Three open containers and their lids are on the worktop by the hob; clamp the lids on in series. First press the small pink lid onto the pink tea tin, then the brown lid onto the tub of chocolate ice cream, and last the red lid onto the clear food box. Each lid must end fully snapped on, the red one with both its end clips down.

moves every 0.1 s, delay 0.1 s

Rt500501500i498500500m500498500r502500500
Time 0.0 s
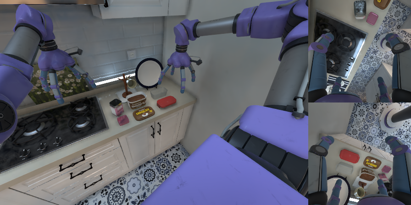C540 R536592411500600500401500485196t500390679i609500679m500609679r391500679 L396579372500600500599500515195t500610679i610500679m500390679r390500679

Rt500505501i492500502m500492502r508500502
Rt500529508i481500505m500481505r519500505
Rt500529508i481500505m500481505r519500505
Rt500529506i481500504m500481504r519500504
Rt500533501i485500502m500481503r515500502
Rt500537496i489500501m500481502r511500501
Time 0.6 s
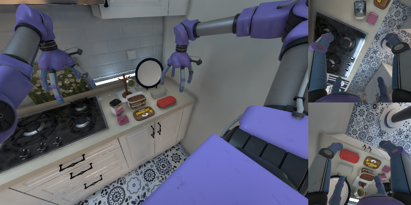C540 R536592411500600500401500484149t500421687i589500684m500589684r411500684 L396579372500600500599500515195t500610679i610500679m500390679r390500679

Rt500537493i492500500m500481501r508500500
Rt500535488i494500499m500481500r506500499
Rt500533484i495500499m500481499r505500499
Rt500530483i495500499m500485498r505500499
Rt500524486i494500499m500489498r506500499
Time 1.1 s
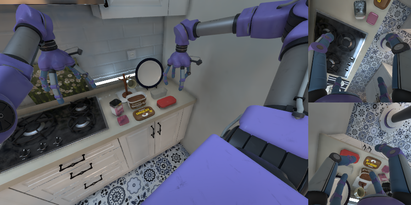C540 R536592411500600500401500484073t500472678i576500684m500564686r424500684 L396579372500600500599500515195t500610679i610500679m500390679r390500679

Rt500519488i494500498m500493497r506500498
Rt500517489i495500498m500494497r505500498
R499503503501500502500t500516488i495500498m500495497r505500498 L496502499499500502500t500493500i493500500m500507500r507500500
R497513515502501509500t500517482i495500498m500494497r505500498 L482508493496500508500t500488500i488500500m500512500r512500500
R494523527504502515500t500518477i494500498r506500498 L467514488493500513500t500489500i488500500m500512500r512500500
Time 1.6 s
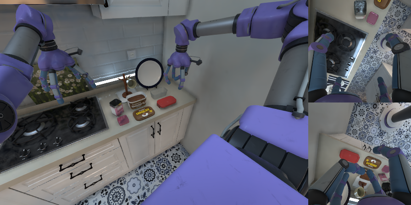C540 R536592411499600500401499484016t500511655i567500682m500547681r433500682 L395580372499600500599501516195t500608679i608500679m500392679r392500679

R492529531505502518500t500517479i495500498r505500498 L460516485492499516500t500492500i489500500m500511500r511500500
R489529528506502519500t500511482 L459514484491499517500t500494500i489500500m500511500r511500500
R487529525506502520500t500506488i498500499r502500499 L460510483491500517500t500495500i489500500m500511500r511500500
R486530523506501520500t500502492 L461509483490501517500t500494500i489500500m500511500r511500500
R484529520507501520500 L461507482490500517500t500493500i489500500m500511500r511500500
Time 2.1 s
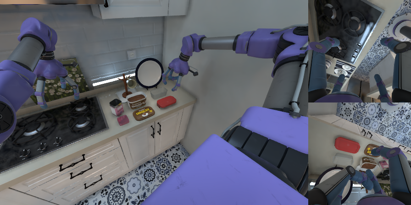C540 R531604424472596507405473486000t500533627i561500679m500543679r439500679 L377586365476596487595526515165t500594679i591500679m500409679r409500679

R482527516507502520500 L462505482490500517500t500492500i489500500m500511500r511500500
R480525513507502520500 L464503483489500517500t500492500i488500500m500512500r512500500
R478524511507502520500t500500501 L465502483489501517500t500491500i488500500m500512500r512500500
R475522509507502520500 L466500483489501517500t500491500i488500500m500512500r512500500
R474519506508503519500 L468497483489501517500t500491500i488500500m500512500r512500500
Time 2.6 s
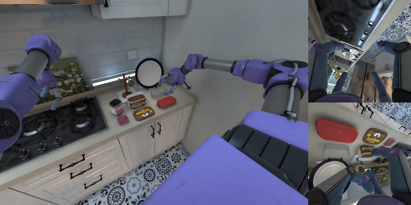C540 R520619433439577518421441484000t500534621i560500679m500543679r440500679 L354588354447579470582557505134t500581679i572500679m500428679r428500679

R472515503508504519500 L469497484489500516500t500491500i488500500m500512500r512500500
R472513501508505518500 L470496485488500516500t500489500i490500500m500510500r510500500
R471509499508506518500 L473494485488500516500t500488500i495500500m500505500r505500500
R471506497509506518500 L475493486488501516500t500488500i496500500m500504500r504500500
R472502495508507518500 L476492487488501516500t500499499
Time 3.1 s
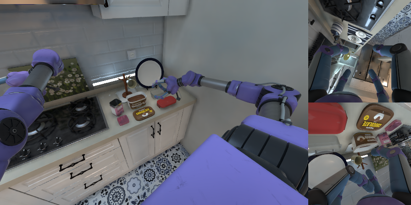C540 R505626435419550532443420479000t500534622i560500679m500543679r440500679 L338585345428554456563577491103t500565679i557500679m500443679r443500679

R473500495508509518500 L478492489488501515500t500492498i485500496m500515496r515500496
R474497495507511517500 L481492490488501515500t500495500i499500500m500501500r501500500
R476495494507512515500 L482491490488501516500t500488499i487500497m500513497r513500497
R479493493506513514500 L484490491488501516500t500498501i507500502m500493502r493500502
R481491493504514514500 L486491493488501515500i506500501r494500501
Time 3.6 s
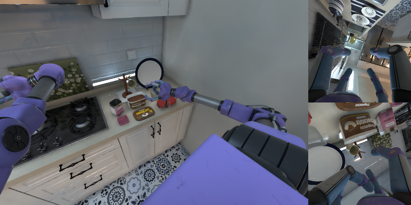C540 R491624433416519550465410475000t500534622i560500679m500543679r440500679 L326579339416522450540587472083t500554678i549500678m500451678r451500678

R483490493503515513500 L488491494488501515500t500503501
R485490492501516511500 L490491494488501515500
R487491492499517509500 L492490496489501516500m500499500
R488493491497516507500 L494491497489501515500
R489495490494515506500 L496493498488501515500
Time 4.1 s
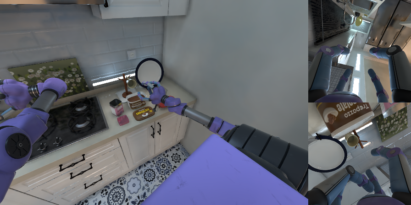C540 R484618429431501572478404480000t500534622i560500679m500543679r440500679 L320573335414488450515587453089t500554679i554500679m500446679r445500679

R491497489492514504500 L498491498488501516500
R491500488491512502500 L500493499488501516500
R490502488489511501500 L502493500488501515500
R489505486487509500500 L504494500488501515500
R488507485486507499500 L506494501489501516500
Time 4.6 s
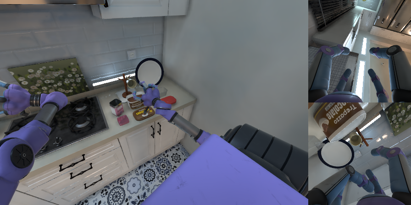C540 R480617425448507585482402496000t500534622i560500679m500543679r440500679 L319568335420458457494577437089t500554679i555500679m500446679r445500679

R486509485486505498500 L508497502489501516500
R484510485485504497500 L509497502488501515500
R482512484484502496500 L510497502488501515500
R481514484483501496500 L513498502489502516500
R479516484483500496500 L515500503489502516500
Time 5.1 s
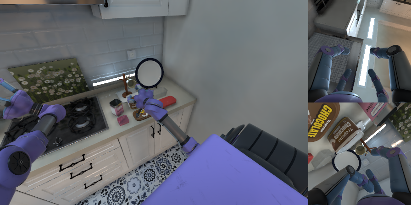C540 R473623417458530586479405523000t500534622i560500679m500543679r440500679 L324564337435430470474558422089t500554679i555500679m500446679r445500679

R477517483483499496500 L515500503489502515500
R476518483482498495500 L517501503488502515500
R476520483481498494500 L519501503488502516500
R475521483481498493500 L519503502488502515500
R473521482481498492500 L520504502488502515500
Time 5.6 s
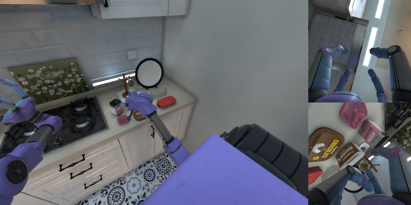C540 R461632407460558571471418550000t500534622i560500679m500543679r440500679 L333564340457411487459532415089t500554679i555500679m500446679r445500679

R473520482482499492500 L522505502488502515500
R474520482482499491500 L522506501487502515500
R475520481482499489500 L523506501487502515500
R477517482483500489500 L523506501487502514500
R482512485487500490500 L524508500486502514500
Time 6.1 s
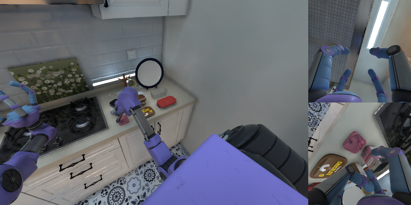C540 R447645396471585545458447574000t500534622i560500679m500543679r440500679 L345567343488401506451500413089t500554679i555500679m500446679r445500679

R488508489492500493500 L522508499486502512500
R494504494496500496500 L514504497489500507500
L507499495493499501500
R500500501
hold
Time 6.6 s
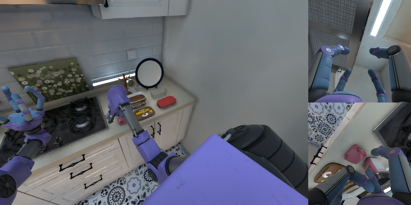C540 R441650390481593533453462580000t500534622i560500679m500543679r440500679 L353571345508402517451482415089t500554679i555500679m500446679r445500679

hold
L511501496491499502500
L519506497487500509500
L523510497485500512500
L525511496484498513500
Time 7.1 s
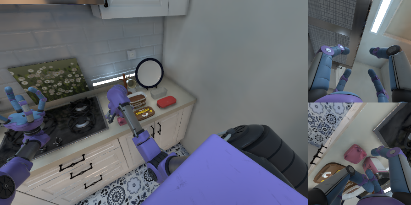C540 R441650390481593533453462580000t500534622i560500679m500543679r440500679 L356573346516403521451474417089t500554679i555500679m500446679r445500679

L526512494484496514500
L526512492485494515500
L527512489486492516500
L528513487487491517500
L527513485488489518500
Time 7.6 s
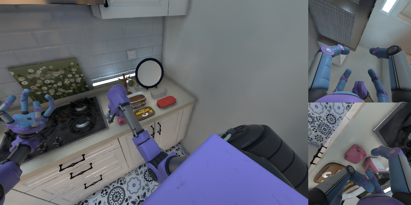C540 R441650390481593533453462580000t500534622i560500679m500543679r440500679 L366581349543417536454446430089t500554679i555500679m500446679r445500679

L527514482490487519500
L526514480491486521500
L526514478492485522500
L524513475494483523500
L524513474495483524500
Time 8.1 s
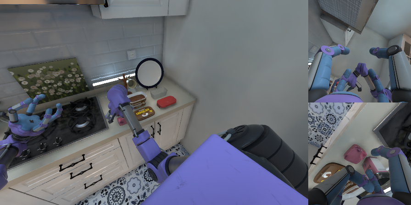C540 R441650390481593533453462580000t500534622i560500679m500543679r440500679 L372590351564437545465424445089t500554679i555500679m500446679r445500679

L523513472496482525500
L521513470497481526500
L519512468499480527500
L518510467500480528500
L516509465500479528500
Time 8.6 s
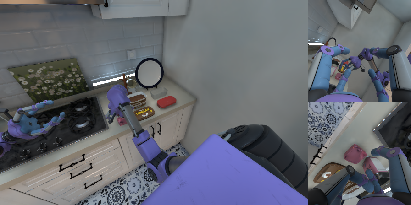C540 R441650390481593533453462580000t500534622i560500679m500543679r440500679 L374602351581470550488408464089t500554679i555500679m500446679r445500679

L513508464501478529500
L512509463501478531500
L512503463504478528500
L517501466506478524500
L518495468
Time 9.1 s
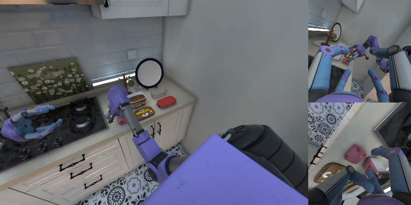C540 R441650390481593533453462580000t500534622i560500679m500543679r440500679 L371610348587497549509403477089t500554679i555500679m500445679r445500679

hold
L521494470512477517500
hold
L500500500500500500500
hold
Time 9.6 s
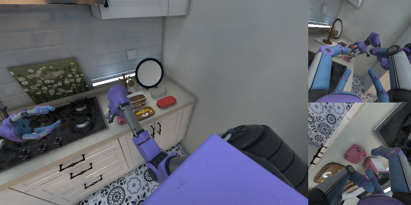C540 R441650390481593533453462580000t500534622i560500679m500543679r440500679 L370610348587500549512403478089t500554679i555500679m500445679r445500679

hold
hold
hold
L496503502504499503500
L492506503507497507500
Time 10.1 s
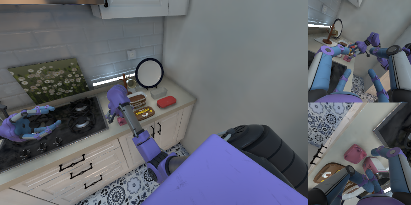C540 R441650390481593533453462580000t500534622i560500679m500543679r440500679 L370610348587500549512403478089t500554679i555500679m500445679r445500679

L491508503507496507500
L492505503505496505500
L494506501502496503500
L494504500500496503500
L497503499500495503500
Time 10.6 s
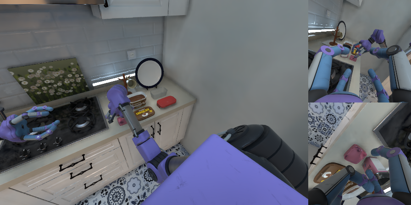C540 R441650390481593533453462580000t500534622i560500679m500543679r440500679 L366614349584504554523407471089t500554679i555500679m500445679r445500679

L499503498500495502500
L500501497500496501500
L502499497500497501500
L504499495501497501500
L505497494501496500500
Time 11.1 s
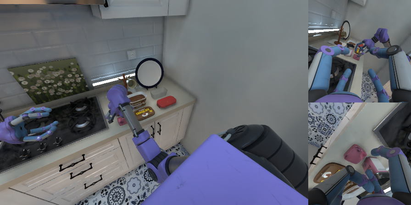C540 R441650390481593533453462580000t500534622i560500679m500543679r440500679 L365615348580508559529408473089t500554679i555500679m500445679r445500679

L507497493501497500500
L509495492501497500500
L511494491
L513493490501498499500
L515492489502498499500
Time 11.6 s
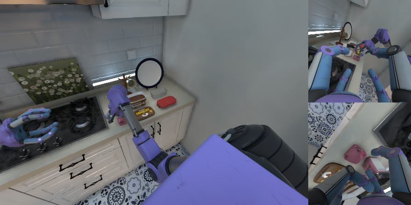C540 R441650390481593533453462580000t500534622i560500679m500543679r440500679 L369613345577508564531409474089t500554679i555500679m500445679r445500679

L515492489
L510494492
hold
hold
hold
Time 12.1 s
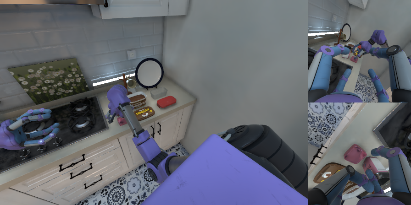C540 R441650390481593533453462580000t500534622i560500679m500543679r440500679 L375609341575506566531409473089t500554679i555500679m500445679r445500679

hold
R501511503502500501500
R503521506503500502500 L500500500500499500500
R504527506503500502500
R503525504
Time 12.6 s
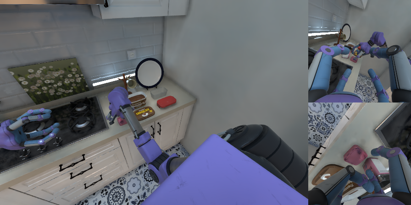C540 R442654392480592534454460579000t500534622i560500679m500543679r440500679 L375609341575506566531409473089t500554679i555500679m500445679r445500679

R500522501
R500517500
R500512499501500501500
R501508500
R500505500
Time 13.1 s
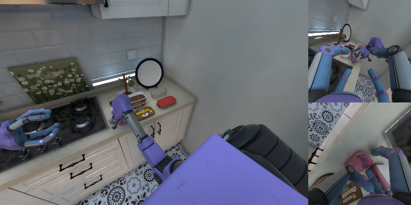C540 R442664393479591536454458578000t500534622i560500679m500543679r440500679 L375609341575506566531409473089t500554679i555500679m500445679r445500679

hold
hold
R500501500i499499501r500499501
R500499500i499498501r500498501
hold
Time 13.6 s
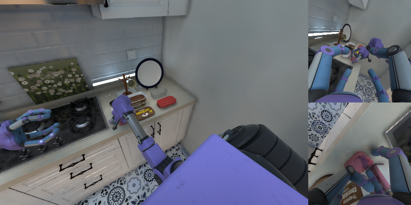C540 R442664393478590537454457578000t500534622i560501679m500543679r440501679 L375609341575506566531409473089t500554679i555500679m500445679r445500679

hold
R500500500
Ri500500499
Rr500500499
Ri487501499r513501499
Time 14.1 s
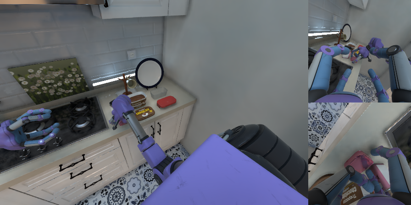C540 R442664393478590537454457578000t500534622i559499679m500543679r440499679 L375609341575506566531409473089t500554679i555500679m500445679r445500679

Ri488501500
hold
hold
Ri496500500
Ri494500500
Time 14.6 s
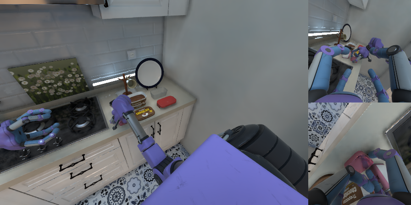C540 R442664393478590537454457578000t500534622i549500679m500543679r451500679 L375609341575506566531409473089t500554679i555500679m500445679r445500679

Ri493500499
Ri492499498
Ri492499497
hold
hold
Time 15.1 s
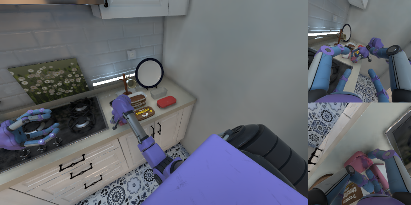C540 R442664393478590537454457578000t500534622i547500679m500543679r449500679 L375609341575506566531409473089t500554679i555500679m500445679r445500679

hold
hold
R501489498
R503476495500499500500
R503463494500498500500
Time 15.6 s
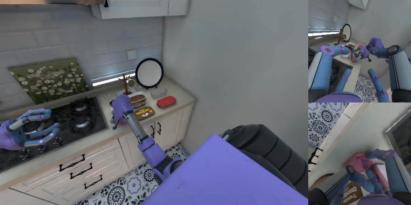C540 R443663392478591537454457578000t500534622i546499678m500543679r448500679 L375609341575506566531409473089t500554679i555500679m500445679r445500679

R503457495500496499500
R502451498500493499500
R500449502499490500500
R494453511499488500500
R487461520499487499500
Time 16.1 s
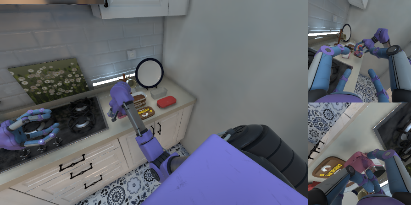C540 R444640390475590535447457573000t500534622i546499678m500543679r448500679 L375609341575506566531409473089t500554679i555500679m500445679r445500679

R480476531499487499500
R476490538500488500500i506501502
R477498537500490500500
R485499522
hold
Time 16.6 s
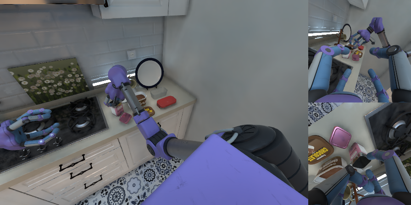C540 R433629405469591527431459560000t500534622i545500678m500543679r453500678 L375609341575506566531409473089t500554679i555500679m500445679r445500679

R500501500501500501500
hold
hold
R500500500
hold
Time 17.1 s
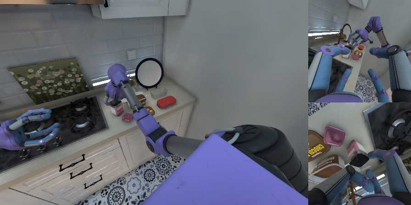C540 R432629407468591527431458559000t500534622i547500679m500543679r453500678 L375609341575506566531409473089t500554679i555500679m500445679r445500679

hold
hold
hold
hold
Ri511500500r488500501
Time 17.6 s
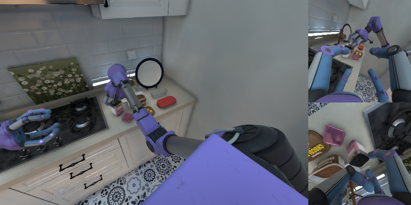C540 R432629407468591527431458559000t500534622i547500679m500543679r453500678 L375609341575506566531409473089t500554679i555500679m500445679r445500679

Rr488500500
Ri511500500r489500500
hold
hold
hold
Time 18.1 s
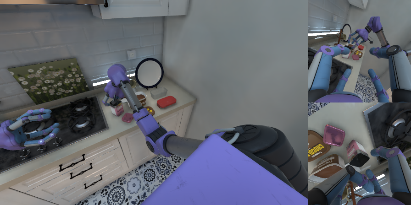C540 R432629407468591527431458559000t500534622i559500679m500543679r441500679 L375609341575506566531409473089t500554679i555500679m500445679r445500679

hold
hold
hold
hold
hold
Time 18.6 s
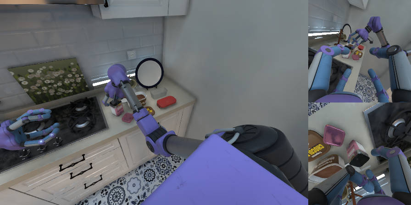C540 R432629407468591527431458559000t500534622i560500679m500543679r440500679 L375609341575506566531409473089t500554679i555500679m500445679r445500679

R510501495501495499500
R522502490501490498500
R531504486502487498500
R534507485502485498500
R533515485502485498500
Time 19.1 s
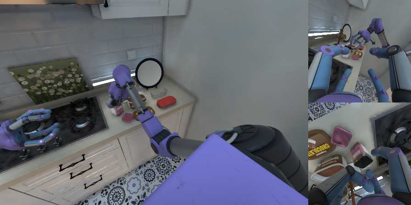C540 R440630404467591526424458550000t500534622i560500679m500543679r440500679 L375609341575506566531409473089t500554679i555500679m500445679r445500679

R529523487501487498500
R521530490501490498500
R514532493500494499500
R509528496500497500500
R506521497500498500500
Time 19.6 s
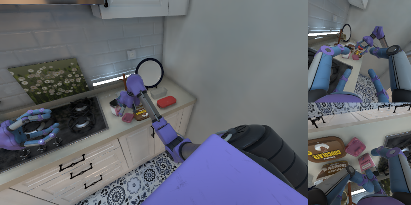C540 R453642398465591522414459532000t500534622i560500679m500543679r440500679 L375609341575506566531409473089t500554679i555500679m500445679r445500679

R503512498500498499500
R502506499
R500501500500500500500
R500500500
hold
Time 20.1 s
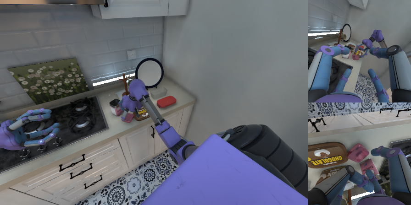C540 R454648397465591521413460530000t500534622i560500679m500543679r440500679 L375609341575506566531409473089t500554679i555500679m500445679r445500679

hold
hold
hold
hold
hold
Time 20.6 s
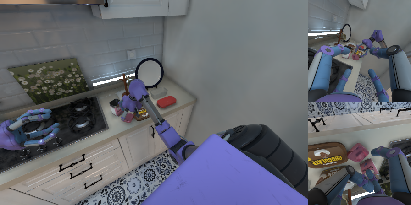C540 R454648397465591521413460530000t500534622i560500679m500543679r440500679 L375609341575506566531409473089t500554679i555500679m500445679r445500679

hold
R496512502
R491524504500499500500
R492529504
R495527502
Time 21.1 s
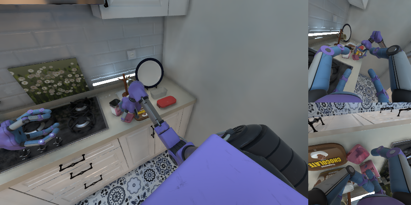C540 R453653398465591521413460529000t500534622i560500679m500543679r440500679 L375609341575506566531409473089t500554679i555500679m500445679r445500679

R498523500
R499517500
R500509500
hold
hold
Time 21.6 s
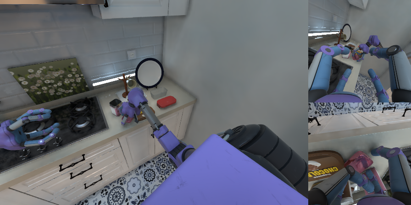C540 R451663398465591521413460529000t500534622i560500679m500543679r440500679 L375609341575506566531409473089t500554679i555500679m500445679r445500679

hold
Ri488500500r511500500
hold
Ri488500499r511500500
Ri495500500
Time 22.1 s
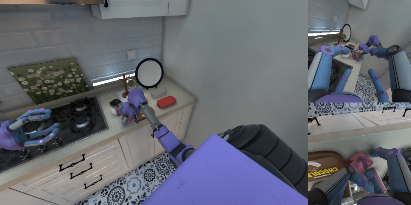C540 R451663398465591521413460529000t500534622i555500679m500543679r445500679 L375609341575506566531409473089t500554679i555500679m500445679r445500679

Ri497500500r504500500
Ri496499500r506499500
Ri494499499r508499499
Ri493499498r509499498
Ri492499497r510499497
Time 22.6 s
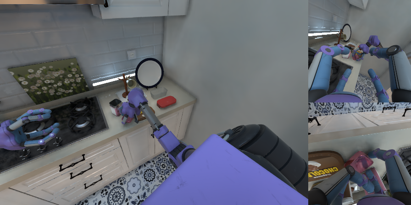C540 R451663398465591521413460529000t500534622i549500680m500543679r451500680 L375609341575506566531409473089t500554679i555500679m500445679r445500679

Ri491500496r511499496
hold
hold
hold
R503488499
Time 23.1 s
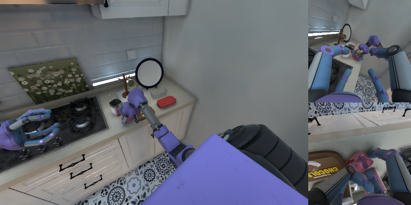C540 R451663398465591521413460529000t500534622i549500678m500543679r453499679 L375609341575506566531409473089t500554679i555500679m500445679r445500679

R505475498
R506463498500502501500
R505456498500503501500
R503450499499505502500
R499449502498507502500
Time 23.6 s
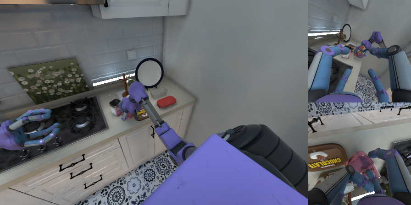C540 R453649397464591522414459531000t500534622i549500678m500543679r453499679 L375609341575506566531409473089t500554679i555500679m500445679r445500679

R487456509498509502500
R475466517498509503500
R465482524498508503500
R461493527499507502500
R462499525500507502500
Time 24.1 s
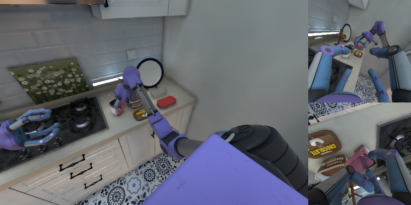C540 R445629403463590524422456544000t500534622i549500678m500543679r453499679 L375609341575506566531409473089t500554679i555500679m500445679r445500679

R467500522500506502500
R474500518501504502500
R480500513501503502500
R489500508
R496501504501501501500
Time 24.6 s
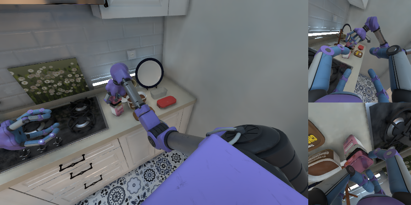C540 R429629414463589526427455551000t500534622i549500678m500543679r453499679 L375609341575506566531409473089t500554679i555500679m500445679r445500679

hold
R499501500
hold
R500500500
hold
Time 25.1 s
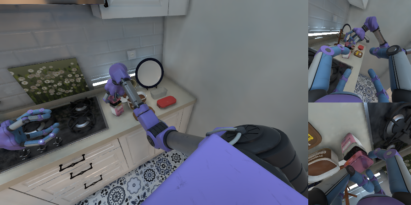C540 R427629415463589527428454552000t500534622i549500678m500543679r453499679 L375609341575506566531409473089t500554679i555500679m500445679r445500679

hold
hold
hold
hold
hold
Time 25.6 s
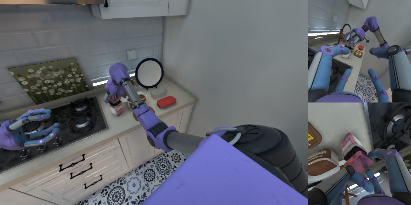C540 R428629415463589527428454552000t500534622i549500678m500543679r453499679 L375609341575506566531409473089t500554679i555500679m500445679r445500679

R500511500
R501522500
R501525499
R501520500
R500513500
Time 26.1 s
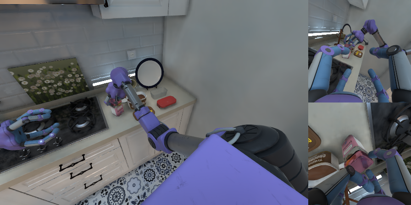C540 R428636415463589527428454552000t500534622i549500678m500543679r453499679 L375609341575506566531409473089t500554679i555500679m500445679r445500679

R500508500
hold
hold
R500502500
hold
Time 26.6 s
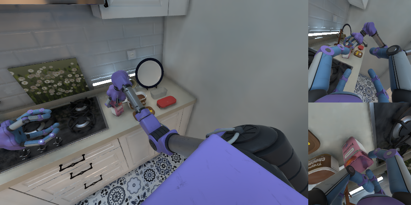C540 R428640415463589527428454552000t500534622i549500678m500543679r453499678 L375609341575506566531409473089t500554679i555500679m500445679r445500679

R500501500
Ri512500500r488500500
hold
Ri513500500r488500500
Ri513500500r487500500
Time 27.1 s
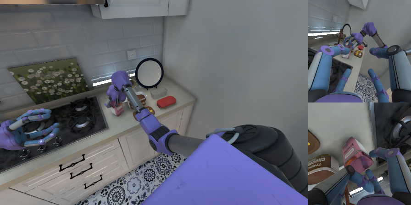C540 R428640415463589527428454552000t500534622i553500678m500543679r449499678 L375609341575506566531409473089t500554679i555500679m500445679r445500679

Ri506500500r491500500
Rr495501501
Ri499500501
hold
Rr501500500
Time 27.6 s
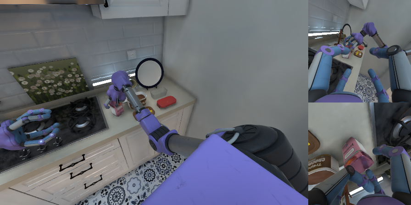C540 R428640415463589527428454552000t500534622i566500678m500543679r434500679 L375609341575506566531409473089t500554679i555500679m500445679r445500679

hold
hold
hold
R509499493
R517498486
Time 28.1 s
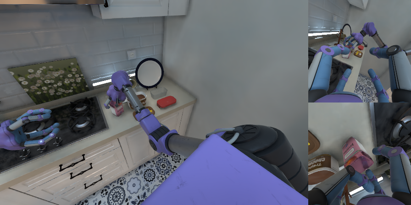C540 R428640415463589527428454552000t500534622i565500679m500543679r435500679 L375609341575506566531409473089t500554679i555500679m500445679r445500679

R518500486
R513503490
R507506495
R502507498
R500509500m500499499
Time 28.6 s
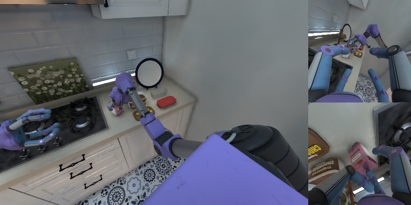C540 R435640409462588528428453551000t500534622i565500679m500543680r435500679 L375609341575506566531409473089t500554679i555500679m500445679r445500679

R500511500m500497499
R500513500m501496499
R500515500m501493500
R501517500m501491501
R501520500m502492502
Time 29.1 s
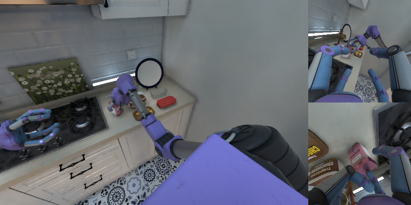C540 R434641410460587529429451551000t500534622i565500679m500544678r435500679 L375609341575506566531409473089t500554679i555500679m500445679r445500679

R500523500
R500525500
R500525500m503492502
R500525501495500494500
hold
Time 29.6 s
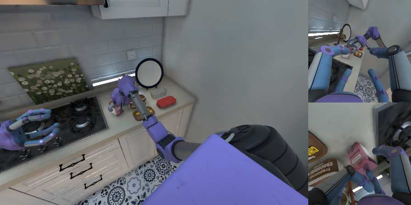C540 R434642410458585531431448550000t500534622i565500679m500545679r435500679 L375609341575506566531409473089t500554679i555500679m500445679r445500679

hold
hold
R499506501m503491501
R500488501
R505471501496501494500m502490499
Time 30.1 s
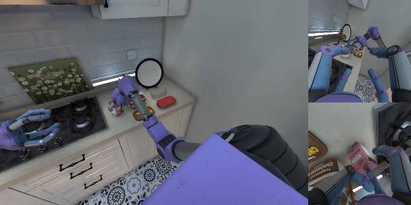C540 R435642410458585531431448550000t500534622i565500679m500545679r435500679 L375609341575506566531409473089t500554679i555500679m500445679r445500679

R515460499497503496500m500496498
R530469499497508497500m498503499
R542485499497513498500m498506499
R549495498498515498500
R550500498498514498500
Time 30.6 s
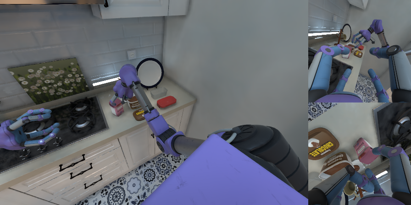C540 R447628409466589530434455560000t500534622i565500679m501539679r435500679 L375609341575506566531409473089t500554679i555500679m500445679r445500679

R549508499498514498500m499502500
R548515498498513498500
R542525498498510499500
R534532499498506499500
R527535499499504499500
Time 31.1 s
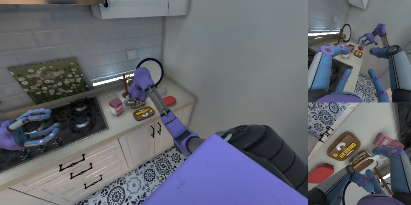C540 R469632409476591535448458574000t500534622i565500679m500542679r435500679 L375609341575506566531409473089t500554679i555500679m500445679r445500679

R522531499499503499500
R517524499500503500500
R512518500500502500500
R507511499
R504505500
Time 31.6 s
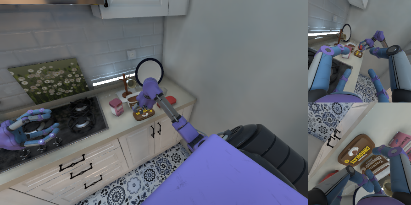C540 R482648408479591535453459578000t500534622i565500679m500542679r435500679 L375609341575506566531409473089t500554679i555500679m500445679r445500679

hold
R500500500
hold
hold
hold
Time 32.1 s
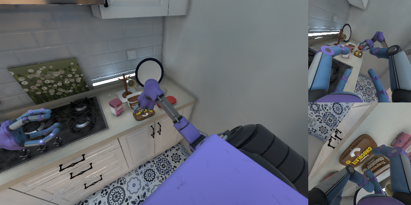C540 R483649408479591535453459578000t500534622i565500679m500542679r435500679 L375609341575506566531409473089t500554679i555500679m500445679r445500679

hold
hold
hold
hold
hold
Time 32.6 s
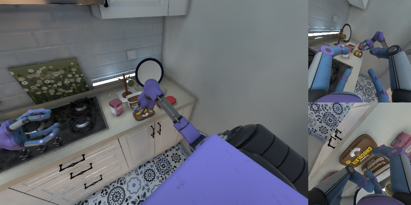C540 R483649408479591535453459578000t500534622i565500679m500542679r435500679 L375609341575506566531409473089t500554679i555500679m500445679r445500679

Ri517500500r483500500
Ri518500500r482500500
Ri518500500r482500500
Ri514500499r486500499
Ri511500500r489500500
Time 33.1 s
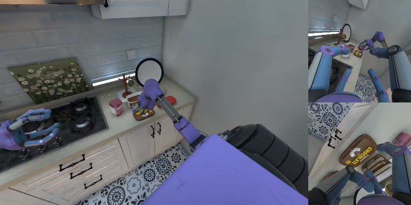C540 R483649408479591535453459578000t500534622i581500679m500542679r419500679 L375609341575506566531409473089t500554679i555500679m500445679r445500679

Ri509500500r491500500
Ri507500500r493500500
Ri507500500r493500500
Ri506500500r494500500
Ri506500500r494500500
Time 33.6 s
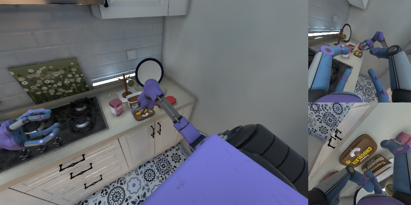C540 R483649408479591535453459578000t500534622i595500679m500542679r405500679 L375609341575506566531409473089t500554679i555500679m500445679r445500679

Ri506500500r494500500
Ri506500499r494500499
hold
R498506503i502500500r498500500
R494517509
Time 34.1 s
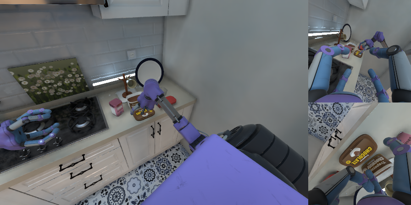C540 R483649408479591535453459578000t500534622i604500679m500542679r396500679 L375609341575506566531409473089t500554679i555500679m500445679r445500679

R493525511t500500499
R495528509
R497526505
R498521502
R500513501
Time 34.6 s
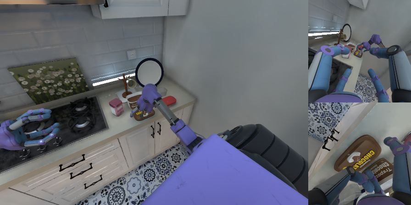C540 R480661412479592534453460579000t500534621i605500679m500542679r395500679 L375609341575506566531409473089t500554679i555500679m500445679r445500679

R500506500
hold
hold
hold
Ri495500500r505500500
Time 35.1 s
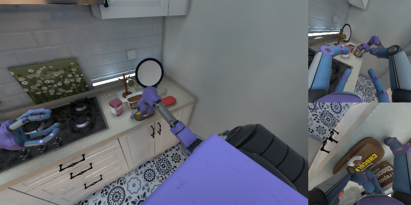C540 R480665413479591535453459578000t500534621i605500679m500542679r395500679 L375609341575506566531409473089t500554679i555500679m500445679r445500679

hold
Ri495500500r505500500
Ri494500500r506500500
Ri494500500r506500500
Ri494500500r506500500
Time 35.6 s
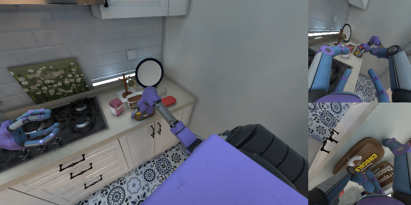C540 R480665413479591535453459578000t500534621i599500679m500542679r402500679 L375609341575506566531409473089t500554679i555500679m500445679r445500679

Ri494500500r506500500
Ri493500500r507500500
Ri492500500r508500500
Ri489500500r510500500
Rt500500501i487500501r512500501
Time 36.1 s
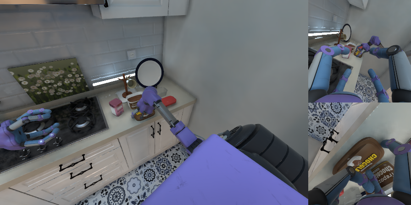C540 R480665413479591535453459578000t500534621i595500678m500542679r405500679 L375609341575506566531409473089t500554679i555500679m500445679r445500679

Ri483500502r516500502
hold
R501494499
R503482496
R503468495
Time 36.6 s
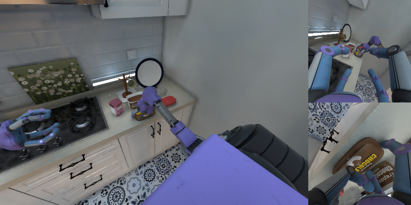C540 R480664412479591535453459578000t500534622i593500678m500542679r406500678 L375609341575506566531409473089t500554679i555500679m500445679r445500679

R503457495
R502451497
R500447500
R494453512500501499500
R485467527
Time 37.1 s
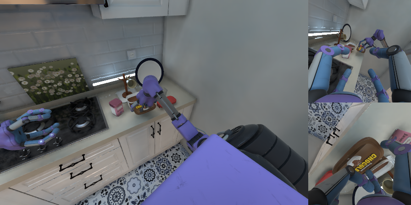C540 R482642410479591535453459578000t500534622i593500678m500542679r406500678 L375609341575506566531409473089t500554679i555500679m500445679r445500679

R477482538
R474492544
R474497544
R477499540
R481499532
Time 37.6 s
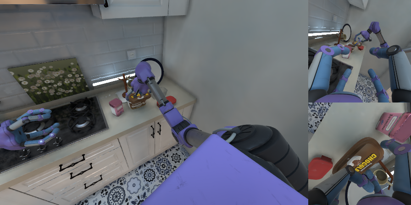C540 R472632427480592534453460579000t500534622i593500678m500542679r406500678 L375609341575506566531409473089t500554679i555500679m500445679r445500679

R486499524
R490500516
R496501509
R499500504
hold
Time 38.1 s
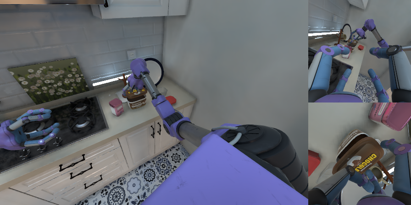C540 R464632440480592535453460579000t500534622i593500678m500542679r406500678 L375609341575506566531409473089t500554679i555500679m500445679r445500679

hold
R500501500
hold
hold
hold
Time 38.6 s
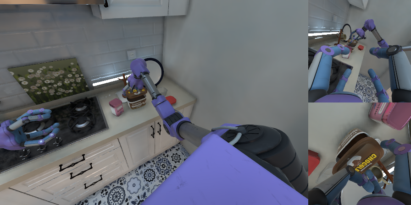C540 R464632441480591535454459579000t500534622i593500678m500542679r406500678 L375609341575506566531409473089t500554679i555500679m500445679r445500679

hold
hold
hold
hold
R500512500500500501500
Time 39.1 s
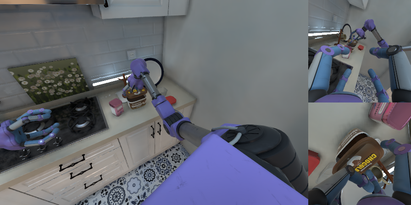C540 R464632441480591535454459579000t500534622i593500678m500542679r406500678 L375609341575506566531409473089t500554679i555500679m500445679r445500679

R500524500500499501500
R500527500
R500519500
R500513499
R500508500
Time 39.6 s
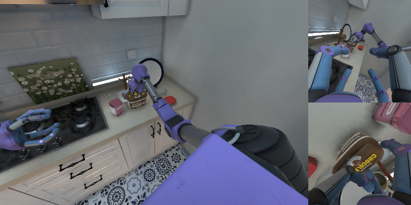C540 R464641441479591535453459578000t500534622i593500678m500542679r406500678 L375609341575506566531409473089t500554679i555500679m500445679r445500679

Ri495500501r507500501
R500503500i492499502r511500502
R500502500500500500500i488498502r516500502
Ri483497502r518500502
Ri482498502r518499502
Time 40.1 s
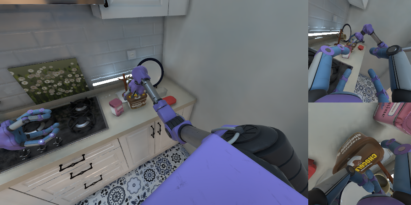C540 R464643441478591535453459578000t500534622i595500678m500542679r406501678 L375609341575506566531409473089t500554679i555500679m500445679r445500679

Ri497499503m500511500r503499503
hold
Ri498500503m500511500r502499503
Ri503501501r498500501
Ri509502499r492500499
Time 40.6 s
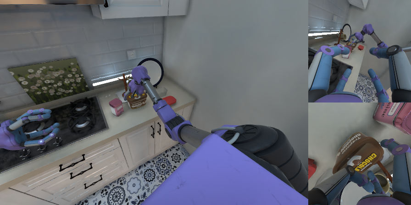C540 R464643441478591536453458578000t500534622i596499680m500552679r405500680 L375609341575506566531409473089t500554679i555500679m500445679r445500679

R500502500i514502496r487500497
Ri507501497r491500497
Rt500500499i500500499r498500499
Rt500500498i496499501r503500500
Rt500500499
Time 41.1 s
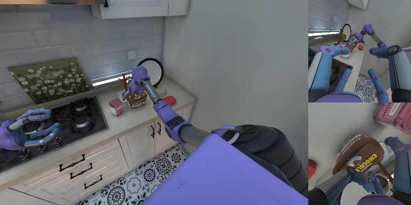C540 R464644441478591535453459578001t500534622i606501678m500555679r394500678 L375609341575506566531409473089t500554679i555500679m500445679r445500679

hold
Ri499500500
hold
R501500498
R506501490
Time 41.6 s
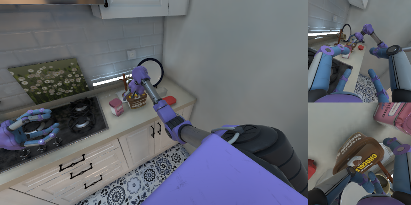C540 R464644441478591535453459578001t500534620i603500679m500555679r397500678 L375609341575506566531409473089t500554679i555500679m500445679r445500679

R511503482
R513503479
R512504480
R508506485
R505508491
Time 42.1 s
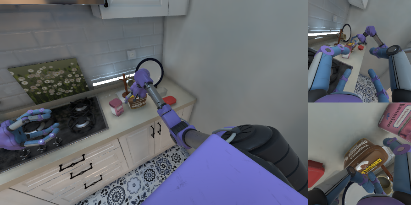C540 R469645432478591536454458578001t500534620i602500679m500555679r397500678 L375609341575506566531409473089t500554679i555500679m500445679r445500679

R503509496
R501508499
R500509500
R500511500m501498500
R501514500m501497501
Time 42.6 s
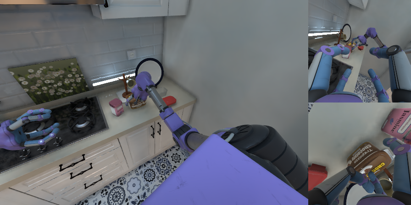C540 R470647430478590536454457578003t500534620i602500679m500556678r397500678 L375609341575506566531409473089t500554679i555500679m500445679r445500679

R501516501m502496502
R501519501m502493502
R501521501
R501524500
R500525501
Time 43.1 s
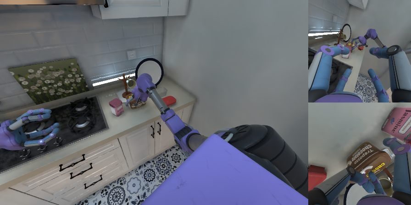C540 R470648430476589539455454576004t500534620i602500679m500557678r397500678 L375609341575506566531409473089t500554679i555500679m500445679r445500679

R501525501
hold
hold
Rm503492502
hold
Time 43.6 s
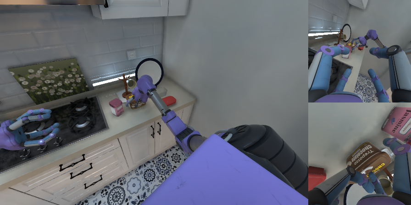C540 R470649430474587542456451575005t500534620i602500679m500558677r397500678 L375609341575506566531409473089t500554679i555500679m500445679r445500679

R500513502m504492502
R501495502
R506478503492502495500m504493502
R517466504494504497500m503491501
R531468505497507498500m498500500
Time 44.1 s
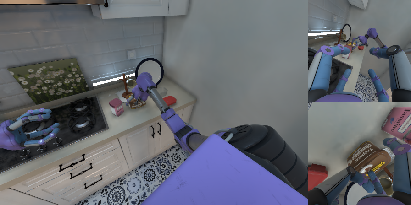C540 R471647430477589539455455577000t500534621i602500679m502554680r397500678 L375609341575506566531409473089t500554679i555500679m500445679r445500679

R543483507498511499500m497503499
R549494508499513499500m497505499
R551498508499513499500
R551498508499513500500
R551500508499513500500
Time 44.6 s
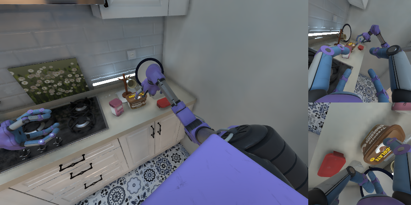C540 R490637433485591539468458585000t500534621i602500679m501553679r397500678 L375609341575506566531409473089t500554679i555500679m500445679r445500679

R551502508500512500500
R549505508500510500500
R546508507500508500500
R540510506499507500500
R533509505499505500500
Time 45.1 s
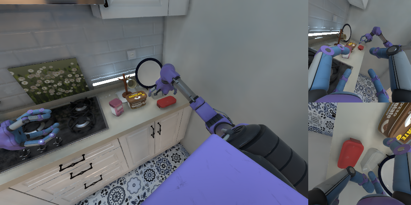C540 R519638438494591541488459590001t500534621i602500679m500555679r397500678 L375609341575506566531409473089t500554679i555500679m500445679r445500679

R525508504500503499500
R517505503500502500500
R508503501500501500500
R503501501
hold
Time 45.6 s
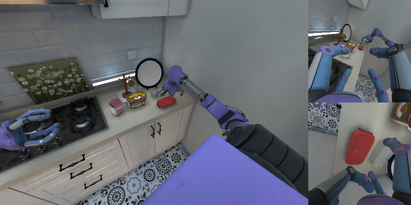C540 R531642440497591540493459591001t500534621i602500679m500555679r397500678 L375609341575506566531409473089t500554679i555500679m500445679r445500679

R500500500
hold
hold
hold
hold
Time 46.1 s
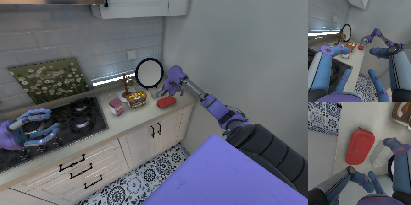C540 R531642440497591541493459591001t500534621i602500679m500555679r397500678 L375609341575506566531409473089t500554679i555500679m500445679r445500679

hold
R498510504
R495521508
R493528509
R494528509
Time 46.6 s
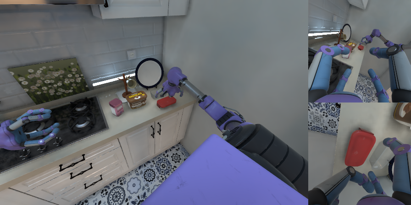C540 R530646442497591540493460591001t500534621i602500679m500555679r397500678 L375609341575506566531409473089t500554679i555500679m500445679r445500679

R496527506
R498524503
R500518501
R500513500
R500507500
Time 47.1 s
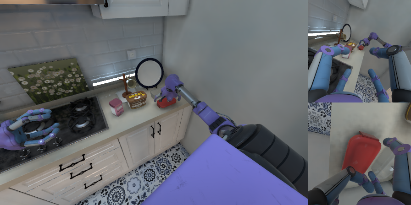C540 R528659445497591540493460591001t500534621i602500679m500555679r397500678 L375609341575506566531409473089t500554679i555500679m500445679r445500679

hold
R500500500
hold
hold
Rt500489523i485500503m500490500r516500503
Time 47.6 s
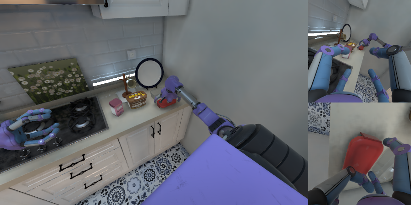C540 R528661445497591541493459591001t500534621i602500679m500555679r397500678 L375609341575506566531409473089t500554679i555500679m500445679r445500679

Rt500485531i482500504r518500504
Rt500483530i482500503r518500503
Rt500479525i481500502r518500502
Rt500484517i481500501r518500501
Ri481500501r518499501
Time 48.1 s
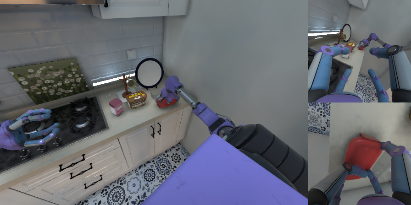C540 R528661445497591541493459591008t500518652i586500682m500545679r414500682 L375609341575506566531409473089t500554679i555500679m500445679r445500679

Rt500496505r518499501
Rt500498503
Rt500498503
hold
Rt500499501
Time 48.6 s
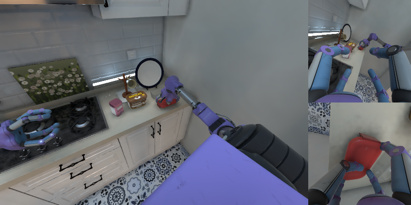C540 R528661445497591541493459591021t500504668i584500682m500545679r415500682 L375609341575506566531409473089t500554679i555500679m500445679r445500679

hold
hold
R502487497499501501500 L509503512498501496500
R504472492498501502500 L519506524497501491500
R502459488497501504500 L527508533495502487500
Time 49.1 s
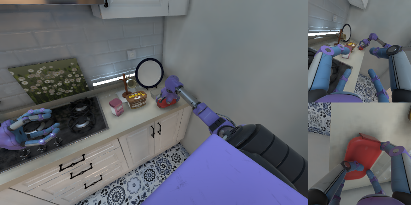C540 R528660444497591540493460591021t500504668i584500682m500545679r415500682 L375609341575506566531409473089t500554679i555500679m500445679r445500679

R496455483495501506500 L530508534494502486500
R486459482492501509500 L533507535494502486500
R477468481489501513500t500500498 L535508534494502487500
R467476480488502515500t500496501 L536507533494503488500
R461482479488502515500t500495501 L538506531494503488500
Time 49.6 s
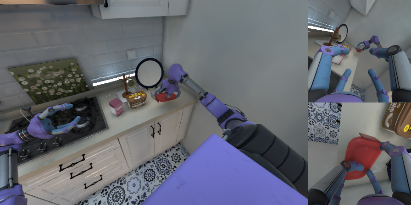C540 R523639435485594531501469595021t500504668i584500682m500545679r415500682 L392613360578492562505402482089t500554679i555500679m500445679r445500679

R458485478488502515500t500501499 L539505529493504489500
R457485478487502516500t500504495 L540505528493504489500
R457485478487502516500t500506494 L542503526493504490500
R457485478488502515500 L543503523493504491500
R457486478488502515500 L540502520494504492500
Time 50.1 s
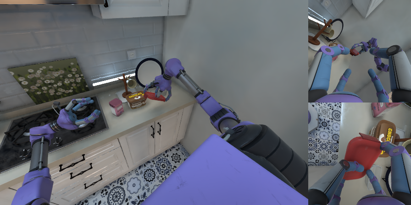C540 R502631423460591511510492599020t500506663i584500682m500545679r415500682 L413615375580483558483402494089t500554679i555500679m500445679r445500679

R457486478488502515500 L536502518494504493500
R457486478488502516500 L529502515495504494500
R457486478488502516500 L522501511496503496500
R458486478488502515500 L512500506498501498500
R458486478489502515500
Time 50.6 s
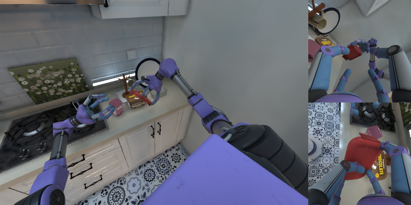C540 R478623411438578495513517598018t500508661i584500682m500545679r415500682 L431616384581478554471405505089t500554679i555500679m500445679r445500679

R458486478489502515500 L500500500
R458487479489502515500
R462488481490501514500
R467490483491501512500
R475492486493501510500
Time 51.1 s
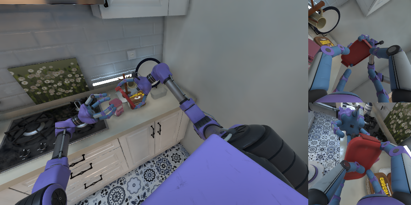C540 R458615400421559484510537592017t500508661i584500682m500545679r415500682 L432616385581478554470405506089t500554679i555500679m500445679r445500679

R481494490495501507500
R489497494497501504500
R495499497498501502500
R499500499
hold
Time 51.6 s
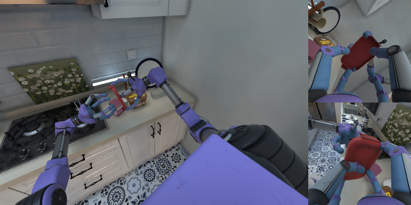C540 R447612394414547480506548588017t500508661i584500682m500545679r415500682 L432616385581478554470405506089t500554679i555500679m500445679r445500679

hold
hold
hold
hold
hold
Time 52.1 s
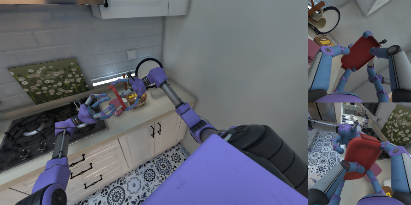C540 R447612394414547480506548588018t500508661i584500682m500545679r415500682 L432616385581478554470405506089t500554679i555500679m500445679r445500679

hold
R490502493500499501500 Lt500512500i511500500m500488500r489500500
R480504487501499501500 Lt500522500i522500500m500478500r478500500
R478505486501500501500
R484504489
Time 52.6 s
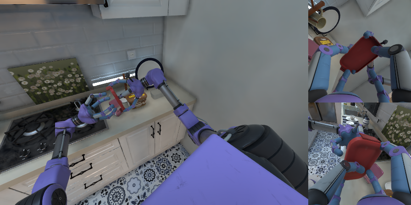C540 R443613391413546480505548588017t500508661i584500682m500545679r415500682 L432616385581478554470405506110t500565679i564500679m500436679r436500679

R491502494
Lt500504500m500496500
Lt500505500m500494500
Lt500506500m500493500
Lt500507500m500492500
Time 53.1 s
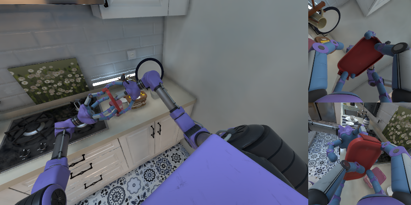C540 R439613389413546480505547588017t500508661i584501682m500545679r415501682 L431616384581478554470405506125t500573679i576500679m500428679r424500679

Lt500508500m500491500
Lm500490500
R499501499 Lt500509500m500489500
R498501499 Lt500510500m500488499
Lm499487499
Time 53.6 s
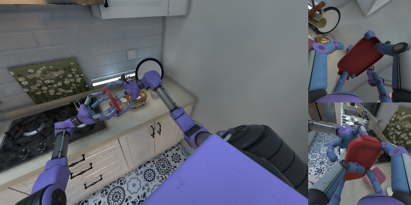C540 R439613389413546480505547588018t500508661i584501682m500545679r415501682 L431616384581478554470405506126t500573679i576500679m500428679r424500679

R498501499 Lt500511500
Lt500512500m499485500
Lt500513500
Lm499484500
Lt500514499m499483499
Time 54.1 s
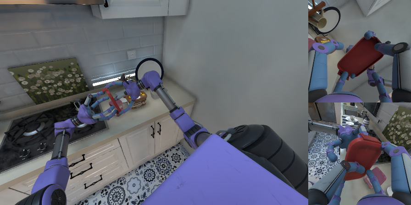C540 R439614388413546480505547588017t500508661i584501682m500545679r415501682 L431616384581478554470405506126t500573679i576500679m500428679r424500679

R497501498 Lt500519499i505500500m499477499r496500500
R495501497 Lt500521499m499476498
R495501497 Lt500522499i504500500m499474498r496500500
R496501497 Lt500524499m499472498
Rt500495505m499500499 Lt500525498m499470497
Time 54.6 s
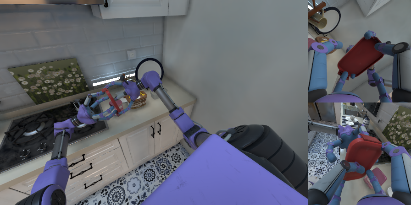C540 R438614388413546481505547588017t500508661i584502682m500545679r415501682 L431616384581478554470405506126t500574679i580500679m500428679r421500679

Rt500494506 Lt500526498m499469497
R497501498500499501500t500492507m498499499 Lt500527497m499467496
Rt500492507 Lt500528497m499465496
Rt500492507m498498501r518500501 Lt500529497m500463495
Ri484498501m500498501 Lt500526497i501500500m500463495r499500500
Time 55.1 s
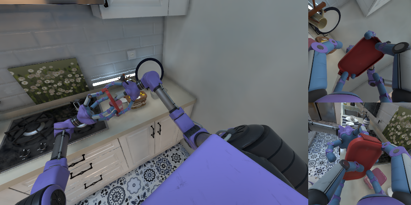C540 R438614388413545480505547588022t500504666i583502682m499545678r414500682 L430616384581478554470405506135t500580678i581500679m499426679r420500679

R496496498 Lt500494501i504500500m499471493r496500500
R495496498 L503504500t500484503m499475494
Lt500483503m499478495
Lt500488502i498500500m499492499r501500500
Rt500507494i490499500m505500499 Lt500485501i486500500m500514502r514500500
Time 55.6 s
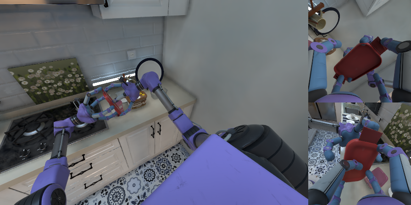C540 R437616387414547480505547588025t500500669i577501684m497545679r407504681 L431615384581478554471405505169t500593678i584500679m500404678r416500679

Ri488499500m507500499r526496502 Lt500476501i473500499m500531502r527500499
R497494499i487498500m507500499 Lt500466499i462500495m500545498r539500495
Rt500502497i487497500m500501500 Lt500491501i512500500m500500499r488500500
R501491502t500497500i488495500m497500500r526497502 Lt500506500i533500501m500475499r467500501
R507484507t500492503i489494500m496500501r527500502 Lt500510500i539500501
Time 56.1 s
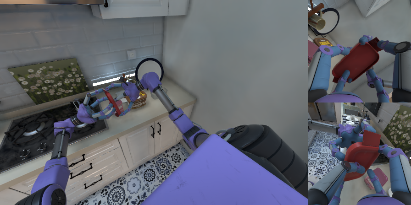C540 R437615387413546480505547588016t500509661i575505684m504545678r406502681 L431615384581476554469405505126t500583679i556500677m500438679r445500677

R512482510 Lt500506500i519500499m500476498
R512483511t500500503i488496500r527499502 Lt500504500m500481497
R508487508i487500500m498500500r527496502 Lt500501500m500482497
Ri483503500r523497502 Lt500498500m500494499
Rt500500502i480504500r520498501 Lm500504501
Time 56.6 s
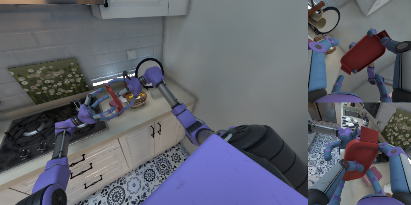C540 R442608392413545480504547588021t500505665i580499684m500545679r412502682 L432616385581478554470405506174t500595679i593500679m500402678r408500679

Rr519499501 Lm500507501
Rt500498502i479501499m501500500 Lm500506501
Lt500493500i493500500m500508500r507500500
Lt500489500i488500500m500513500r512500500
Li488500500m500513500r512500500
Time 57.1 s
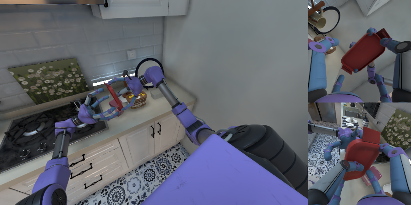C540 R442608392413545480504547588021t500504667i579503683m500544679r411500682 L432616385581478554470405506164t500591679i592500679m500407679r409500679

Lt500493500i488500500m500513500r512500500
Lt500496500i488500500m500513500r512500500
Lt500496500i488500500m500513500r512500500
Lt500494500i488500500m500513500r512500500
Lt500492500i495500500m500505500r505500500
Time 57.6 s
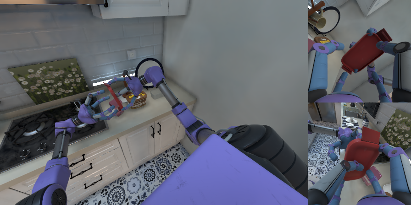C540 R442608392413545480504547588022t500504667i579503683m500544679r411500682 L432616385581478554470405506132t500579679i572500679m500428678r428500679

Lt500491500i495500500m500505500r505500500
Lt500489500i496500500m500503500r504500500
Lt500497500i493500499m500507500r507500499
Lt500487498i476500495m500523496r524500495
Lt500495499i493500499m500507499r507500499
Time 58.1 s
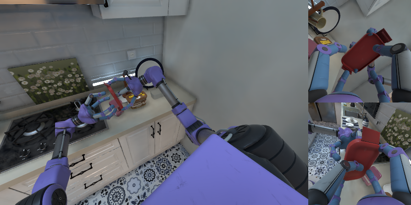C540 R442608392413545480504547588022t500504667i579503683m500544679r411500682 L432616385581478554470405506110t500566679i563500679m500437678r437500679

Lt500483497i483500496m500518496r517500496
Lt500503501i513500502m500488502r487500502
Li512500502r487500502
Li514500503
Lr494500501
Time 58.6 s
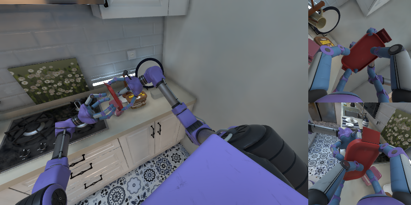C540 R442608392413545480504547588022t500503668i579503683m500544679r411500682 L432616385581478554470405506097t500560678i557500678m500444678r443500678

hold
hold
hold
hold
hold
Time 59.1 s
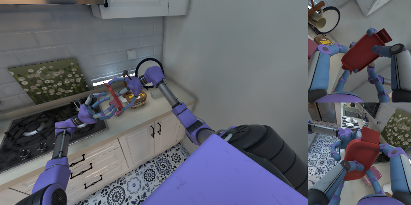C540 R442608392413545480504547588022t500504667i579503683m500544679r411500682 L432616385581478554470405506105t500563679i562500679m500438678r438500679

hold
hold
hold
hold
hold
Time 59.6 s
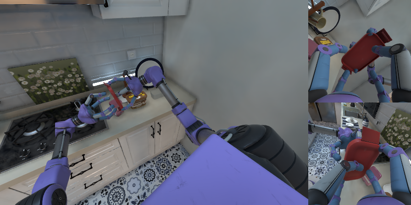C540 R442608392413545480504547588022t500504667i579503683m500544679r411500682 L432616385581478554470405506105t500563679i562500679m500438678r438500679

hold
hold
hold
hold
hold
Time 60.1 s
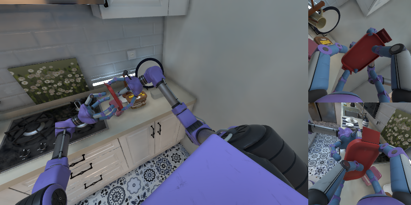C540 R442608392413545480504547588022t500504667i579503683m500544679r411500682 L432616385581478554470405506105t500563679i562500679m500438678r438500679

hold
R499501499
R494506495500502498500
R489511491501504497500
R488512490501505497500
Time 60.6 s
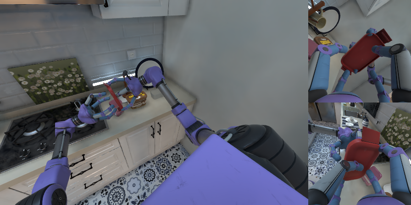C540 R441609391413546481506547588022t500503668i579503683m500544679r411500682 L432616385581478554470405506105t500563679i562500679m500438678r438500679

R492509493501504497500
R496505496
hold
hold
Lt500501500i502500500m500498500r498500500
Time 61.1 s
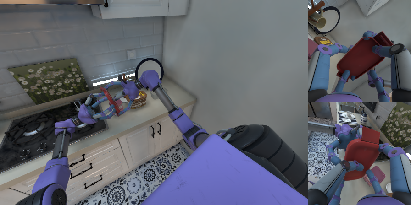C540 R437613388414550486512546588022t500504667i579503683m500544679r411500682 L432616385581478554470405506105t500563679i562500679m500438678r438500679

Lt500513500i514500500m500486500r487500500
Lt500514500i514500500m500486500r486500500
hold
Lt500507500i505500500m500494500
Lt500508500m500493500
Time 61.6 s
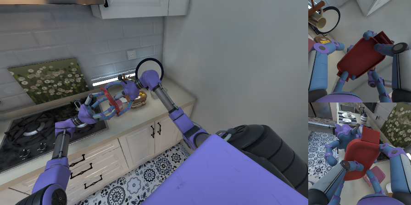C540 R438613388414550486512546588022t500503668i579502683m500544679r411500682 L432616385581478554470405506123t500571678i575500679m500429679r425500679

Lt500508500m500492500
Lt500509500m499491500
Lt500510500
Lt500511501m499490500
Lt500512501
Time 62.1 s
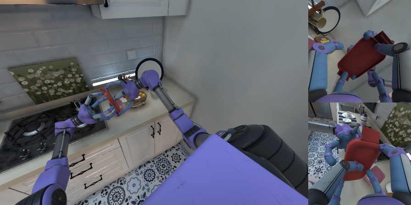C540 R438613388414550486512546588022t500503668i579502683m500544679r411500682 L432616384581478554470405506125t500572678i576500679m500427679r424500679

Lt500513500m500489500
Lt500514500m500488500
Lt500515500m500487500
Lt500516499m500486500
Lt500516499m500485500
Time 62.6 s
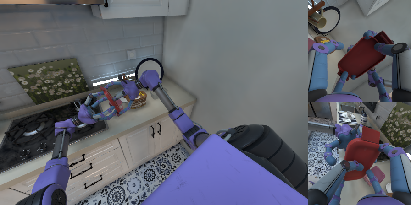C540 R438613388414550486512546588022t500503668i580502683m500544679r411500682 L432616384581478554471405506125t500572679i576500679m500428679r424500679

Lt500517499m499484500
Lt500518499m499483500
Lm499482500
Lt500519499m499481499
Lt500524498i504500500m499476498r495500500
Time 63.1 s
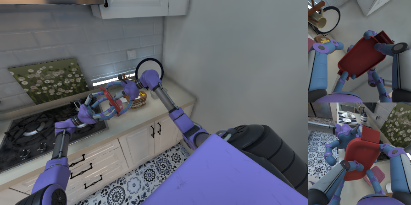C540 R438613388414550486512546588022t500503668i580502683m500544679r412500682 L432616384581478554471405506125t500573679i576500679m500428679r424500679

R497502498 Lt500526498m499474498
R495502497 Lt500527497m499472497r496500500
Lt500529497m499470497
Lt500530496m499469496
R498502499 Lt500531496i501500500m499467496
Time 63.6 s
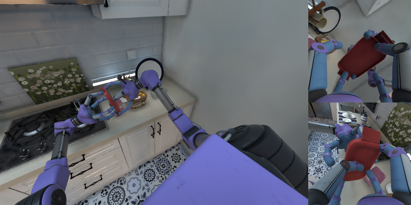C540 R437613388414550486512545588021t500504667i580503683m500544679r412501682 L431616384581478554471405506126t500573679i580500679m500428679r419500679

Lt500533496m499465495
Rt500499502r516502501 Lt500525496m500485497
R502504501t500499501i473502500r512505501 Lt500528494i509500500m501505501r491500500
R506499505t500498499r510506500 Lm501513503
R510494509t500493502i471503500 Lt500524495m501512503
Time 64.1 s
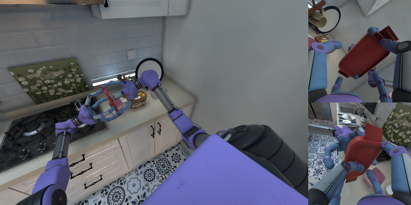C540 R436612388414548486511546588020t500505667i586501682m500544679r417497683 L432617384581478554470405506174t500590678i581500679m499397675r419500679

R512492510500499499500t500489504r509505500 Lt500519496
R509489508t500492502i479500500r519499501 Lt500487504
R505493504 Lt500477505
Lt500479504m500501500
R500499500 Lt500489502
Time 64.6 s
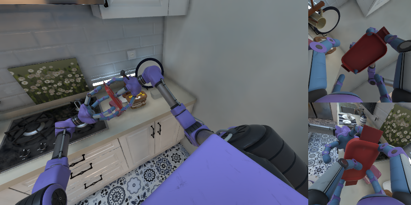C540 R441608392414549485511546588027t500498667i578501683m500544679r410500682 L432616385581478554470405506172t500601677i589500679m500410679r411500679

hold
Lt500501500i499500500m500502500r501500500
R506498503 L495499496501500501500t500490500i489500500m500512500r512500500
R516494508 L488498491502499503500m500513500
R526494515501500498500 L480498484503498506500t500489500i489500500m500512500r512500500
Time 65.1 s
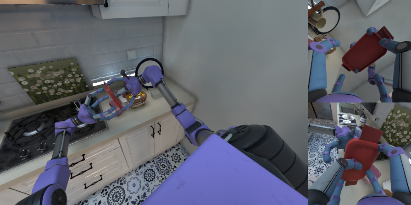C540 R442607392414549485511546588028t500497667i578501683m500544679r411500682 L431616384581478554471405505156t500589679i587500679m500413679r413500679

R532496522503499495500 L473496479505498509500t500493500i489500500m500512500r512500500
R533501528506498490500t500499501m500501500 L468496475506498510500t500495500i488500500m500512500r512500500
R531507531509497487500 L466495475506497510500t500495500i488500500m500512500r512500500
R528510531510497485500 L466496474506497509500t500493500i488500500m500511500r511500500
R528512531511497484500 L467495474506497510500t500489500i495500500m500505500r505500500
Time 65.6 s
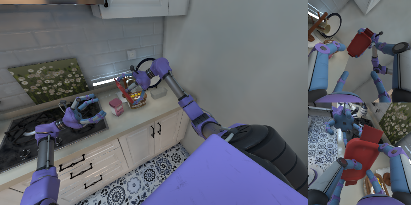C540 R457607404421560488514537592028t500497667i578501683m500545679r410500682 L417614373581486556486401496123t500576679i568500679m500433679r433500679

R528513532511497483500 L467496474506497510500t500489500i495500500m500505500r505500500
R528513532511497483500 L467495474506498510500t500499500m500502500r502500500
R527513531511497483500 L466496475506498510500t500493499i483500497m500516497r516500497
R528513531511497483500 L466495475506497510500t500495500i498500500m500501500r501500500
R528513532511497484500 L467495474506497509500t500487498i486500497m500514497r514500497
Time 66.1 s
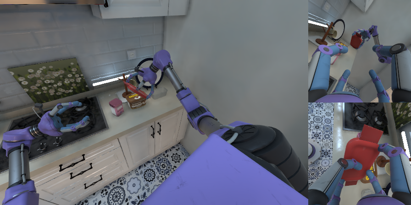C540 R471614419439579496515517597028t500498667i579501683m500545679r411500682 L401612361580494559503401487107t500566679i561500679m500440679r440500679

R527513533511497484500 L467495474506498510500t500498500i507500501m500493501r493500501
R527514533511497483500 L467496475505498510500m500494501r494500501
R527514535512497483500 L468496476505497509500t500504501
R527514537511497484500 L471496478505497508500
R528515540510497485500 L476497481505498507500
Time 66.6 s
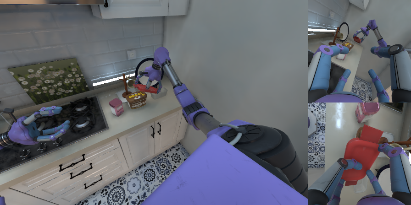C540 R486621437463593509511494599028t500498667i579501683m500545679r411500682 L384610347577503563522405477097t500559678i557500679m500442678r442500678

R528516542510497486500 L485498488503499505500
R528516543510498487500 L494499495
R525514541509498488500
R522513537509498489500
R517510530508498491500t500501500
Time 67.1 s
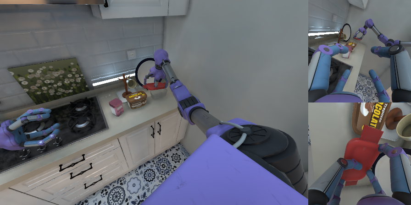C540 R503630461487596524501475597028t500497667i579501683m500545679r411500682 L375609341575506566531409473100t500560679i559500679m500440679r440500679

R513508523506499493500t500503499m500500501
R508505516504500495500t500504498
R503503508503500497500
R500501503
Rm500500499
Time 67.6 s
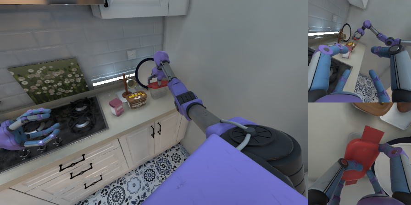C540 R510634472497595532496468595025t500501665i579502683m500545679r411500682 L375609341575506566531409473100t500560679i559500679m500440679r440500679

hold
R500500500
hold
hold
hold
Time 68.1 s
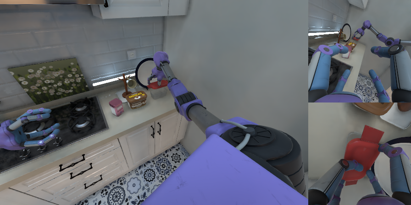C540 R510634472497594533496467594024t500502665i579502683m500545679r411500682 L375609341575506566531409473100t500560679i559500679m500440679r440500679

R500512498505501500500
R500523496510501500500
R501531494512501501500
R500528495512501501500
R501525496
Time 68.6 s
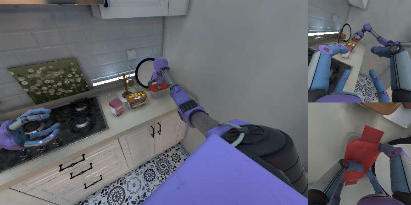C540 R510641472497590543497457590024t500502665i579502683m500545679r411500682 L375609341575506566531409473100t500560679i559500679m500440679r440500679

R500519499503500500500
R501511504
R502505506499499500500
R502502506494499500500
R500503504491500500500
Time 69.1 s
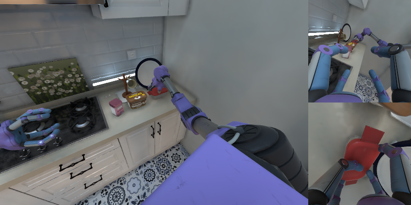C540 R510650472497587549497451587024t500502665i579502683m500545679r411500682 L375609341575506566531409473100t500560679i559500679m500440679r440500679

R499505501493500500500
R499506499
R500506499
R500506499
R500508500
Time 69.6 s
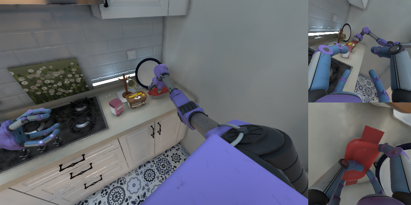C540 R510652473497591541497459591024t500502665i579502683m500545679r411501682 L375609341575506566531409473100t500560679i559500679m500440679r440500679

R500510500t500498502
R500511500r520498501
Ri481499500
Rt500497502r521498501
hold
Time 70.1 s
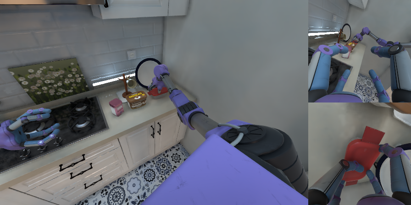C540 R510652473497591541497459591021t500504663i579503683m500545679r411502681 L375609341575506566531409473100t500560679i559500679m500440679r440500679

hold
Rt500500501i509500500m500515502r498500501
Ri512500499m500518503r500500502
Ri514500499m500518503r502500503
R500507501500500500500t500497502i511500499m500518501r502500502
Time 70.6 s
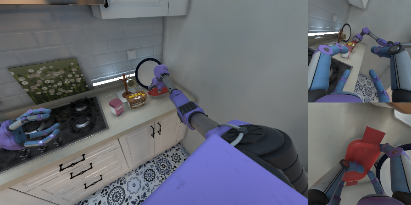C540 R510653473497591541497459591029t500507661i584504683m500555680r409502682 L375609341575506566531409473100t500560679i559500679m500440679r440500679

Ri505500500m500517500r498500501
Ri503500500m500516499r493499499
Ri503500501m500515499r489500498
Rm500514498r489500498
R500506500i504500500m500510498r492500498
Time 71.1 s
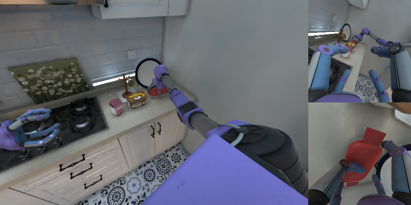C540 R510653473497592540497460592053t500507660i595504683m500580681r403502683 L375609341575506566531409473100t500560679i559500679m500440679r440500679

Ri506500499
Ri506500499
Ri506500499
Rt500497503i505500499
R500493500
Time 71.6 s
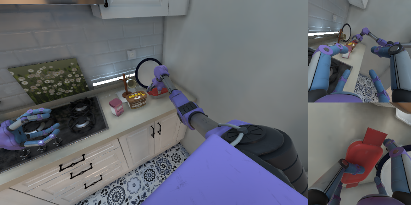C540 R510654473497591540497459591063t500507660i603504682m500590679r396502681 L375609341575506566531409473100t500560679i559500679m500440679r440500679

R501478500500499500500
R501471501499495499500
R501477501496490499500i501498499r499499499
R501487501494486498500i502497498r498499499
R502490501494484498500i503497497r498499498
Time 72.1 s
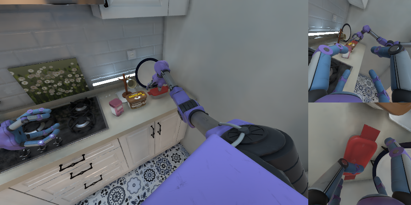C540 R510646473496592539492460591066t500505663i606503682m500590679r395502681 L375609341575506566531409473100t500560679i559500679m500440679r440500679

R502490500495484498500i501498498r498499499
R502491501495484498500
R501492501495485498500
R501493501495487498500
R501494500496490499500
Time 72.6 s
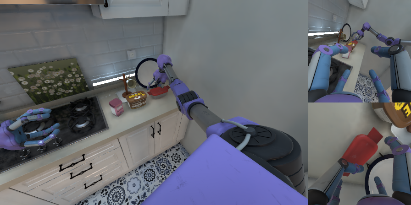C540 R511641473489596527462471588066t500504663i607500679m500590679r393500679 L375609341575506566531409473100t500560679i559500679m500440679r440500679

R500495500497492499500
R500497500498494499500
R500498500
hold
hold
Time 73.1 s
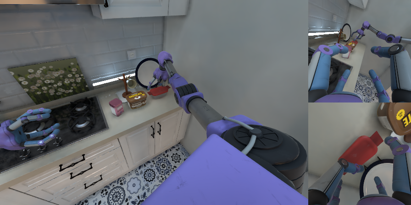C540 R511639473487597521450476583066t500504663i607500679m500590679r393500679 L375609341575506566531409473100t500560679i559500679m500440679r440500679

hold
Rt500493506
Rt500484507
Rt500477514
Rt500477512
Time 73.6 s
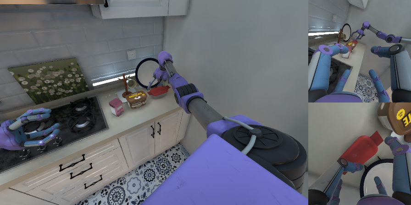C540 R511638473488597521450476583070t500501666i607500679m500590679r393500679 L375609341575506566531409473100t500560679i559500679m500440679r440500679

Rt500475510
Rt500479506
Rt500480504
Rt500480503
Rt500480501
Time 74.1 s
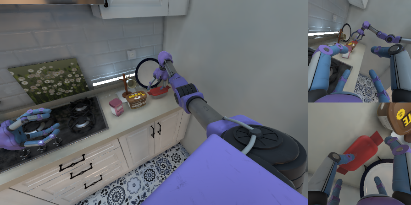C540 R511638473488597521450476583109t500462682i607500679m500590679r393500679 L375609341575506566531409473100t500560679i559500679m500440679r440500679

Rt500480500
Rt500480499
Rt500479498
Rt500479497
R500506500t500481496
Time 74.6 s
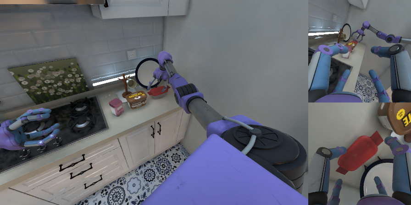C540 R511638473488597521450476583141t500430683i607500679m500590679r393500679 L375609341575506566531409473100t500560679i559500679m500440679r440500679

R500515500
R500522500
R500524500
R500524500t500499500
R500525500
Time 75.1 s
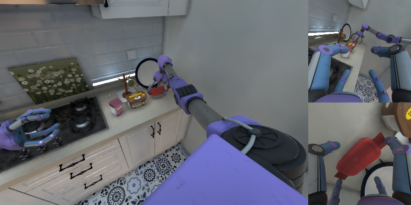C540 R511646473488597520450476583160t500411679i607500679m500590679r393500679 L375609341575506566531409473100t500560679i559500679m500440679r440500679

R500523500
R500520500r500499499
R500514501r500500499
hold
R499501500
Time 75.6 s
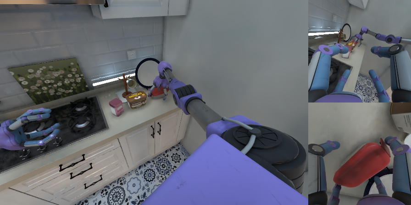C540 R511657473488597521450476584160t500410679i608500679m500590679r393500679 L375609341575506566531409473100t500560679i559500679m500440679r440500679

hold
hold
Rt500498500i499500500r502500500
Ri488500500m500498500r513500501
hold
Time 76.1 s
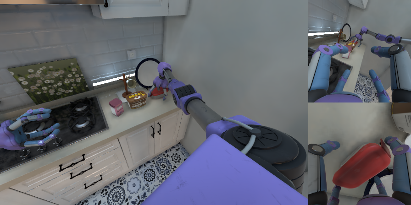C540 R511657473488597521450476583161t500410679i607500679m500590679r393500678 L375609341575506566531409473100t500560679i559500679m500440679r440500679

Ri502500500r500499500
Ri506500500r495500500
Rr496500500
Rt500497500i497500501m500499500r503500501
Rt500506501i482500503m500485500r519500503
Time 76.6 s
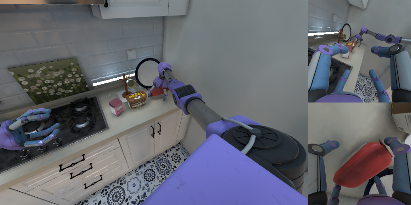C540 R511657473488597521450476583161t500408679i606500679m500588679r396500679 L375609341575506566531409473100t500560679i559500679m500440679r440500679

Rt500502500i494500500m500500499r506500500
Ri499500499m500503500r497500499
Ri504500499
hold
Rt500501500
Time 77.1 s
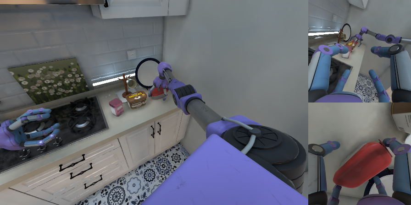C540 R511658473488597521450476583158t500410679i602500679m500587679r399500679 L375609341575506566531409473100t500560679i559500679m500440679r440500679

Rt500503500i491500502m500493500r508500502
Rt500517501i470500504m500473499r529500504
Rt500501500i495500500m500501500r505500500
Ri503500499r497500499
hold
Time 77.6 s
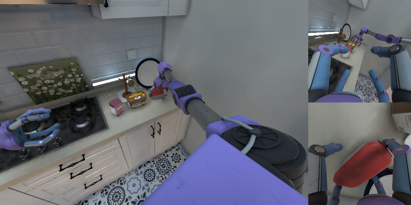C540 R511657473488597521450476583133t500420680i597500680m500572679r403500680 L375609341575506566531409473100t500560679i559500679m500440679r440500679

hold
Rt500509501i478500503m500482500r521500503
Rt500523500i457500502m500461497r543500502
Rt500499500i498500501m500499500r502500501
Rt500505500i480500503m500493500r520500503
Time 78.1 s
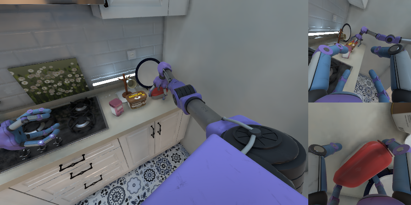C540 R511657473488597521450476583129t500422680i596500680m500570679r405500680 L375609341575506566531409473100t500560679i559500679m500440679r440500679

Rt500485499i491500499m500527500r508500499
Rt500492499i489500498m500518499r510500498
Ri488500498m500517499r511500498
Ri487500499m500506499r513501499
Ri485500500r515501500
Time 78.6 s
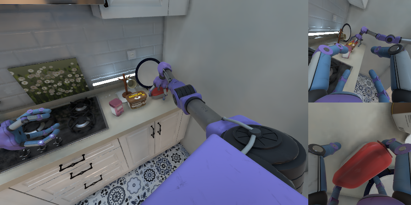C540 R511658473488597521451476583154t500413679i596500677m500586679r404500677 L375609341575506566531409473100t500560679i559500679m500440679r440500679

Ri484500501r517501501
Ri482500502r518500502
Ri501500502r499500502
Ri497500504r503500504
Ri494500504r506500504
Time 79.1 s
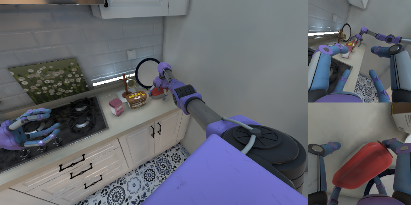C540 R511658473488597521450476583156t500413679i596500676m500588679r404500676 L375609341575506566531409473100t500560679i559500679m500440679r440500679

Ri494500504r506500504
Ri498500503r502500503
Ri502500501r497500501
hold
Ri513500496r487500496
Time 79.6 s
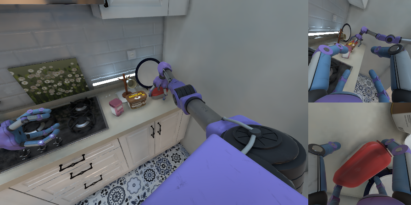C540 R511657473488597521451476583156t500413679i597500681m500588679r402500681 L375609341575506566531409473100t500560679i559500679m500440679r440500679

Ri513500496r489500496
Ri510500498r492500498
Rr497500500
Ri500500501r499500501
hold
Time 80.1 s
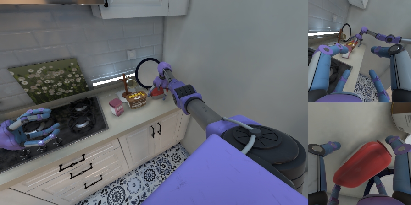C540 R511657473488597521451476583156t500412679i610500677m500588679r391500678 L375609341575506566531409473100t500560679i559500679m500440679r440500679

Rr500500501
R500492500i500500501
R500480500
R502468498
R505462493501500500500
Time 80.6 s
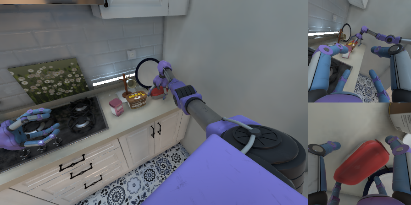C540 R511655473488597521451476584156t500412679i610500678m500588679r390500679 L375609341575506566531409473100t500560679i559500679m500440679r440500679

R508463488502500501500
R511468483503500502500
R512473480503500503500
R513476478503500503500
R513479478503500502500
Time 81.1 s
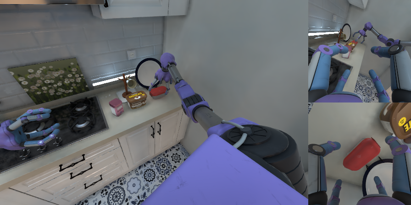C540 R515637467486596525451471583156t500412679i610500679m500588679r390500679 L375609341575506566531409473100t500560679i559500679m500440679r440500679

R511483481502500502500
R509486485501499502500
R506492492
hold
hold
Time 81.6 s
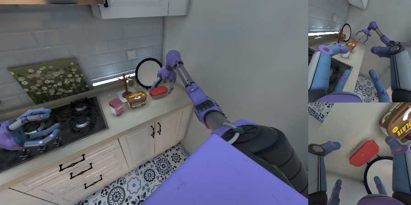C540 R520627458483594530452465581156t500412679i610500679m500588679r390500679 L375609341575506566531409473100t500560679i559500679m500440679r440500679

hold
R500500500 L500500500
hold
hold
hold
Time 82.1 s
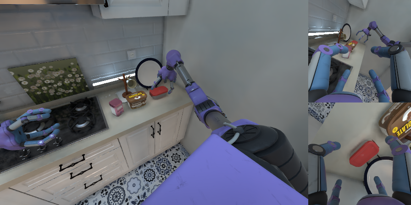C540 R520627458483594529452466581156t500412679i610500679m500588679r390500679 L375609341575506566531409473100t500560679i559500679m500440679r440500679

hold
hold
hold
hold
hold
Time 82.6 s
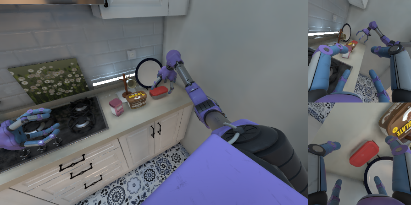C540 R520627458483594529452466581156t500412679i610500679m500588679r390500679 L375609341575506566531409473100t500560679i559500679m500440679r440500679

hold
hold
hold
hold
hold
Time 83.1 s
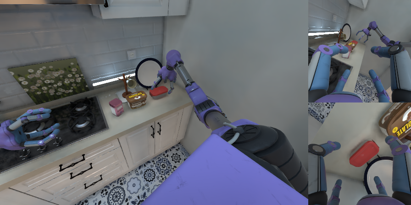C540 R520627458483594529452466581156t500412679i610500679m500588679r390500679 L375609341575506566531409473100t500560679i559500679m500440679r440500679

done
